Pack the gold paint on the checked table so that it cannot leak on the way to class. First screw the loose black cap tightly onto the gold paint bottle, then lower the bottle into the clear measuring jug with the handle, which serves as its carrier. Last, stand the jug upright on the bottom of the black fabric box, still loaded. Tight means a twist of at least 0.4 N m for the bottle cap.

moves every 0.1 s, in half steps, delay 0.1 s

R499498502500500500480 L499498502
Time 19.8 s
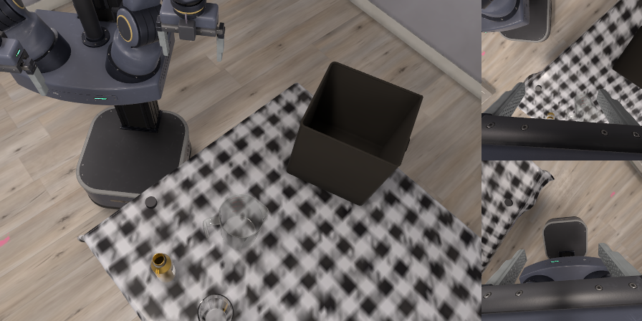C561 R389669381500600500400500508110e331610434 L482665407500600500600500491110e451607478

R504504497496498498500
R510512489493494497500
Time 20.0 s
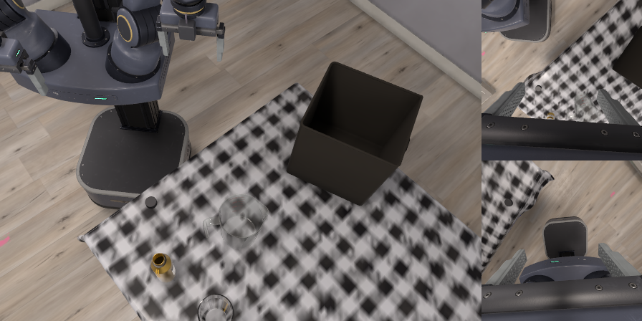C561 R389670381500600499400501508110e331610434 L482665406500600500600500491110e451607478

R522528473486488493500
R539544452477480487500
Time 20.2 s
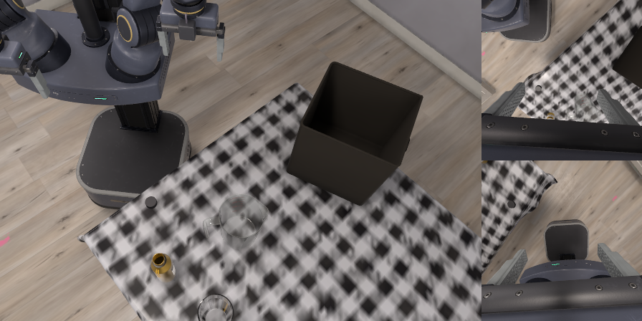C561 R392673378503600495400503504093e332611434 L482665407500600500600500491110e451607478

R550556438470472483500
R556562431467470482500 L499500502500500500460
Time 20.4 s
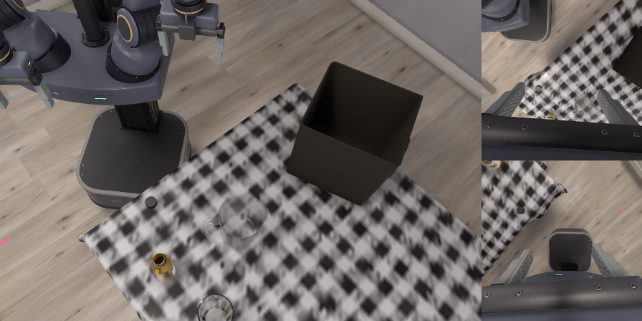C561 R397679371510598485401509493090e332612431 L482665406500600500600500491110e451607478

R557564432465470481500 L496506498500500500460
R558564430463468480500 L492514494500500500460
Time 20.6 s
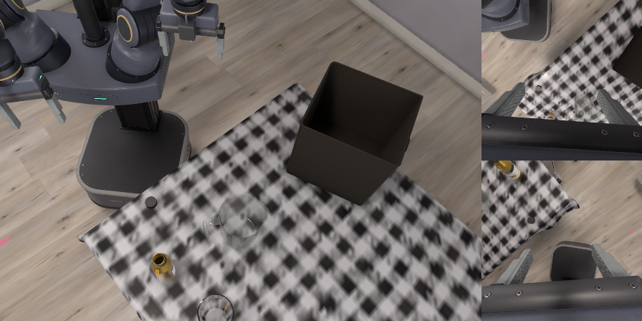C561 R403686364518595475403514481090e333613427 L482665406500600500600500491110e451607478

R558562430465470481500 L484532483500498500500
R557562432465470481500 L475554468500496500460
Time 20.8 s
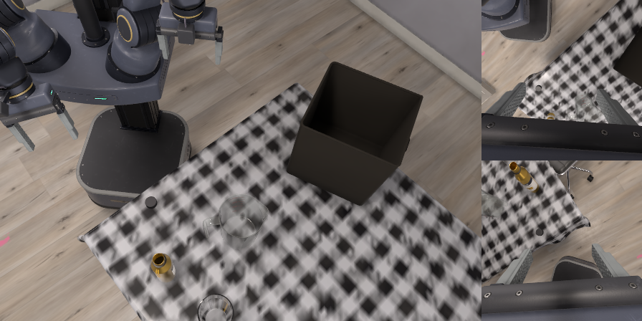C561 R409692357528590466407517469090e335615423 L481668404500600500600500492093e452607477

R560564431463468480500 L468572456500494500463
R557560432463470480500 L464578451498494499500
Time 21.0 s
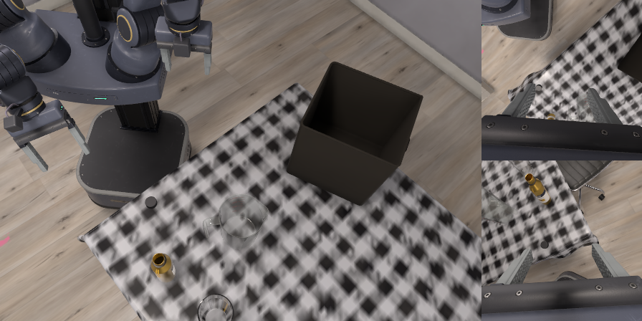C561 R416699349538583459412518456090e337619417 L477676399500600501600500494064e455606473

R558560435465470481500 L462582450498494499500
R558560435465468481500 L462582450499494502500
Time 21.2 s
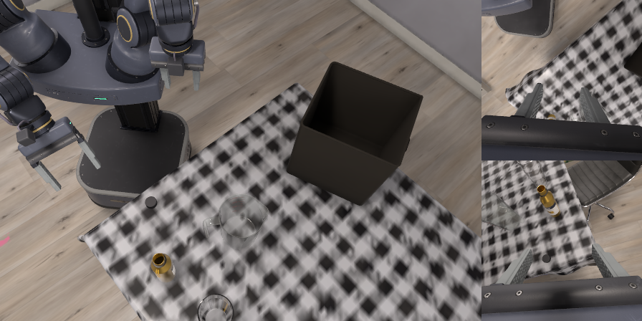C561 R422706342549574454419518444090e340624410 L473685394501600501600499496056e460606468

R558558435466470479500 L464580451499494502500
R557558437464470478500 L464582451498494499500
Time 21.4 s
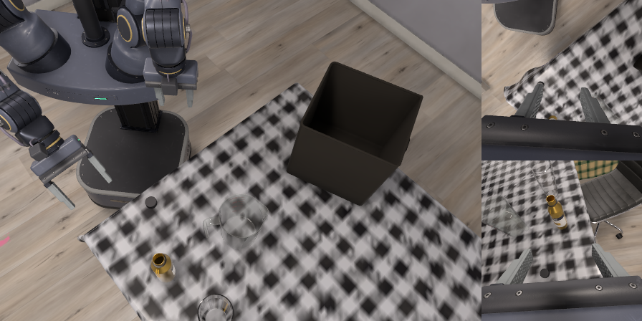C561 R429712335559565451427516433090e342631403 L470694388500600501600500498056e466607461

R557560437463468480500 L462584450498494499500
R557558439465468481500e494630417 L462582450498494499500
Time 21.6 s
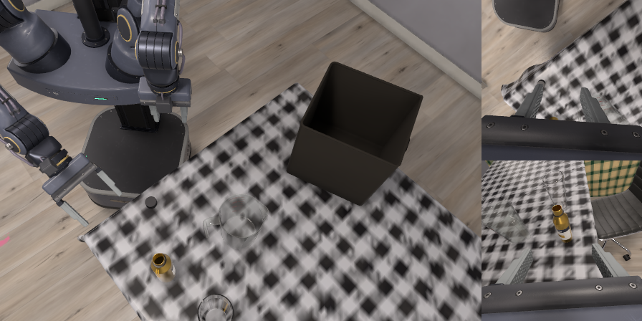C561 R435719328569554451437511423090e344641395 L466703383500600501600500501056e473609452

R554558439467472482500e489646426 L462582450500494500500
R550556447470478483500e516626448 L462582450499494502500
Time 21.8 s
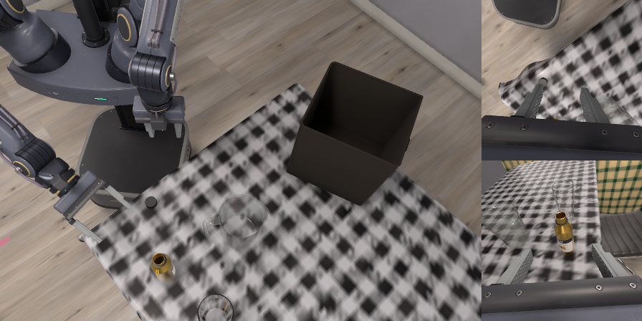C561 R441725322577543454446506416090e343656387 L462712377500600501600500503056e480613442

R545558457479484488500 L462582450497494501500
R540554473490490493500 L466580455
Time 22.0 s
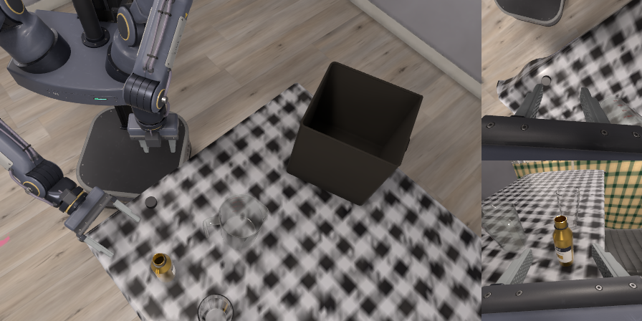C561 R447731317582536455452501412090e347666383 L458721371500600501600500505056e484618431

R535554479 L470578461498496499500e517554410
R531552482498500499500 L474576467e511554418
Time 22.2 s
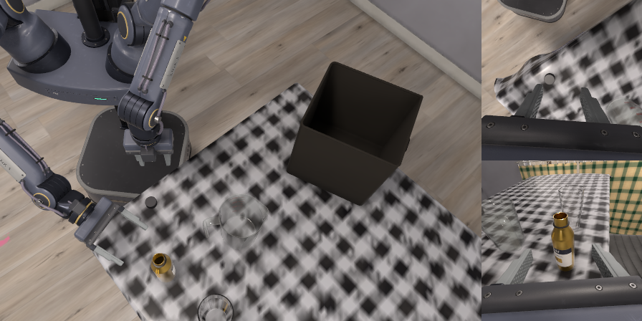C561 R450738314583534457454501411090e353673382 L455730367500600500600500507056e486624421

R524542487 L478574472e504552428
R517530493 L479576474
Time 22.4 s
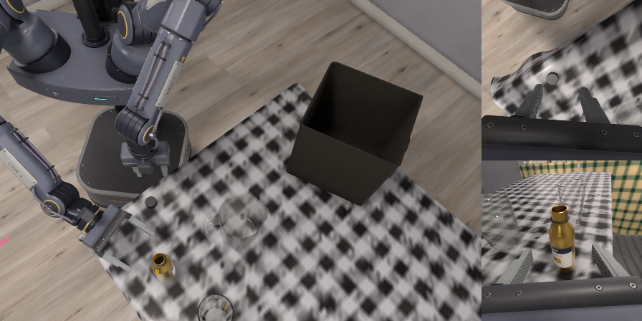C561 R454743313583534457454500411090e357678382 L453739363500600500600500507056e486629413

R508514497 L480572477
R502504501 L484568479
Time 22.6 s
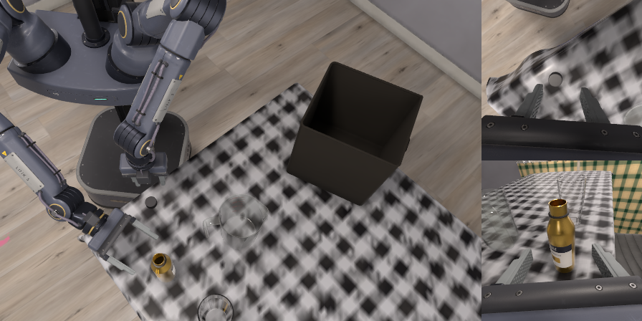C561 R455745312583534456454500411090e359680382 L451747361500600500600500507056e485635406

L486556484
L490540488
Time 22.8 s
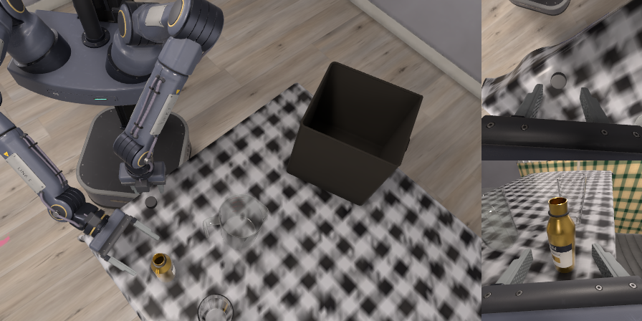C561 R455745312583534456453500412090e359680382 L449753358500600500600500507056e484639401

L494522495
hold
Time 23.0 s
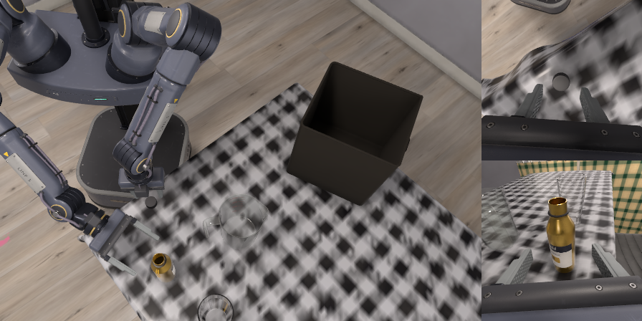C561 R455745312583534456453500412090e359680382 L449756358500600500600500507056e484641399

hold
hold
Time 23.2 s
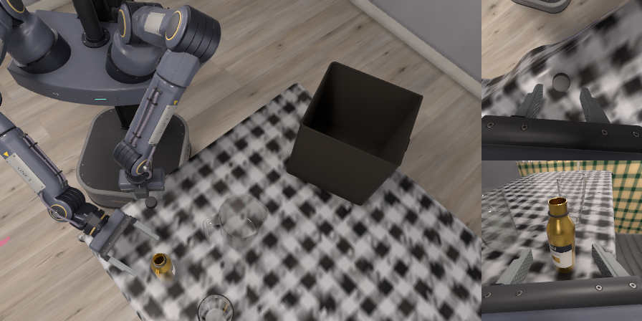C561 R455745312583534456453500412090e359680382 L449756358500600500600500507056e484641399

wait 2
R496496503 L496496503
hold
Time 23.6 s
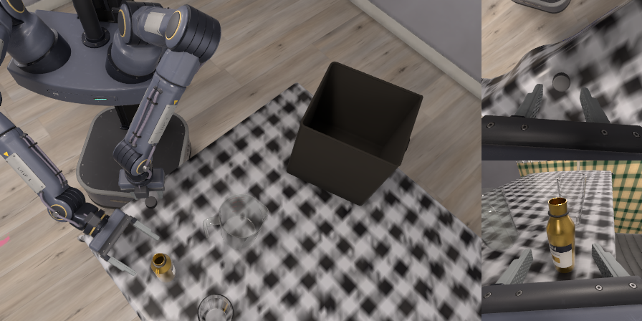C561 R455745312583534456453500412090e359680382 L448756358500600500600500507056e484641399

hold
R498498504
hold
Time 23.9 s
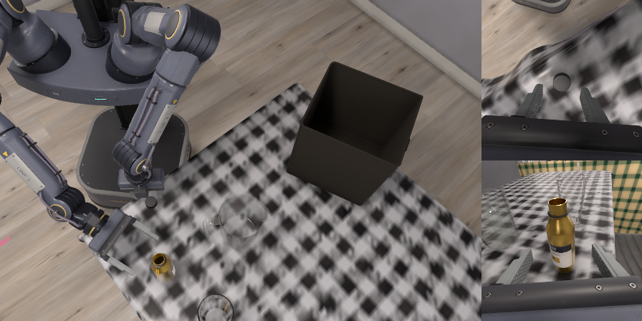C561 R455745312583534456453500412090e359680382 L448756358500600500600500507056e484641399

R501498503500500500494 L499500502500500500494
R507500499 L500506500
R515506496498500499500 L500514500
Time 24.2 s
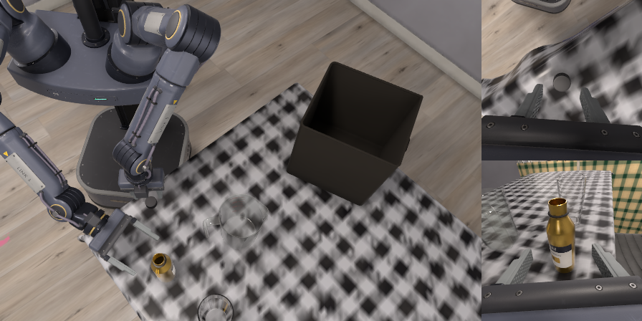C561 R455745312583534456453500412084e360680382 L448757358500600500600500507056e484641399

R526512488 L499526497
R535518483500500500488 L499534497
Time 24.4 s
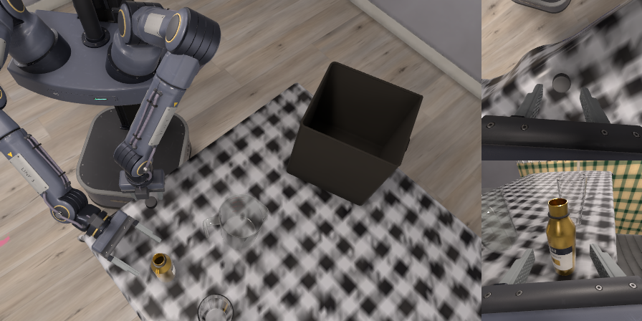C561 R458746310583534456453500412084e363683383 L448759357500600500600500507056e483643397

R540516482 L500538500
R540516482 L500532500e502528481
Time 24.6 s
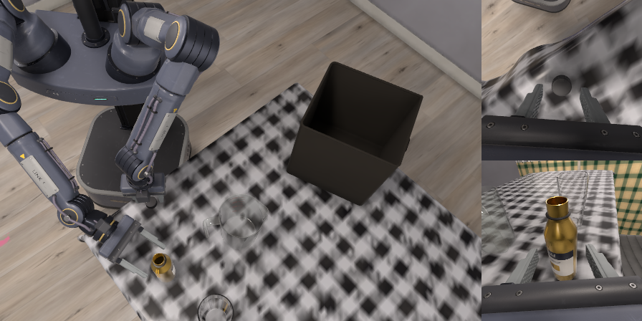C561 R462748308583534456454500411072e370687385 L449764357500600500600500507056e483646395

R536512482 L497524501
R529510485 L497516501
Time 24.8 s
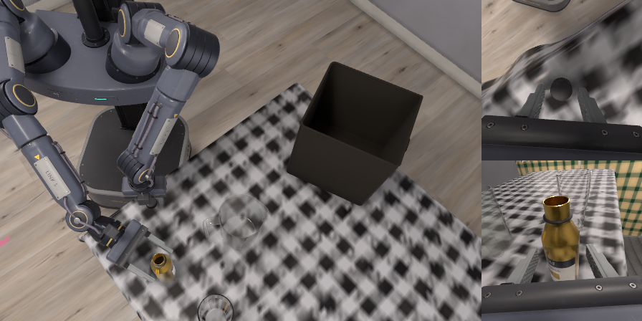C561 R467750306583534457454500411072e377693388 L449767357500600500600500507050e483648394

R520506490 L499508502
R512502497 L499502502
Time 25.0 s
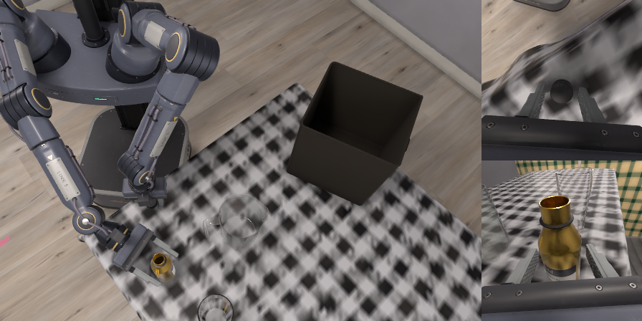C561 R469751304583534457454500411072e381699390 L449768357500600500600500507050e483649393

R504500500
hold
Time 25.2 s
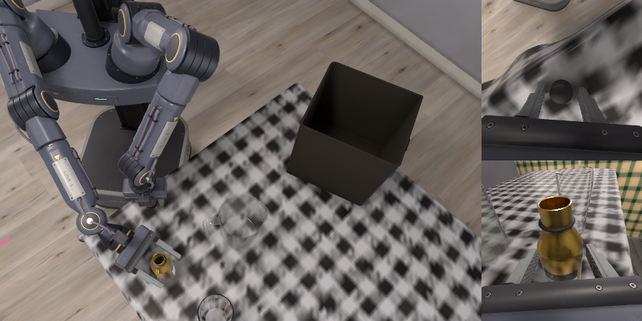C561 R470752304583534456453500411072e383702391 L449768357500600500600500507050e483649393

hold
R497496505498500499460 L498498504500500500460
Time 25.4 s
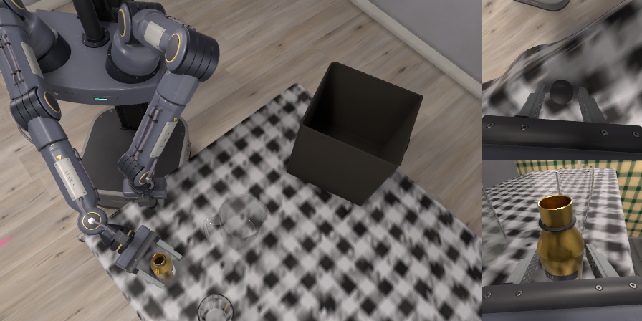C561 R470752304583534456453500412072e383702392 L449768357500600500600500507050e483649393

R497496505498500499460 L498498504500500500460
R496496503500500500460 L499498502500500500460
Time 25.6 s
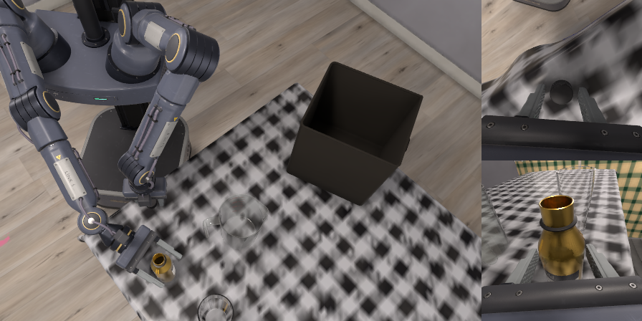C561 R471752304583534456453500411072e382702391 L449768357500600500600500507050e483649393

hold
R498498504500500500460
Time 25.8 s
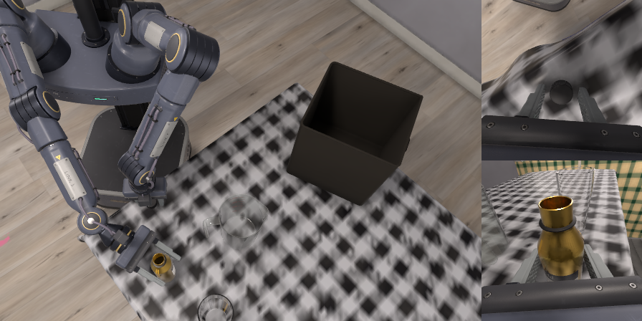C561 R470751304583534456453500411050e383702391 L449768357500600500600500507037e483649393

R497498505500500500460 L499498502500500500463
R497498505500500500490
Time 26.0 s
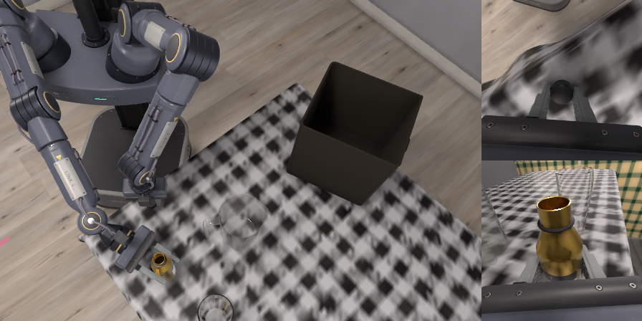C561 R470751304583534456453500411050e383702391 L449768357500600500600500507032e483649393

R497498505500500500490
R498498504500500500490
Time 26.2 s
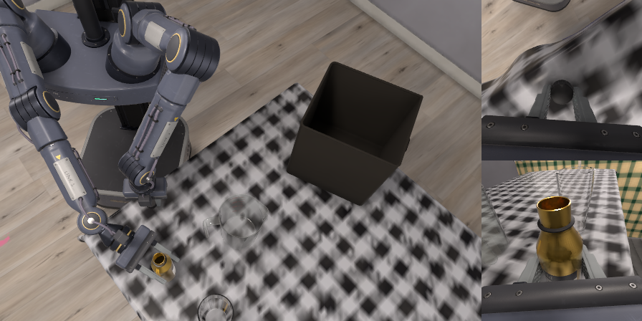C561 R470751304583534456453500412050e382702391 L449768357500600500600500507032e483649393

hold
hold
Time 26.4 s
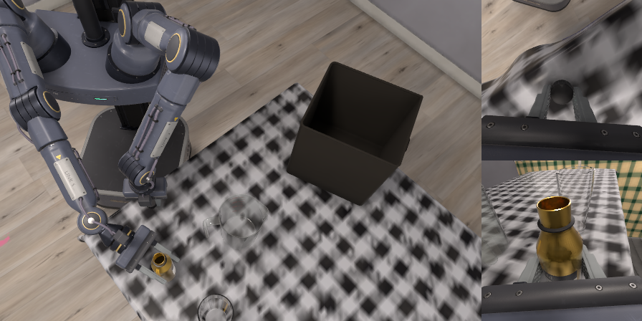C561 R470751304583534456453500411050e383702392 L449768357500600500600500507032e483649393

hold
hold
L496484503500492500500
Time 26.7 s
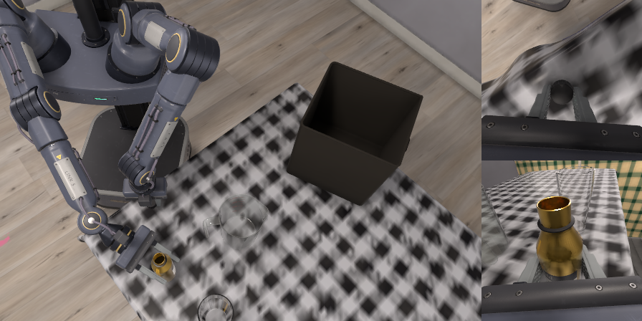C561 R470751304583534456453500411050e383702392 L449768357500600500600500507032e483649393

L497466501500480500500
L498438499500464500500
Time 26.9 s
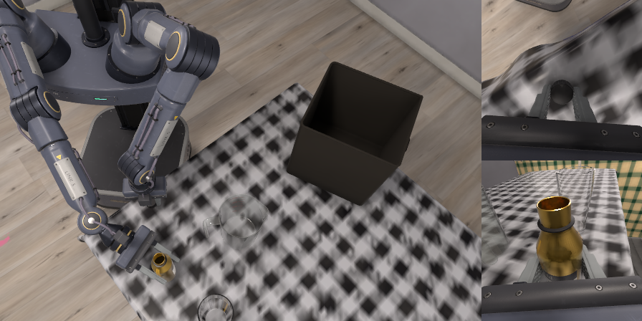C561 R470751304583534456454500411050e383702392 L448765357500600500599500514032e483646394

L501418498501452498500
L502406496501446498500
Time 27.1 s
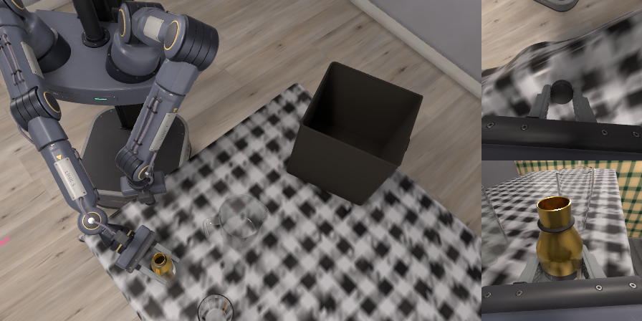C561 R471751304583534456454500411050e383702392 L449756356500600500595500531032e482640398

L502406492500444500500e494450544
L502402487500442500500e494454544
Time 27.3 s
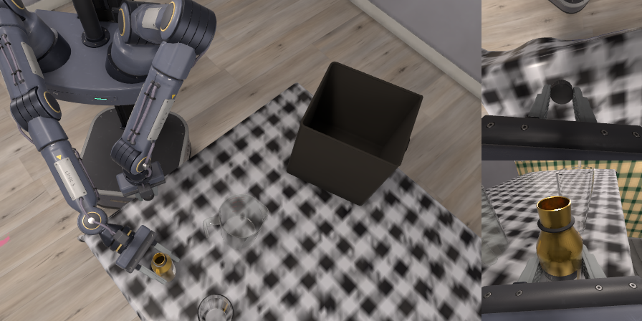C561 R470751304583534456453500411050e383702392 L449746355500600500587500550032e481634403

L503402488500442500500e491456542
L504408487500444500500e488464534
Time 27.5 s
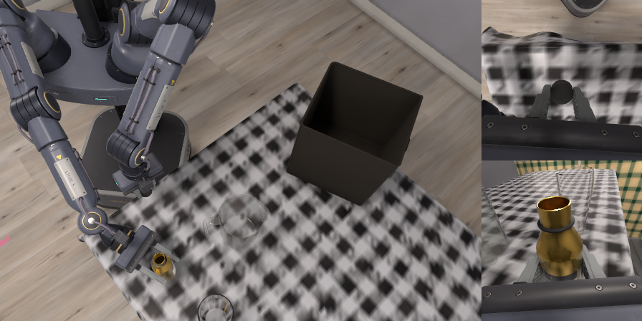C561 R470751304583534456453500412050e383702392 L450736354500600500574500567032e480629408

L506412478500442500500
L510438461501444498500
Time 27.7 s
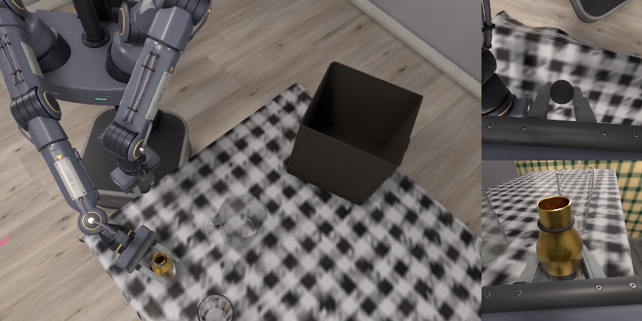C561 R470751304583534456453500412050e383702392 L450726352500600500558500582032e479626412

L518462440501444498500
L524482423500442500500
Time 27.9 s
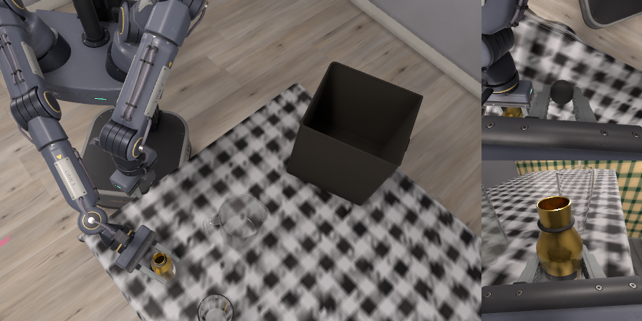C561 R470751304583534456453500412050e383702392 L452722345500600501539499592032e477626410

L528494416498442499500
L528498409498442499500
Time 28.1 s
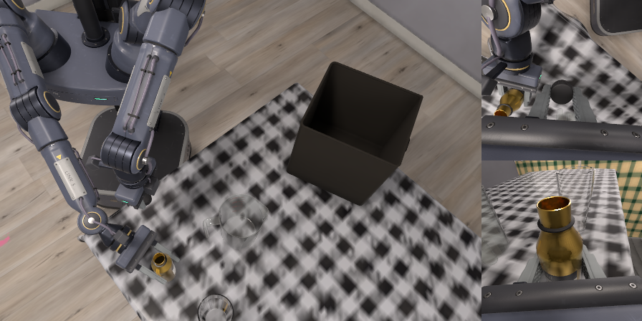C561 R470751304583534456453500411050e383702392 L455721336500600501518499598032e476630404

L528500409498444499500e483554438
L528500409500444500500e481562438
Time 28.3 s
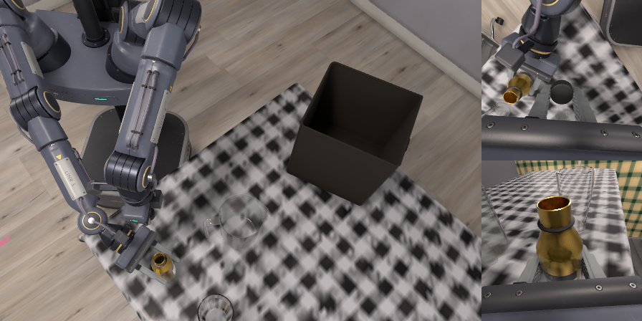C561 R470751304583534456453500411050e383702391 L459721326500600501497499600032e474635398

L529500414498448499500e477564438
L522502426499462497500e475562446
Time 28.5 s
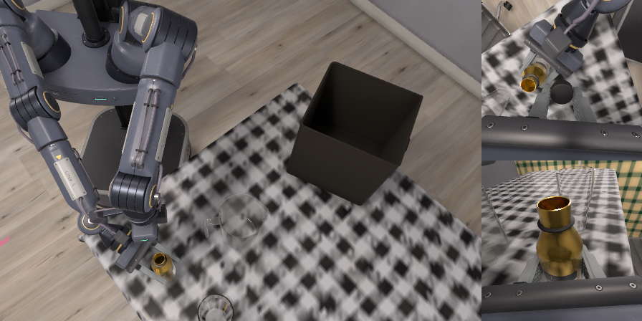C561 R470751304583534456453500411050e383702391 L462722317499600501477499597032e471642391

L519506443499474497500
L512506461498486499500
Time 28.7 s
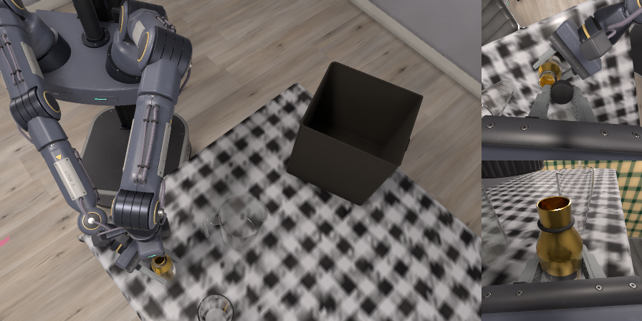C561 R471751304583534456453500411050e383702392 L464722310500600501467499594032e469648386

L506504478
L502502492
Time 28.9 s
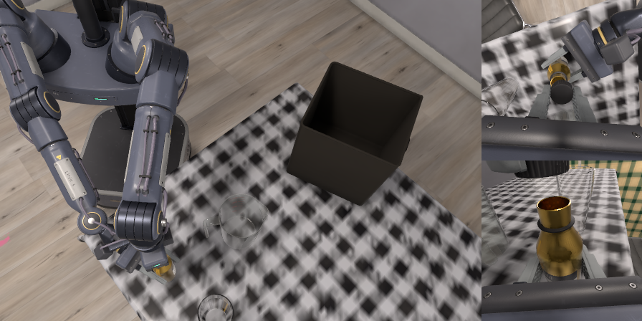C561 R471751304583534456454500411050e383702392 L465723307500600501465499594032e468651384

hold
hold
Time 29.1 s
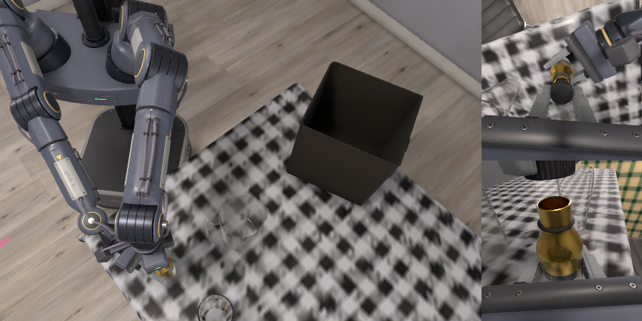C561 R471751304583534456454500411050e383702392 L465723307500600501465499594032e468651384

L499496502
hold
hold
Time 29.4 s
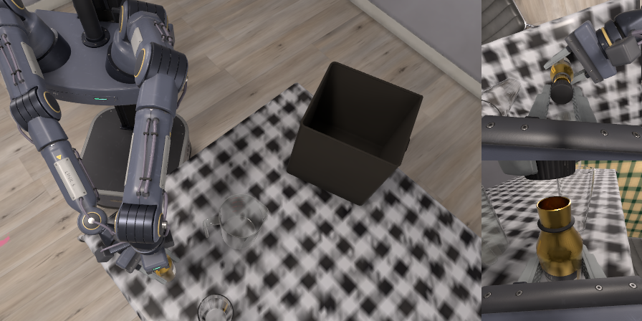C561 R471751304583534456454500411050e383702392 L465723307500600500465500594032e468651384

L496502503
L498506504
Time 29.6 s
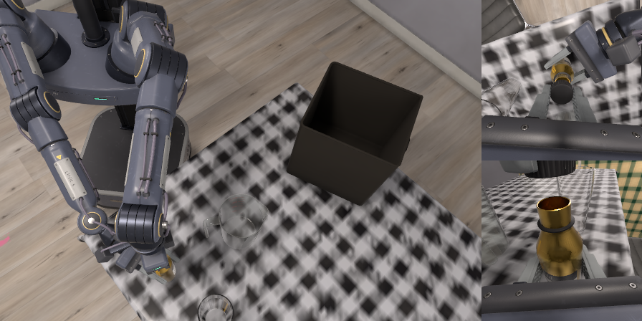C561 R471751304583534456454500411050e383702392 L465723307500600500465500594032e468652384

L498512504
L498516504
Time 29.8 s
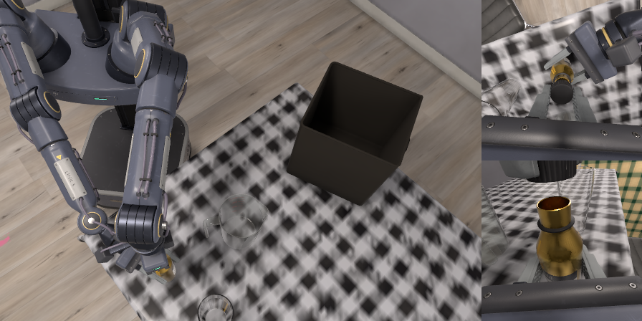C561 R471751304583534456454500411050e383702392 L465724307500600501465499594032e468652384

L498518504
L498518504
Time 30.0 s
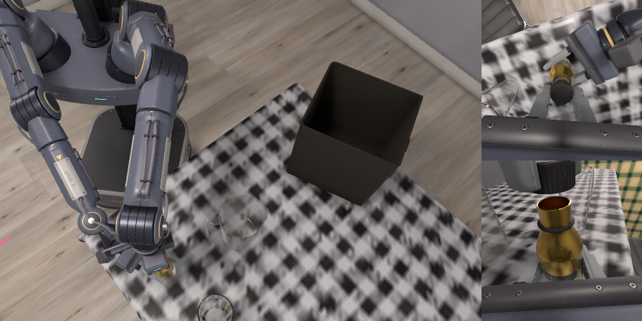C561 R471751304583534456454500411050e383702392 L465726307500600501465500594032e468652384

L498516504
L498514504
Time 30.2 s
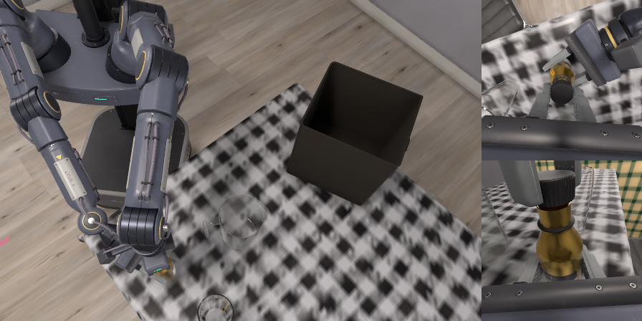C561 R471751304583534456454500411050e383702392 L465729307500600501466499594032e468653383

L501510503
hold
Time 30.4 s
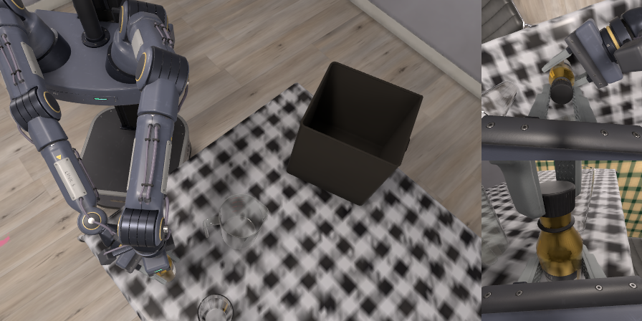C561 R471751304583534456454500411050e383702392 L465730307500600501466499594032e468653383

L498500504
R496498505
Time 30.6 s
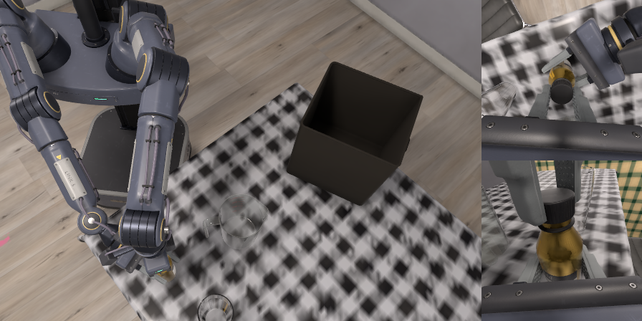C561 R471751304583534456454500411050e383702392 L465731307500600500466500594032e469653383

hold
hold
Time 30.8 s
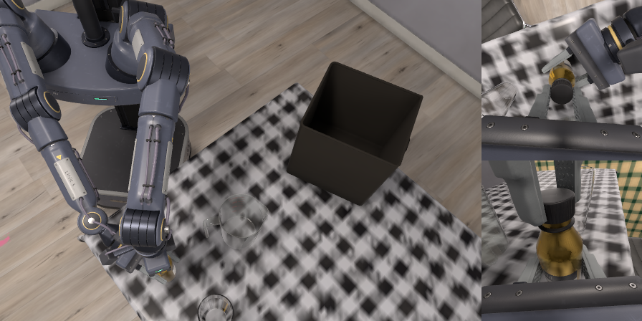C561 R471751304583534456454500411050e383702391 L465731307500600500466500594032e469653383

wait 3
L500498504
hold
hold
L498500504501516498500
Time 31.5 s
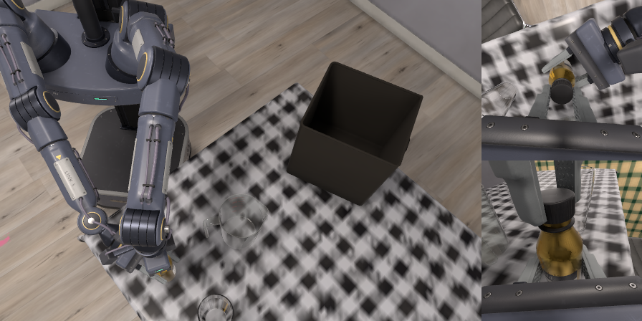C561 R471751304583534456454500411050e383702391 L465731307500600500466500594032e469653384

L498502504501542498500
L498504504500566500500
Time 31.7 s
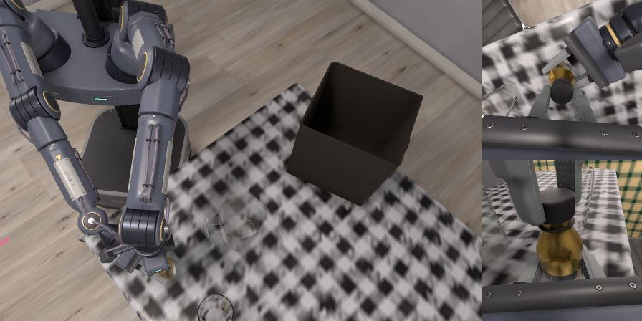C561 R470751304583534456453500411050e383702391 L465731307500600500479500598032e469653384

L500504504502584501500
L500504504501594498500
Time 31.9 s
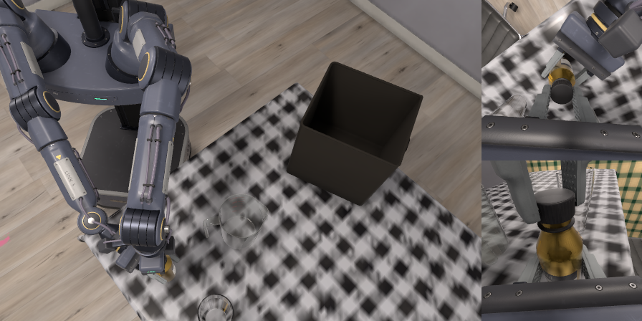C561 R471751304583534456453500412050e383702391 L465731307500600500509500600032e470654384

L498504504501596498500
L498504504501596498500
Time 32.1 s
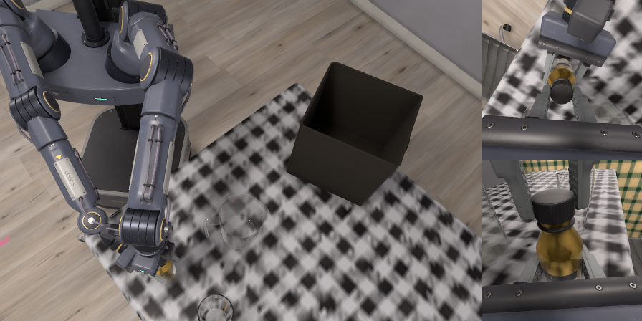C561 R470751304583534456453500411050e383702391 L465731307500600500543500591032e471654384

L500504504501598498500
L500504504500598500500
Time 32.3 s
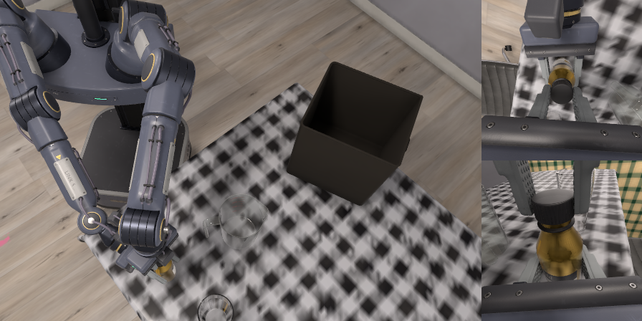C561 R471751304583534456453500411050e383702391 L465731307500600499572500570032e472655384

L500504504501598498500
L498504504501598498500
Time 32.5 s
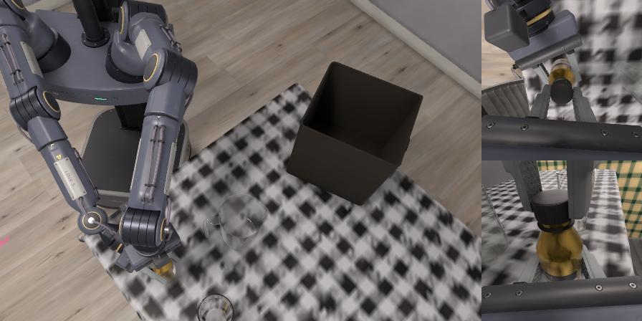C561 R471751304583534456454500411050e383702391 L465731307500600499592500540032e473656384

L498504504501596498500
L500502504500598500500
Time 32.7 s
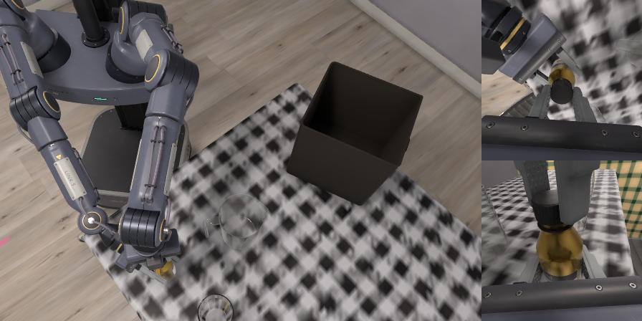C561 R471751304583534456454500411050e383702391 L465731307500600500600500506032e473656384

L500504504500598500500
L500504504501598498500
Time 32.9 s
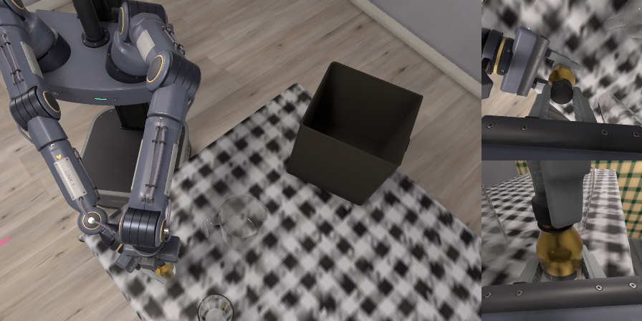C561 R471751304583534456454499411050e383702391 L465731307499600500595501470032e474657384

L498504504501596498500
L500504504500598500500
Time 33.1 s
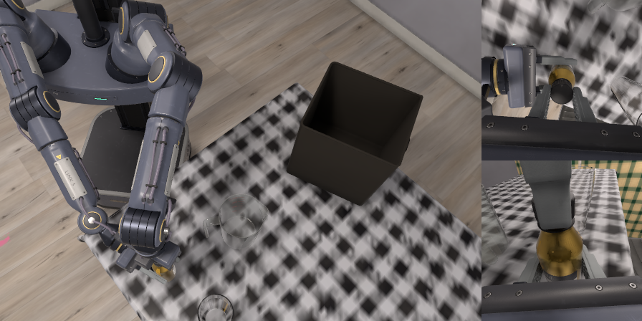C561 R471751304583534456454500411050e383702391 L465731307500600500579500439032e474658384

L500504504500598500500
L500502504500598500500
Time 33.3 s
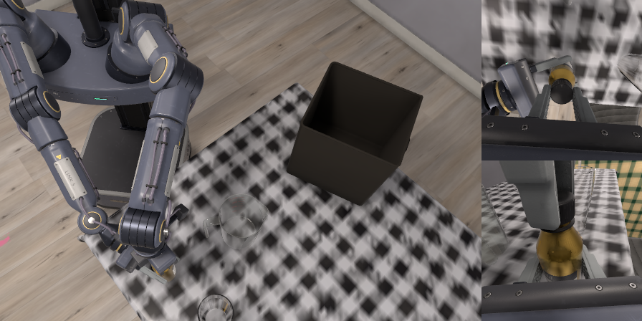C561 R471751304583535456453499411050e383702392 L465731307499600500553500415032e475658384

L500504504500596500500
L500502504500598500500
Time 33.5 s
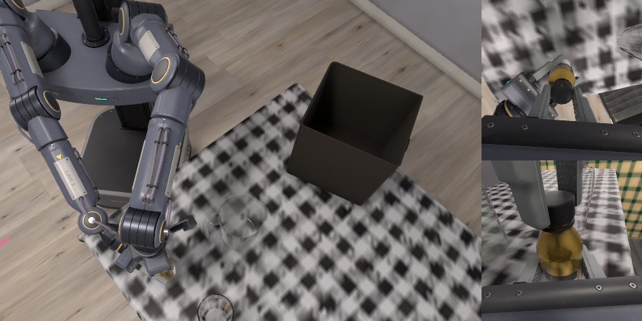C561 R471751304583535456453500411050e383702391 L465731307499600500521500402032e476659384

L500502504500598500500
L500504504500596500500
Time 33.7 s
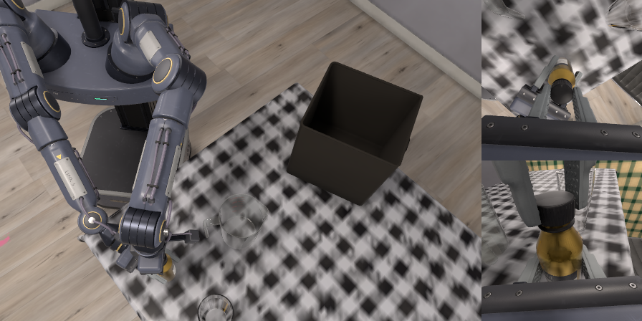C561 R471751304583535456453500411050e383702391 L465731307500600500485500401032e477660384

L500504504500586500500
L500504504500572500500
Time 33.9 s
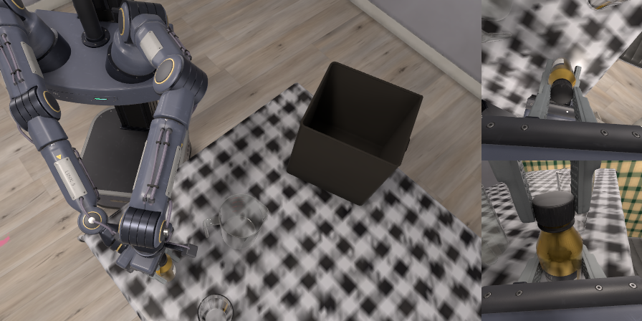C561 R471751304583535456453500412050e383702392 L465731307500600500454500411032e477660384

L501502503500562500500
L501502503500560500500
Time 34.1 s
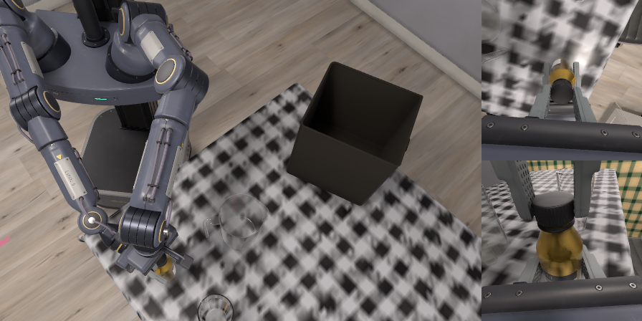C561 R471751304583535456453500412050e383702392 L465731307500600500435500424032e478661384

L501502503500560500500
L500502504500560500500
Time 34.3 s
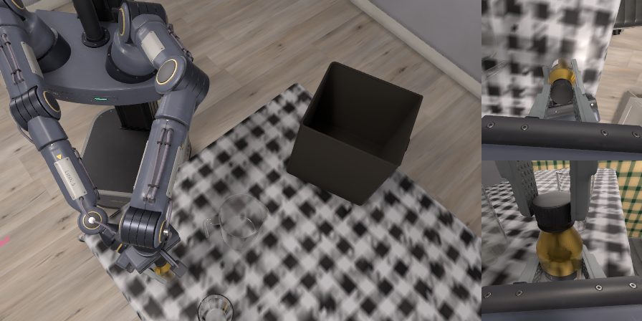C561 R471751304583535456453500412050e383702391 L465731307500600500421500439032e478661384

L500504504500562500500
L498504504500562500500
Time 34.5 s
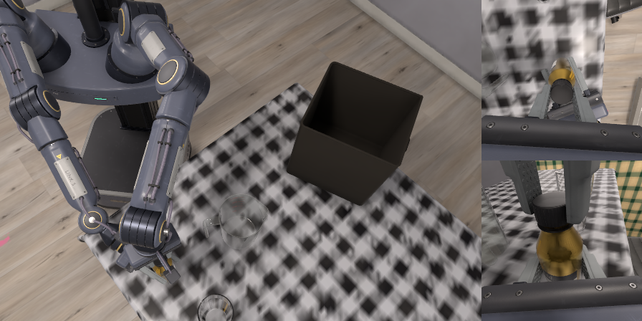C561 R471751304582535455452500412050e383701391 L465731307500600500410499457032e478661384

R498498504500500500500 L499498502500492500500
hold
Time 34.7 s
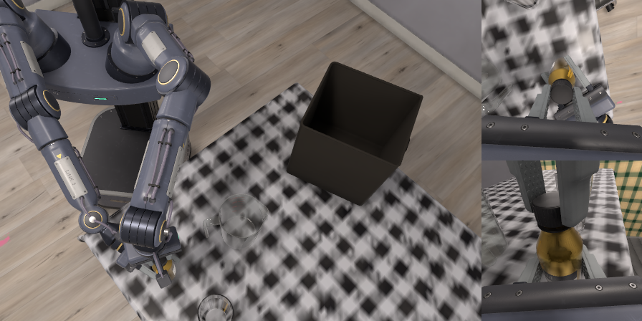C561 R471751304583535455453500412050e383701391 L465731307500600500408500461032e478661384

hold
hold
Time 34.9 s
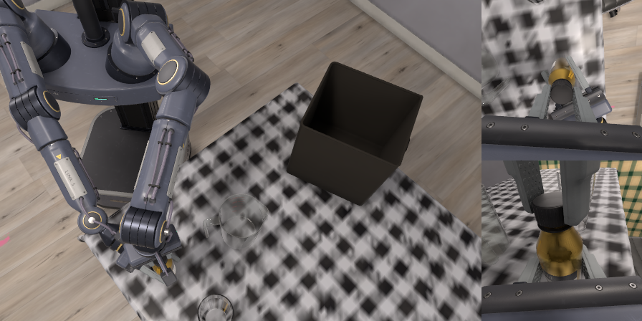C561 R471751304583535457454500411050e383701391 L465731307499600500410500456032e478661384

hold
R497498501498504499534
hold
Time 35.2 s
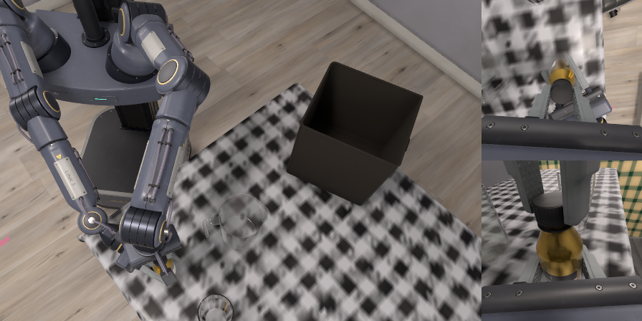C561 R471751304583535457454500411050e383701391 L465731307499600500410500456032e478661384

hold
L500498500500496500500
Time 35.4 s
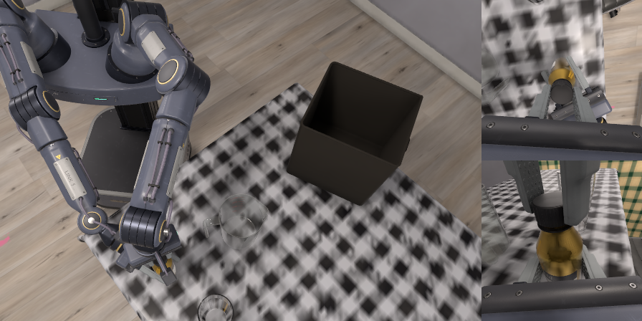C561 R471752304583535457454500411060e383701391 L465731307500600500411500454032e478661384

L496498503
L496498503
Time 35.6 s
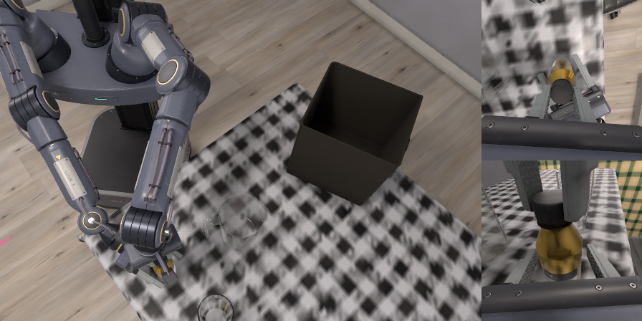C561 R471752304583534456453500412084e383701391 L465731307499600500411500454032e478661384

hold
hold
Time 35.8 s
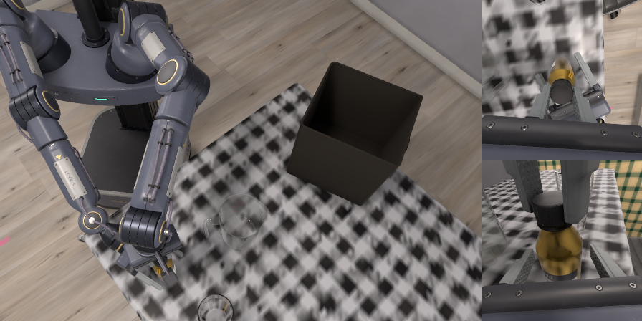C561 R471752304583534455452500412084e383701391 L465731307500600500411500454032e478661384

hold
R496496505
R490494506 L498496504
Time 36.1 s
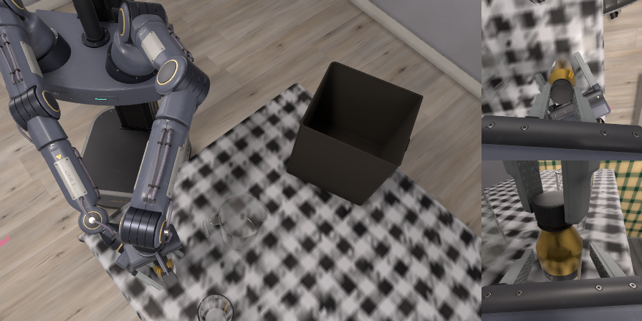C561 R471752304583534455452500412084e383701391 L465731307500600500411500454032e478661384

R473488514 L498482504
R457482524 L499466502
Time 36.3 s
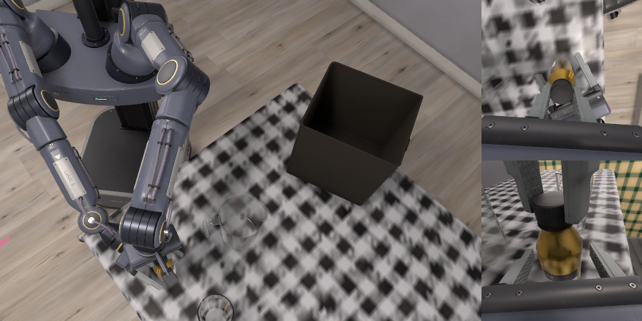C561 R470751304583534455452500412084e380696389 L465731307500600500411500454032e478660384

R442474532 L501438503498498499500
R435472537 L505418507498494499500
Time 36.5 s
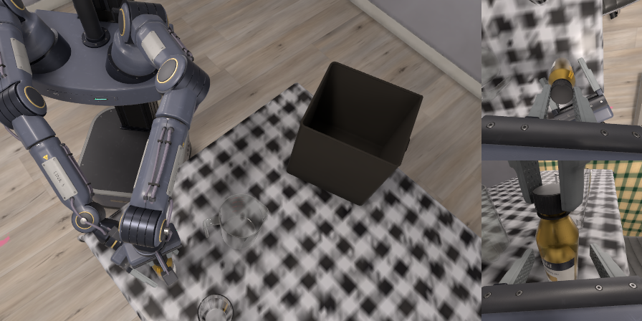C561 R465749307582534455452500412084e371687385 L465727307500600500411500454032e477658385

R443472535 L521404517498484499500
R461480526 L536408526500474500500
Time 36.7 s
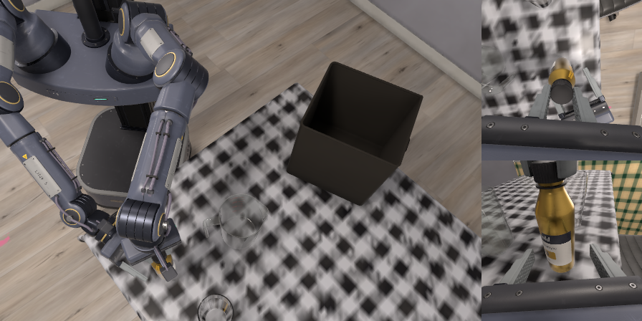C561 R458746310582534455452500412084e361681383 L466718308500600499413500451032e477653387

R481490515 L550414533500468500500
R492496507 L558418537500462500500
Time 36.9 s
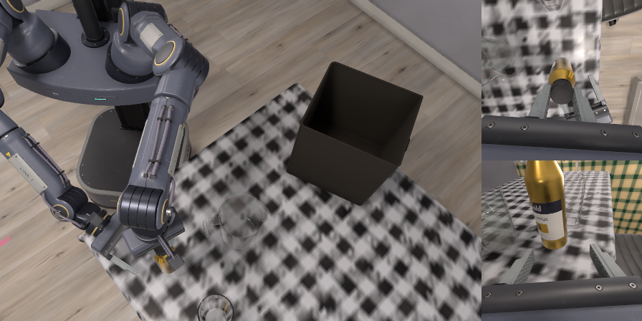C561 R455745312582534455452499412084e358679382 L471708311500600499419500442032e479649391

L558422537500462500500
L559424540500462500500e520476527
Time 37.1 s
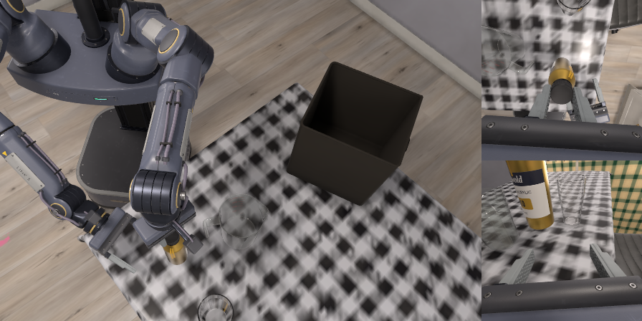C561 R454744312582534455452500412084e358679382 L478700315500600499428499431032e481645395

L566440543501464498500
L575464547501466498500
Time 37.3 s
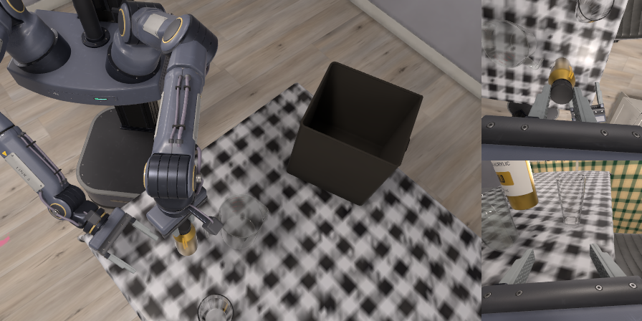C561 R454744312582534455452500412084e358679382 L484693318500600499438499422032e484642398

L581484553500470500500
L583496554500472500500
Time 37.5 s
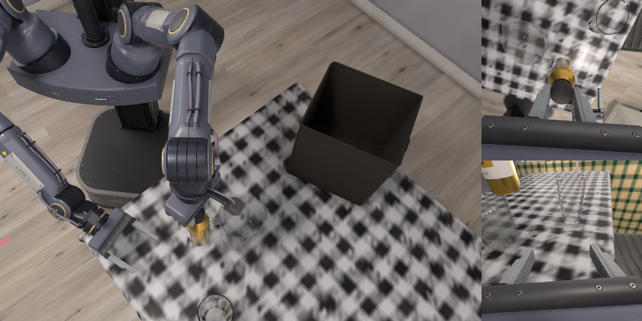C561 R454744312583534455452500412084e358679382 L493690323500600499448500414032e488640403

L585502554500472500500
L579504552500474500500
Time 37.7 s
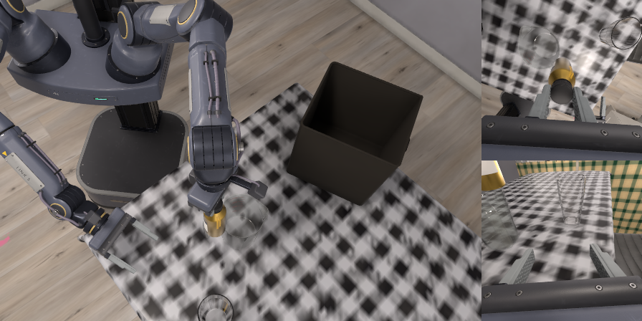C561 R454744312583534455452500412084e358679382 L502690329500600499458500409032e492638409

L562502541501480498500
L541500529501488498500
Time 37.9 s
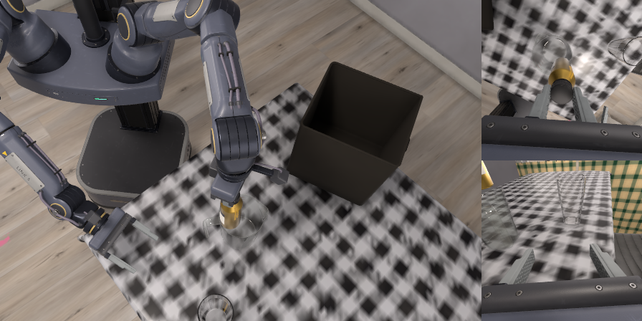C561 R454744312583534455452500412084e358679382 L510691334500600499466499406032e494637412

L519498516500494500500
hold
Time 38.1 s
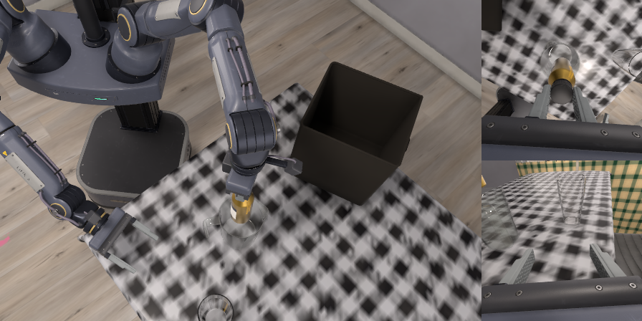C561 R454744312583534455452500412084e358679382 L514691336501600500469500405032e495637413

R498498504
hold
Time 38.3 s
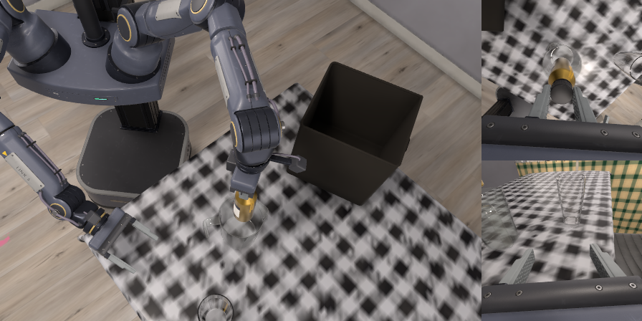C561 R454745312583534455452500412084e358679382 L515691337500600500470500405032e495637413

hold
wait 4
L495506502
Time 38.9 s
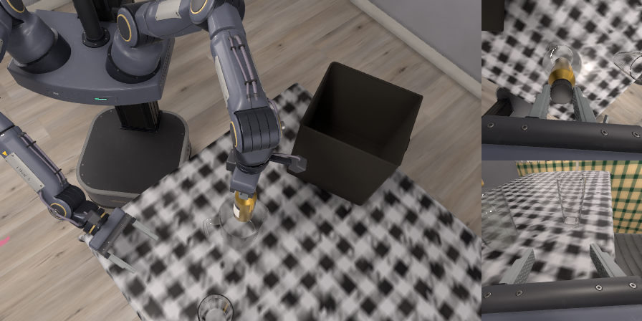C561 R454745312583534455452500412084e358679382 L514691337500600500470500405032e495637413

L496520500
L496542498500502500500
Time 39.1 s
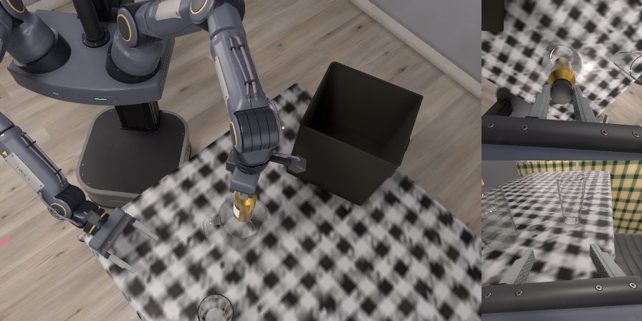C561 R454745312583534455452500412084e358679382 L514693337500600500470500405032e495637413

L496558498
L496572500500502500500
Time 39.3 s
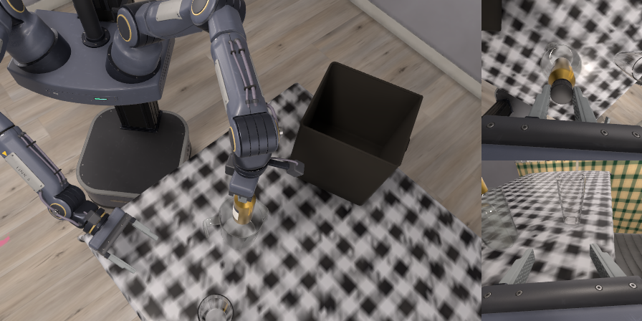C561 R454745312583534455452500412084e358679382 L514698336500600500469500405032e496639413

L495578502500502500500
L496582503e520530492
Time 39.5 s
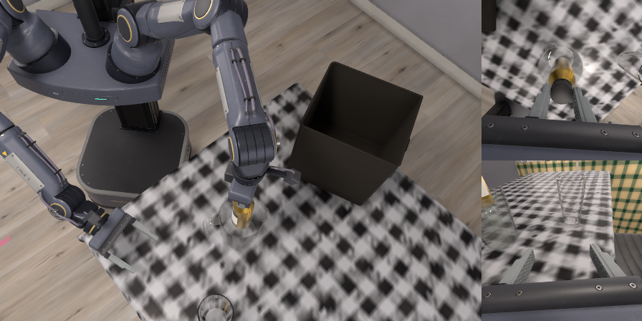C561 R454745312583534455452500412084e358679382 L514707336500600500469500405032e498641412

L497578501
L496566503
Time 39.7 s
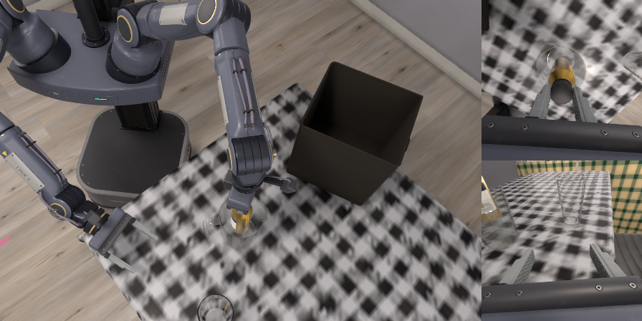C561 R454745312583534455452500412084e358679382 L514716336500600500468500405032e500644412

L498554504
L498540504
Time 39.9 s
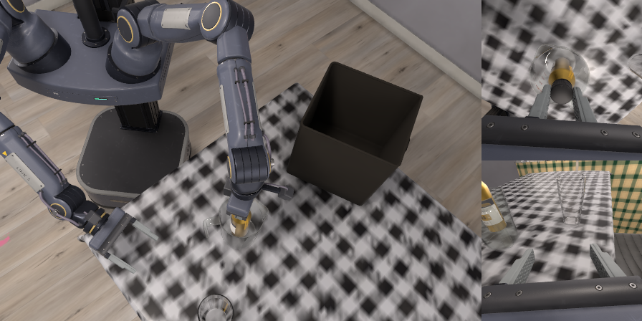C561 R454745312583534455452500412084e358679382 L513723336500600500468500405032e501646411

L499528502
L497518501
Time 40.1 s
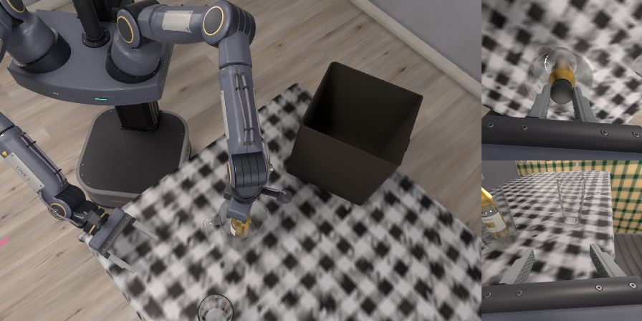C561 R454745312583534455452500412084e358679382 L513727336500600500468500405032e502647411

L498514504
hold
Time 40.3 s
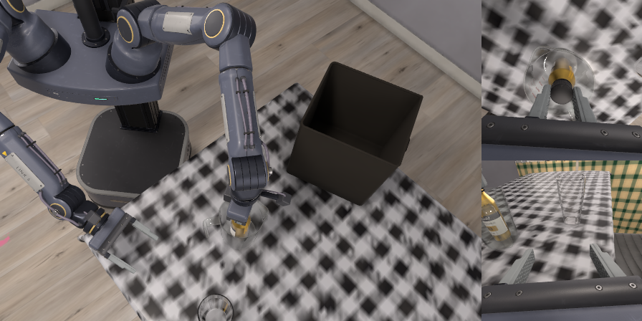C561 R454745312583534455452500412084e358679382 L513730336500600500468500405032e502648410

L498502504500500500520
hold
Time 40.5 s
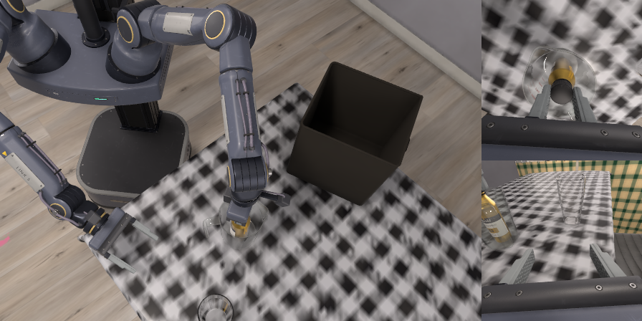C561 R454745312583534455452500412084e358679382 L514730336500600500468500405032e502648410

hold
hold
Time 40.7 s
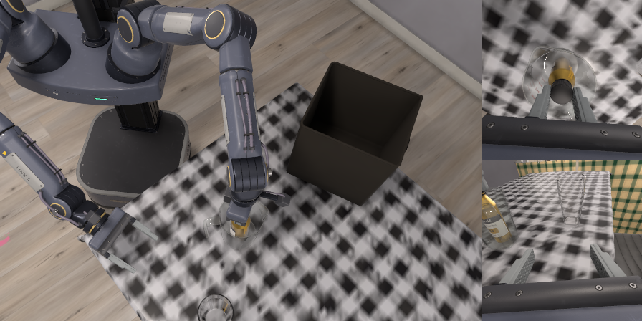C561 R454745312583534455452500412084e358679382 L513731336500600500468500405036e502648410

hold
hold
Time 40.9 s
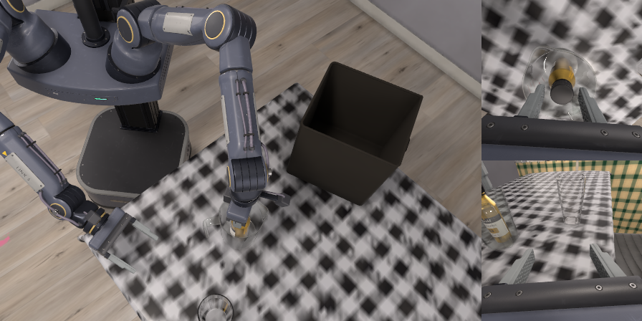C561 R454745312583534455452500412084e358679382 L513731336500600500468500405052e502648410

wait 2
L497486501
L497472501
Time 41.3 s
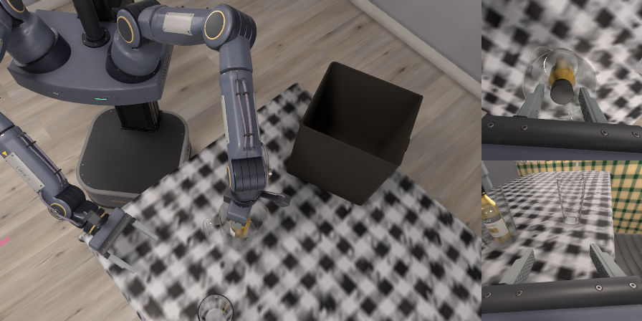C561 R454745312583534455452500412084e358679382 L513730336500600500468500405052e502648410

L497456505499496497500
L497450512497492496476
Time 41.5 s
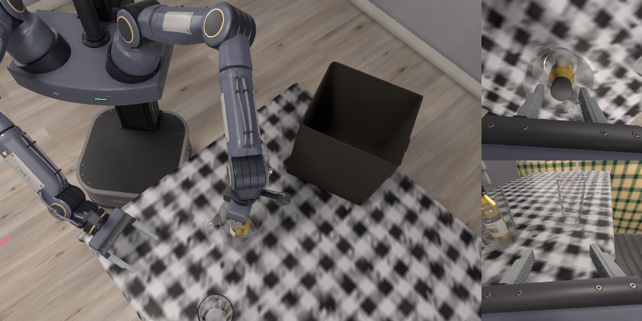C561 R454745312583534455452500412084e358679382 L513726336501600500469500405052e501646411

L496462522497480492500
L495482533494468488500
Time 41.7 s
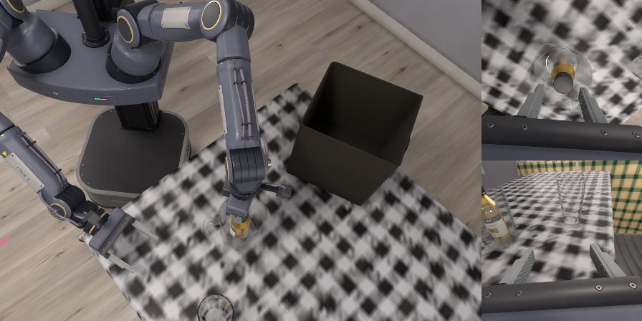C561 R454745312583534455452500412084e358679382 L513721338503600499476500403052e500642414

L492502543494458484500
L492512549493452483500
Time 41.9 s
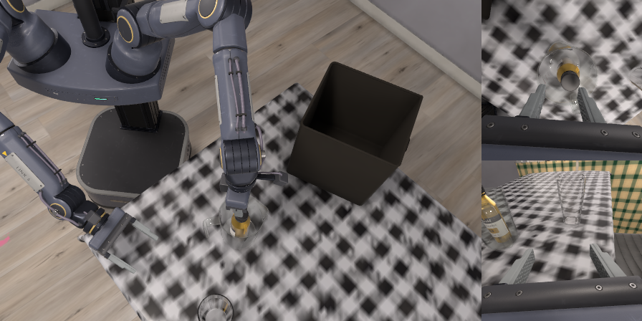C561 R454745312583534455452500412084e358679382 L513722342509600498490498401034e498637417

L490518548493452483500e484468523
L492518545494458484500
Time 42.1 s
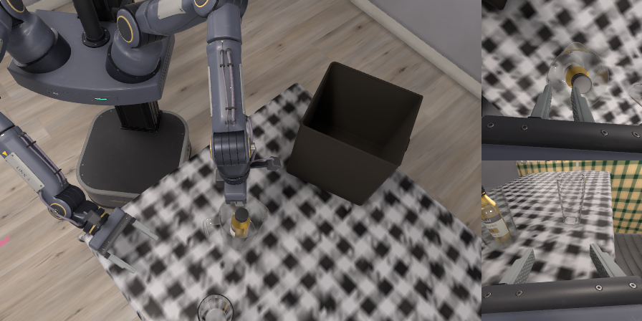C561 R454745312583534455452500412084e358679382 L512724347516599497508495400028e496633420

L494518530496470489500
L496512518496484494500
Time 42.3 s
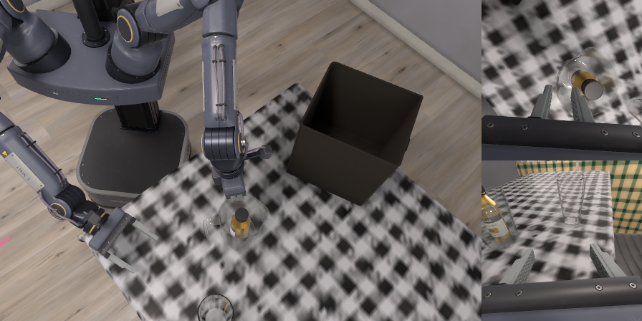C561 R454745312583534455452500412084e358679382 L511726350521598497520493402028e495631421

L497506510499494497500
hold
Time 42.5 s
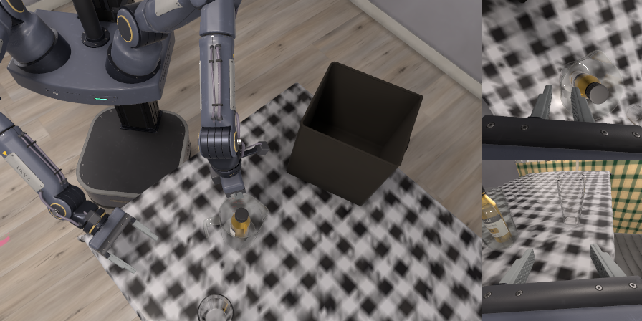C561 R454745312583534455452500412084e358679382 L511727351522598497522492403028e494630421

hold
hold
L498504499500500500496
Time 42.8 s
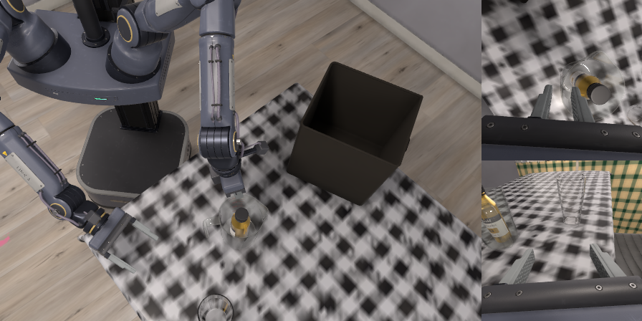C561 R454745312583534455452500412084e358679382 L511727351522598498522493403028e494630421

L498512499
L499524497
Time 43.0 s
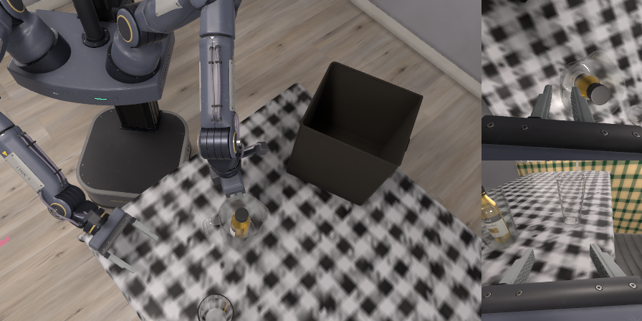C561 R454745312583534455452500412084e358679382 L511728351522598498522493403028e494631420

L501534498
L501542498
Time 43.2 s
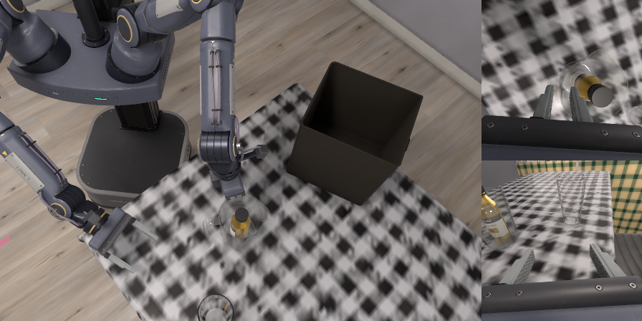C561 R454745312583534455452500412084e358679382 L511732350522598498522493403024e495633419

L501542498
L498536499
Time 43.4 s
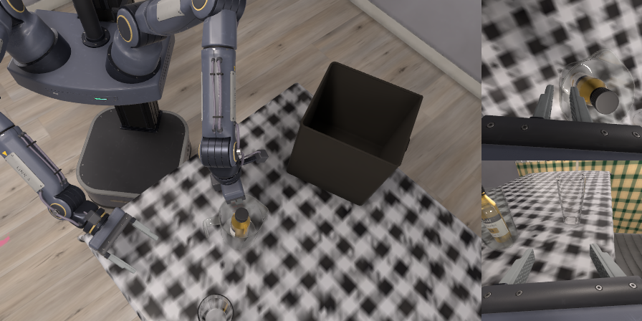C561 R454745312582534455452500412084e358679382 L511737350522598498522493403024e496635416

L498528499
L499516502
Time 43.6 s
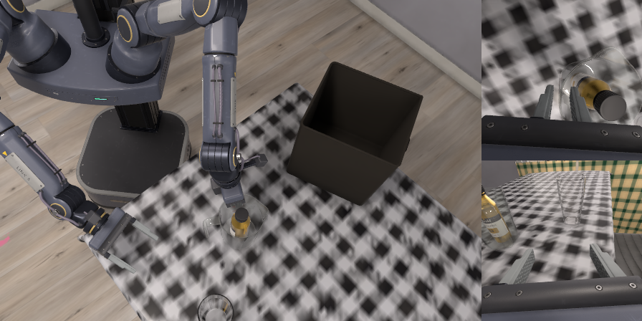C561 R454745312583534455452500412084e358679382 L511740350522598498522493403024e497637415

L499506502
hold
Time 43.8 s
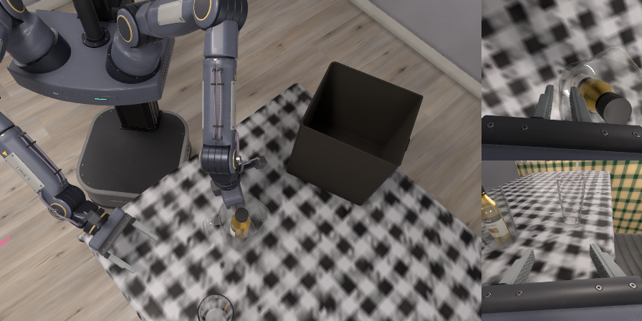C561 R454745312583534455452500412084e358679382 L512741350522598498522493403024e497637415

hold
L497496501500498500476
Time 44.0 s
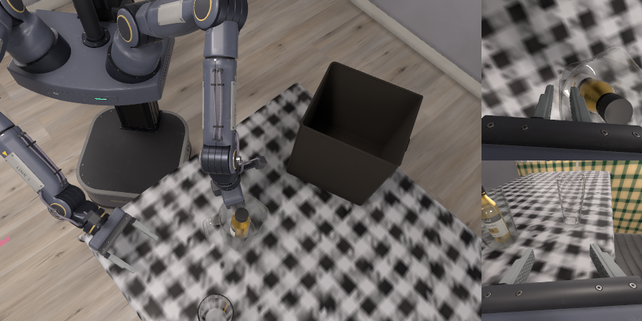C561 R454745312583534455452500412084e358679382 L511742350522598498522493403024e497638415

hold
hold
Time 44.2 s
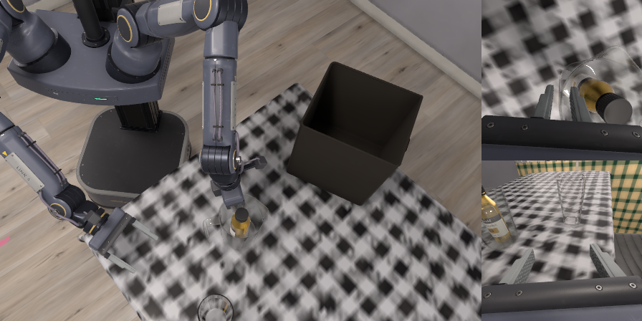C561 R454745312583534455452500412084e358679382 L511741350522598498523493403017e497638414

hold
hold
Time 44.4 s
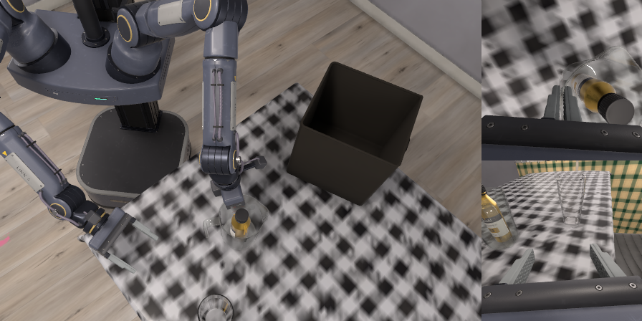C561 R454745312583534455452500412084e358679382 L511741350522598498523493403005e497638414

hold
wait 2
L498490504
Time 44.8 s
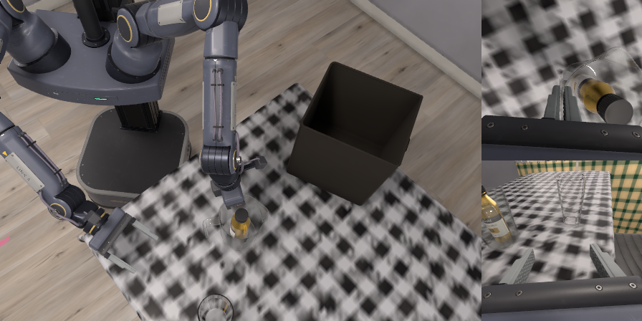C561 R454745312583534455452500412084e358679382 L511741350522598498523493403005e497638414

L500482504498502499500
L505466504
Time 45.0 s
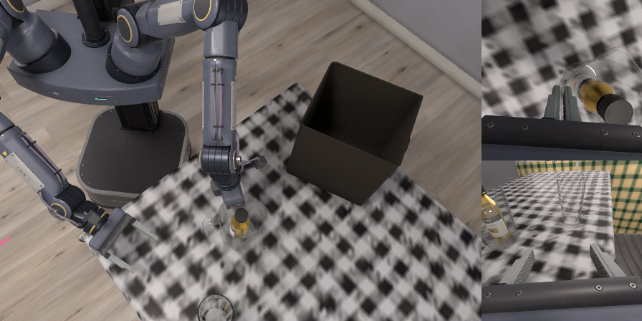C561 R454745312583534455452500412084e358679382 L512740350522598498523493403005e496637415

L507450508
L514432513
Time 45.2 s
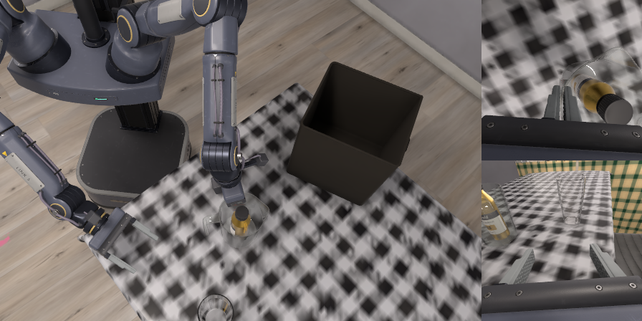C561 R454745312583534455452500412084e358679382 L512736351522598498522493403005e496634417

L518424518498502499500
L526414524
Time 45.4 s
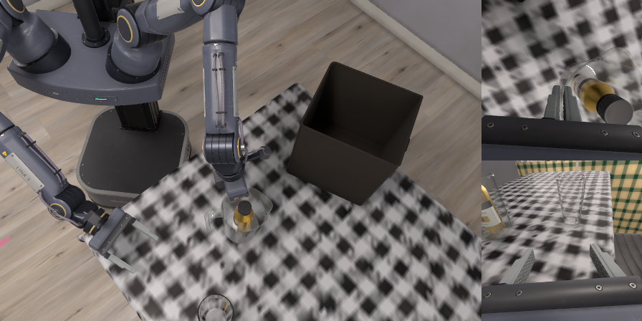C561 R454745312583534455452500412084e358679382 L514728352522598498522493403005e495631421

L533410527498504499500
L538410532
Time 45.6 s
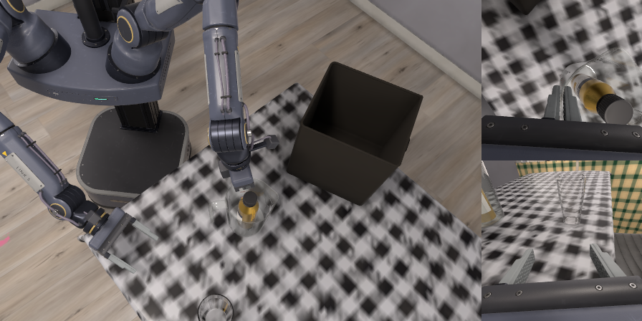C561 R454744312583534455452500412084e358679382 L518719355521598498520493402005e493627426

L542404534496504498500
L541404535
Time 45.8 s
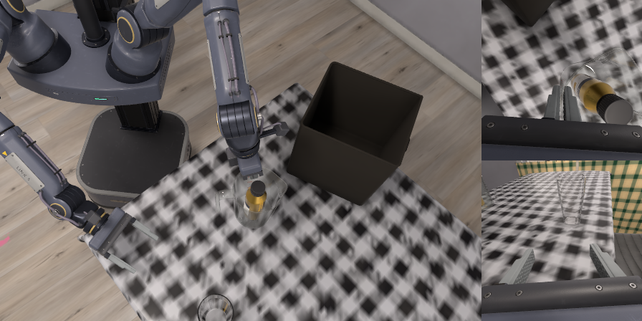C561 R454745312583534455452500412084e358679382 L522709359521598497519492402005e492623432

L539408534498504499500
L540408533
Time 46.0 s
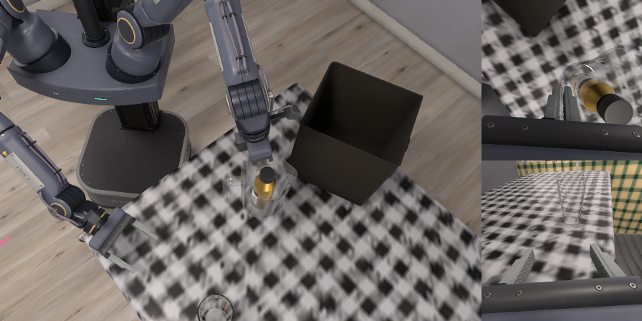C561 R454745312583534455452500412084e358679382 L527700362521598496517492402005e489620436

L540408533498504499500
L541408535499504497500e494490526
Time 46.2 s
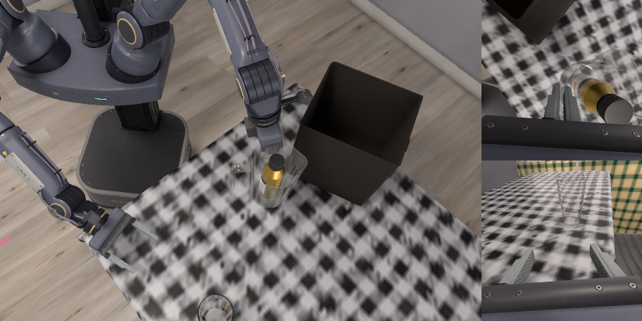C561 R454745312583534455452500412084e358679382 L531690366521598496516492402005e488618439

L541408535e497492521
L544414537498502499500
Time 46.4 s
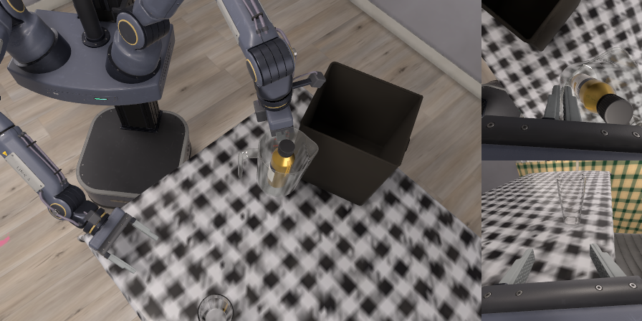C561 R454745312583534455452500412084e358679382 L536681369522598496515493401005e487617442

L545424540498504499500
L553446546498504499500
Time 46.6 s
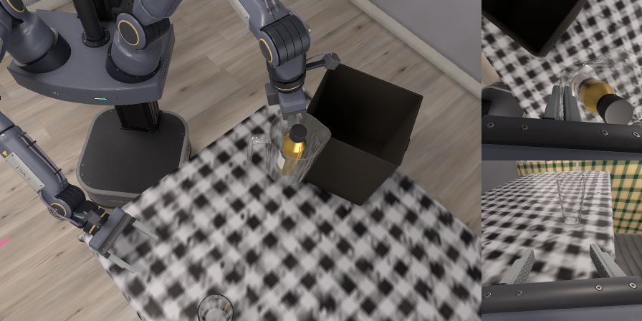C561 R454745312583534455452500412084e358679382 L541673373521598496513493401005e487617443

L561464552498504499500
L568482557
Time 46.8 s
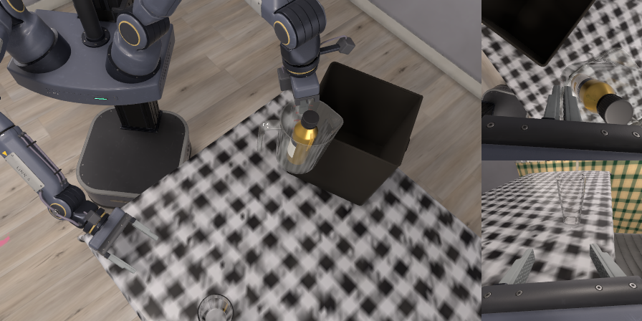C561 R454745312583534455452500412084e358679382 L547669379521598495512492401005e487617444

L571492564499502497500
L573498564499504497500
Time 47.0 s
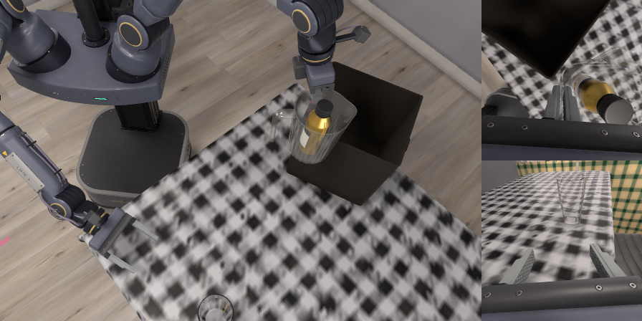C561 R454745312583534455452500412084e358679382 L555668385521598495511492401005e489617445

L573498564
L574498563498502499500
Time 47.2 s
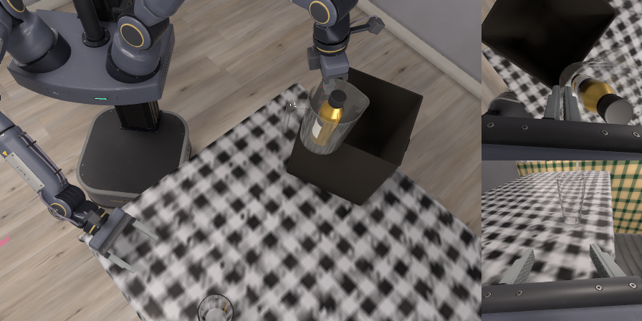C561 R454745312583534455452500412084e358679382 L563669392521598495509493401005e491619446

L572498562498504499500
L573496564
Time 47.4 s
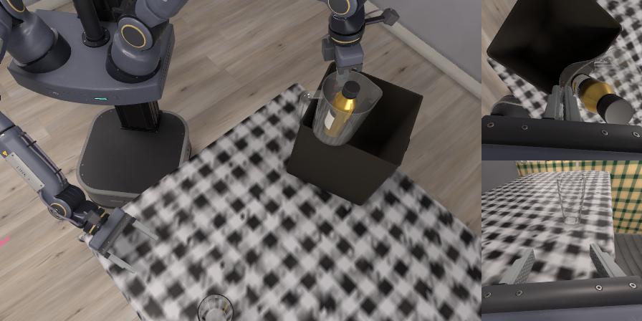C561 R454745312583534455452500412084e358679382 L572669398521598494508493401005e495622446

L572496562498502499500
L567498559498502499500
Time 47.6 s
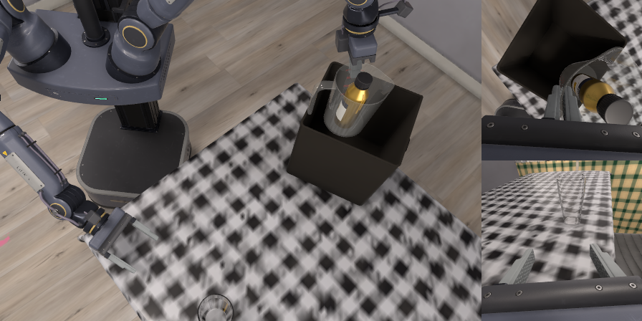C561 R454745312583534455452500412084e358679382 L579669405521598494507492401005e499625446

L556498549499504497500
L536496535
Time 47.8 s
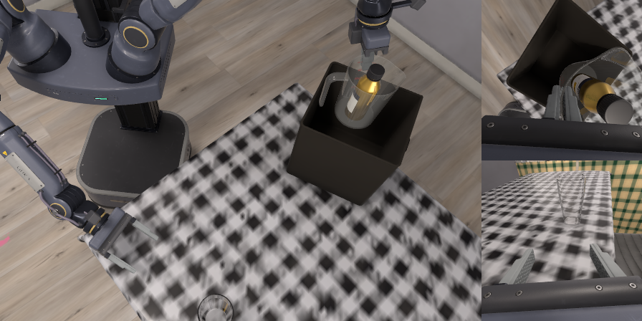C561 R454745313582534455452500412084e358679382 L586669410521598494506492400005e504630446

L523496522
L510496512
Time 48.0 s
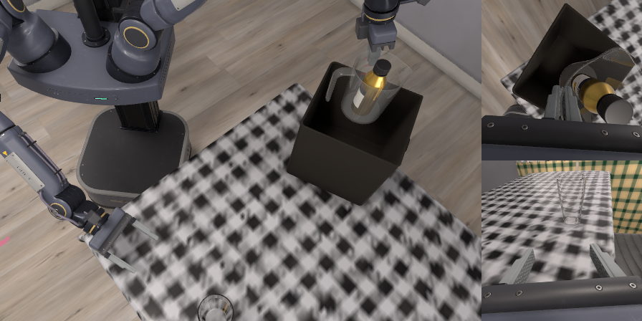C561 R454745312583534455452500412084e358679382 L589669412522597494505493400005e506632445

hold
hold
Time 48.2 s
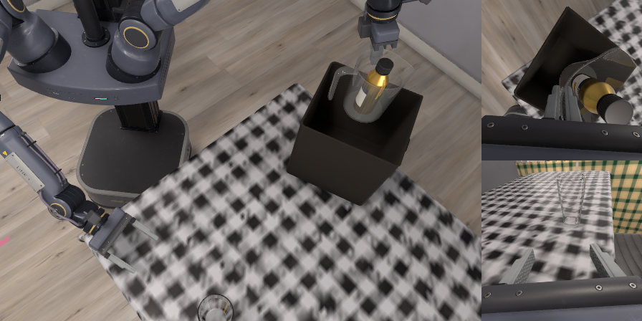C561 R454745312583534455452500412084e358679382 L589669413522597494505493400005e506633445

L496494503497500501500
hold
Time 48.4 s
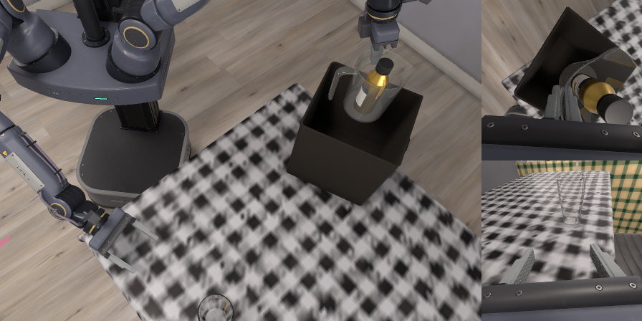C561 R454745312583534455452500412084e358679382 L589669413521597494505493400005e506633445

hold
L496512498
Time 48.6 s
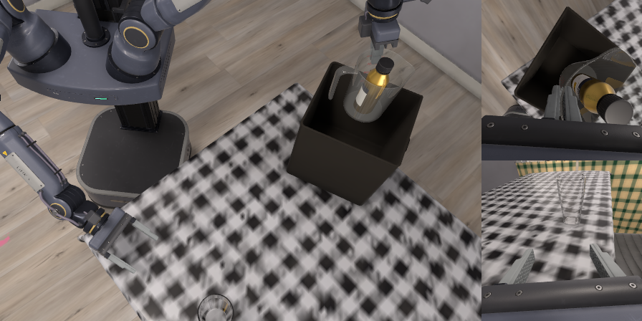C561 R454745312583534455452500412084e358679382 L589669413521598494505492400005e507633445

L499530493
L503556488
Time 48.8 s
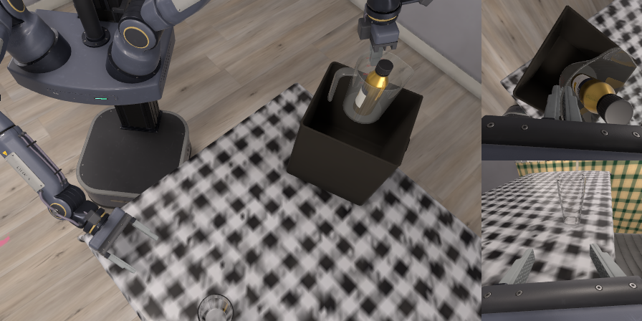C561 R454745312583534455452500412084e358679382 L590673412521598494505492400005e506633446

L506576483
L507588481
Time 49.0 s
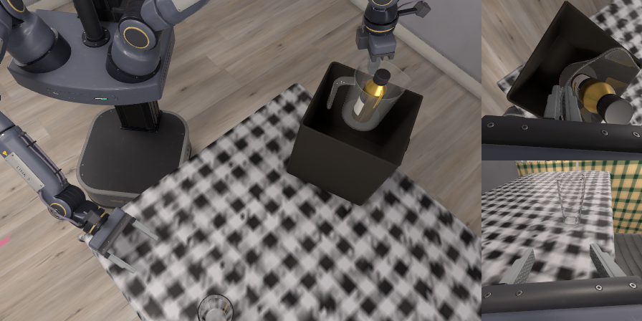C561 R454745312583534455452500412084e358679382 L591681410521597494505492400005e507633446

L505592480
L504594482e522526500
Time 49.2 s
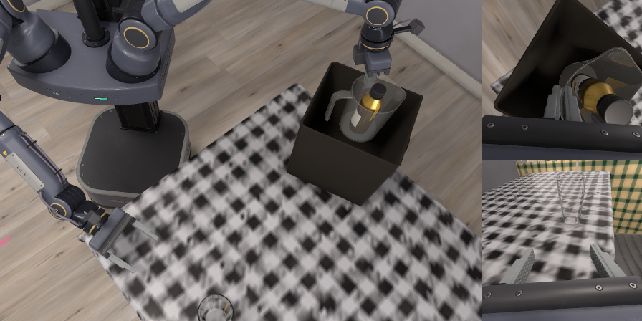C561 R454745312582534455452500412084e358679382 L592692408521598494505492400005e508635446

L503592484
L503596490
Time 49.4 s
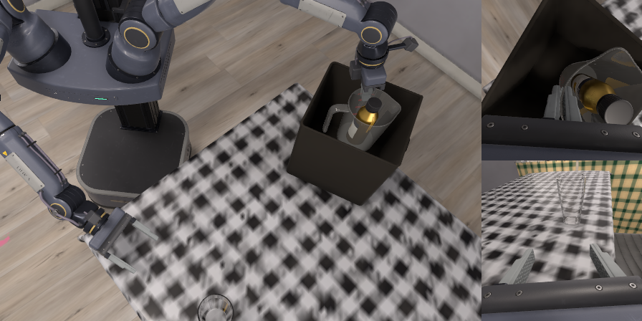C561 R454745312582534455452500412084e358679382 L592702406521598494505492400005e510638446

L500592496
L497594501
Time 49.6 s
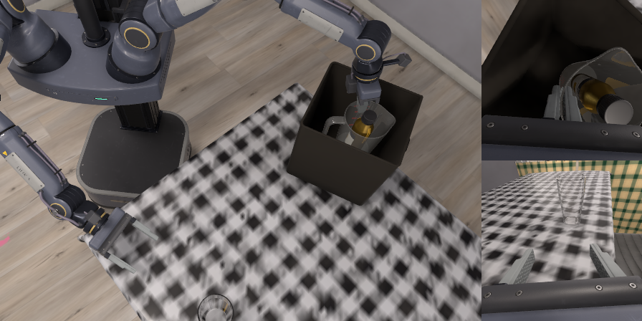C561 R454745312582534455452500412084e358679382 L593713405521597494505492400005e512640445

L496592503
L498584504
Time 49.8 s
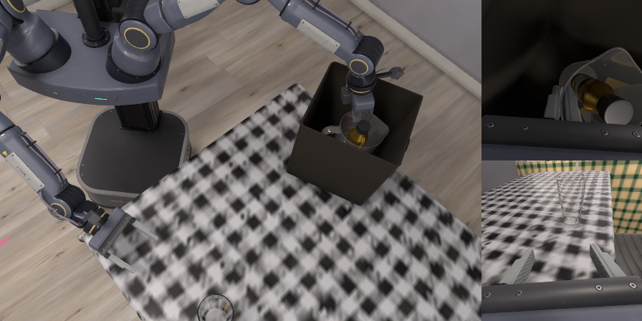C561 R454745312583534455452500412084e358679382 L593723405521597494505492400005e514643445

L496574503
L496556503
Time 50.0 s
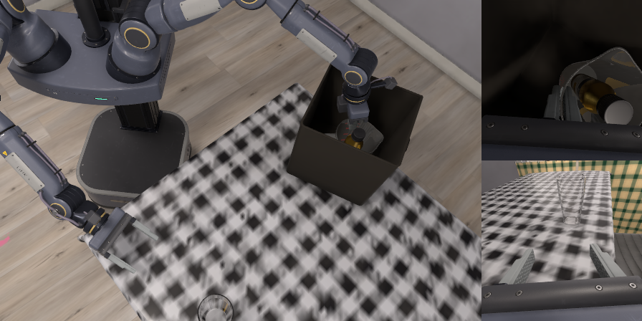C561 R454745312582534455452500412084e358679382 L593732405521598494505492400005e516647445

L497536501
L497526501
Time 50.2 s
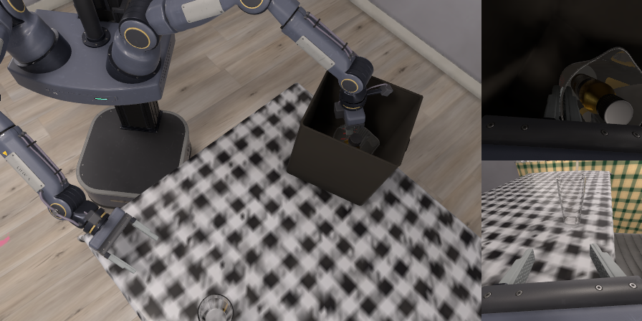C561 R454745312583534455452500412084e358679382 L593737405521597494505492400005e517649444

L497518501
L497510501
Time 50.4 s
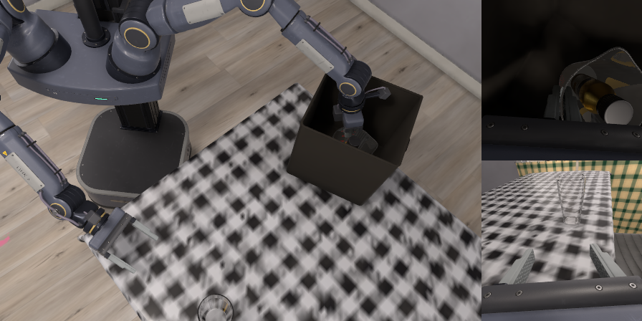C561 R454745312583534455452500412084e358679382 L593740405521598494505492400005e518650444

L499502502500500500517
hold
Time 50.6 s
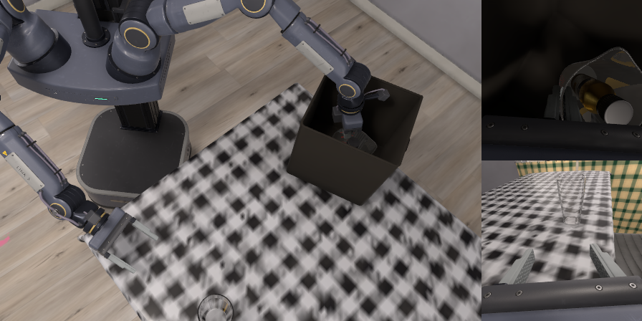C561 R454744313583534455452500412084e358679382 L593740405521598494505493400005e518650444

hold
hold
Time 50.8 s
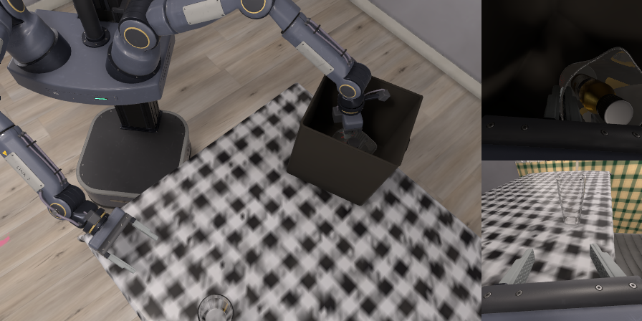C561 R454745312583534455452500412084e358679382 L593740405521598494505493400015e518651444

hold
hold
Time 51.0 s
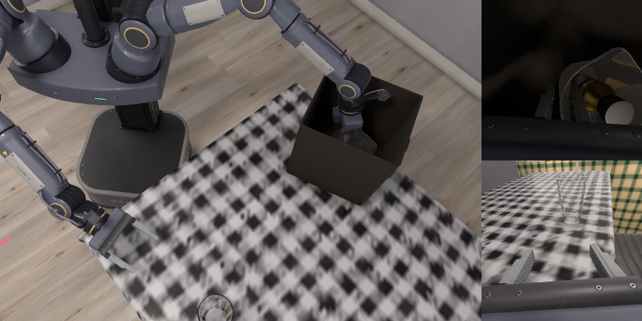C561 R454745312583534455452500412084e358679382 L593741405521598494505492400022e518651444

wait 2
L496486503
L498470504
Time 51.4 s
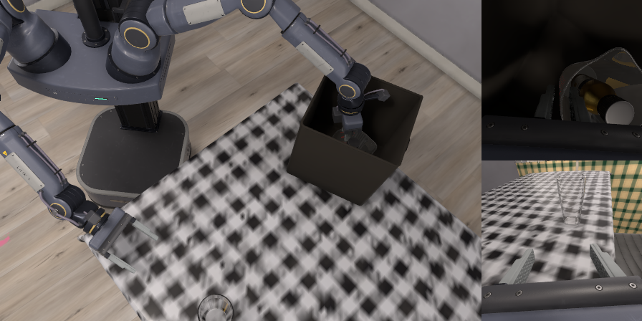C561 R454745312583534455452500412084e358679382 L593740405521598494505493400022e518650444

L497448505
L497430505
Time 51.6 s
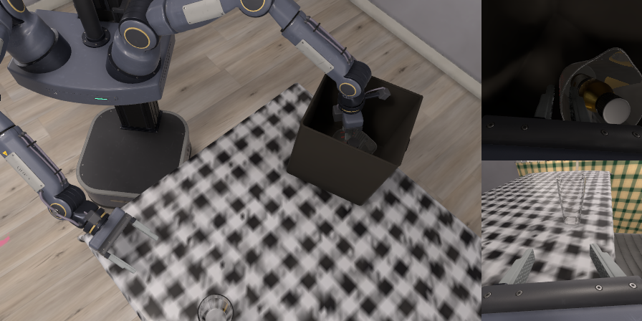C561 R454745312583534455452500412084e358679382 L593737405521598494505492400022e517648445

L497414505
L498406504500500500540
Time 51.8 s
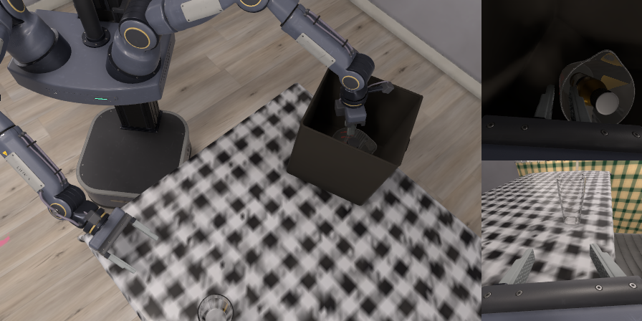C561 R454745312583534455452500412084e358679382 L593729406521598494505492400022e514644445

L498396504500500500540
L497394501500500500540
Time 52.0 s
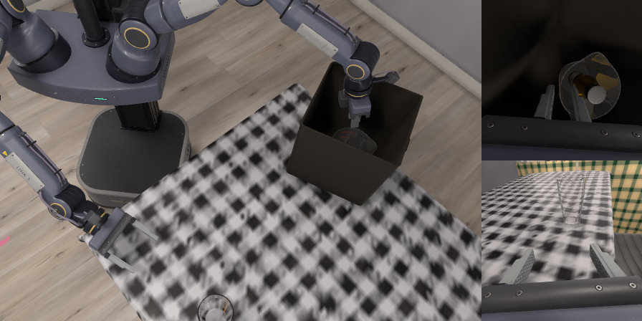C561 R454745312583534455452500412084e358679382 L593718406521597494505492400022e512640445

L499394502500500500540
L499400502500500500540
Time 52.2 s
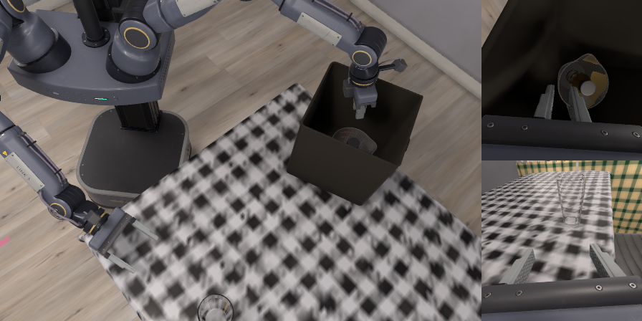C561 R454745312583534455452500412084e358679382 L593707406521597494505492400036e510638445

L498422504500500500540
L496448503500500500532
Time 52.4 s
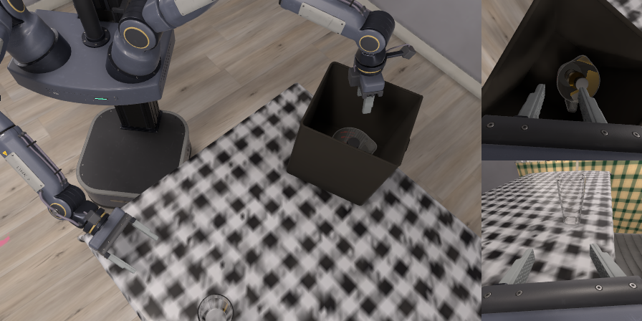C561 R454745312583534455452500412084e358679382 L593697406522597494505492400062e510637445

L498476504
hold
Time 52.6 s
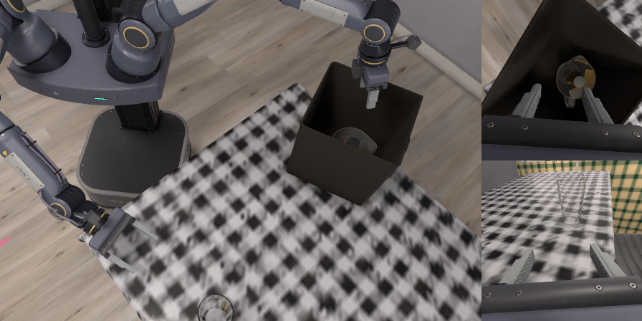C561 R454745312583534455452500412084e358679382 L593693406521597494505492400067e509637444

L499498502
hold
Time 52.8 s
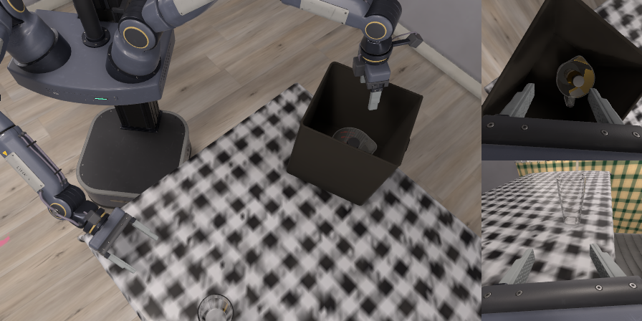C561 R454745312583534455452500412084e358679382 L593693406521597494505493400090e509637444

hold
L496498503
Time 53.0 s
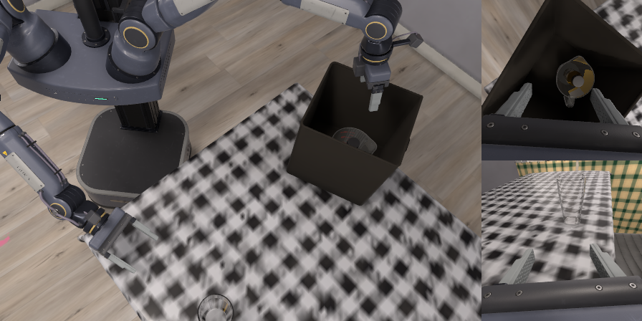C561 R454745312583534455452500412084e358679382 L593693406521597494505493400090e509637444

hold
hold
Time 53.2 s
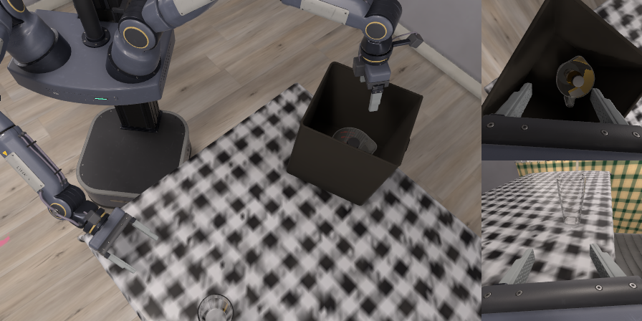C561 R454745312583534455452500412084e358679382 L593693406521597494505493400090e509637444

hold
hold
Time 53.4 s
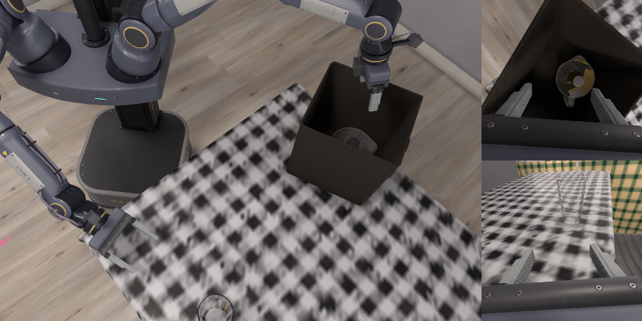C561 R454745312583534455452500412084e358679382 L593693406521597494505493400090e509637444

hold
hold
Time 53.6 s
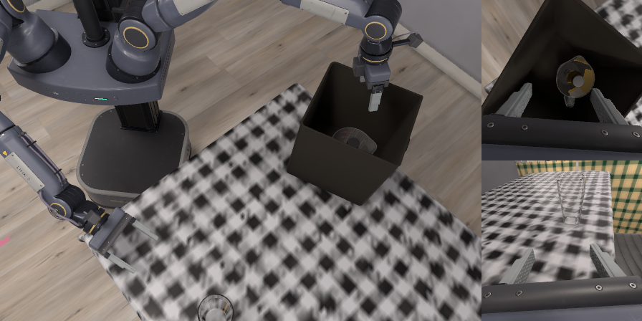C561 R454745312583534455452500412084e358679382 L593693406521597494505493400090e509637444

done
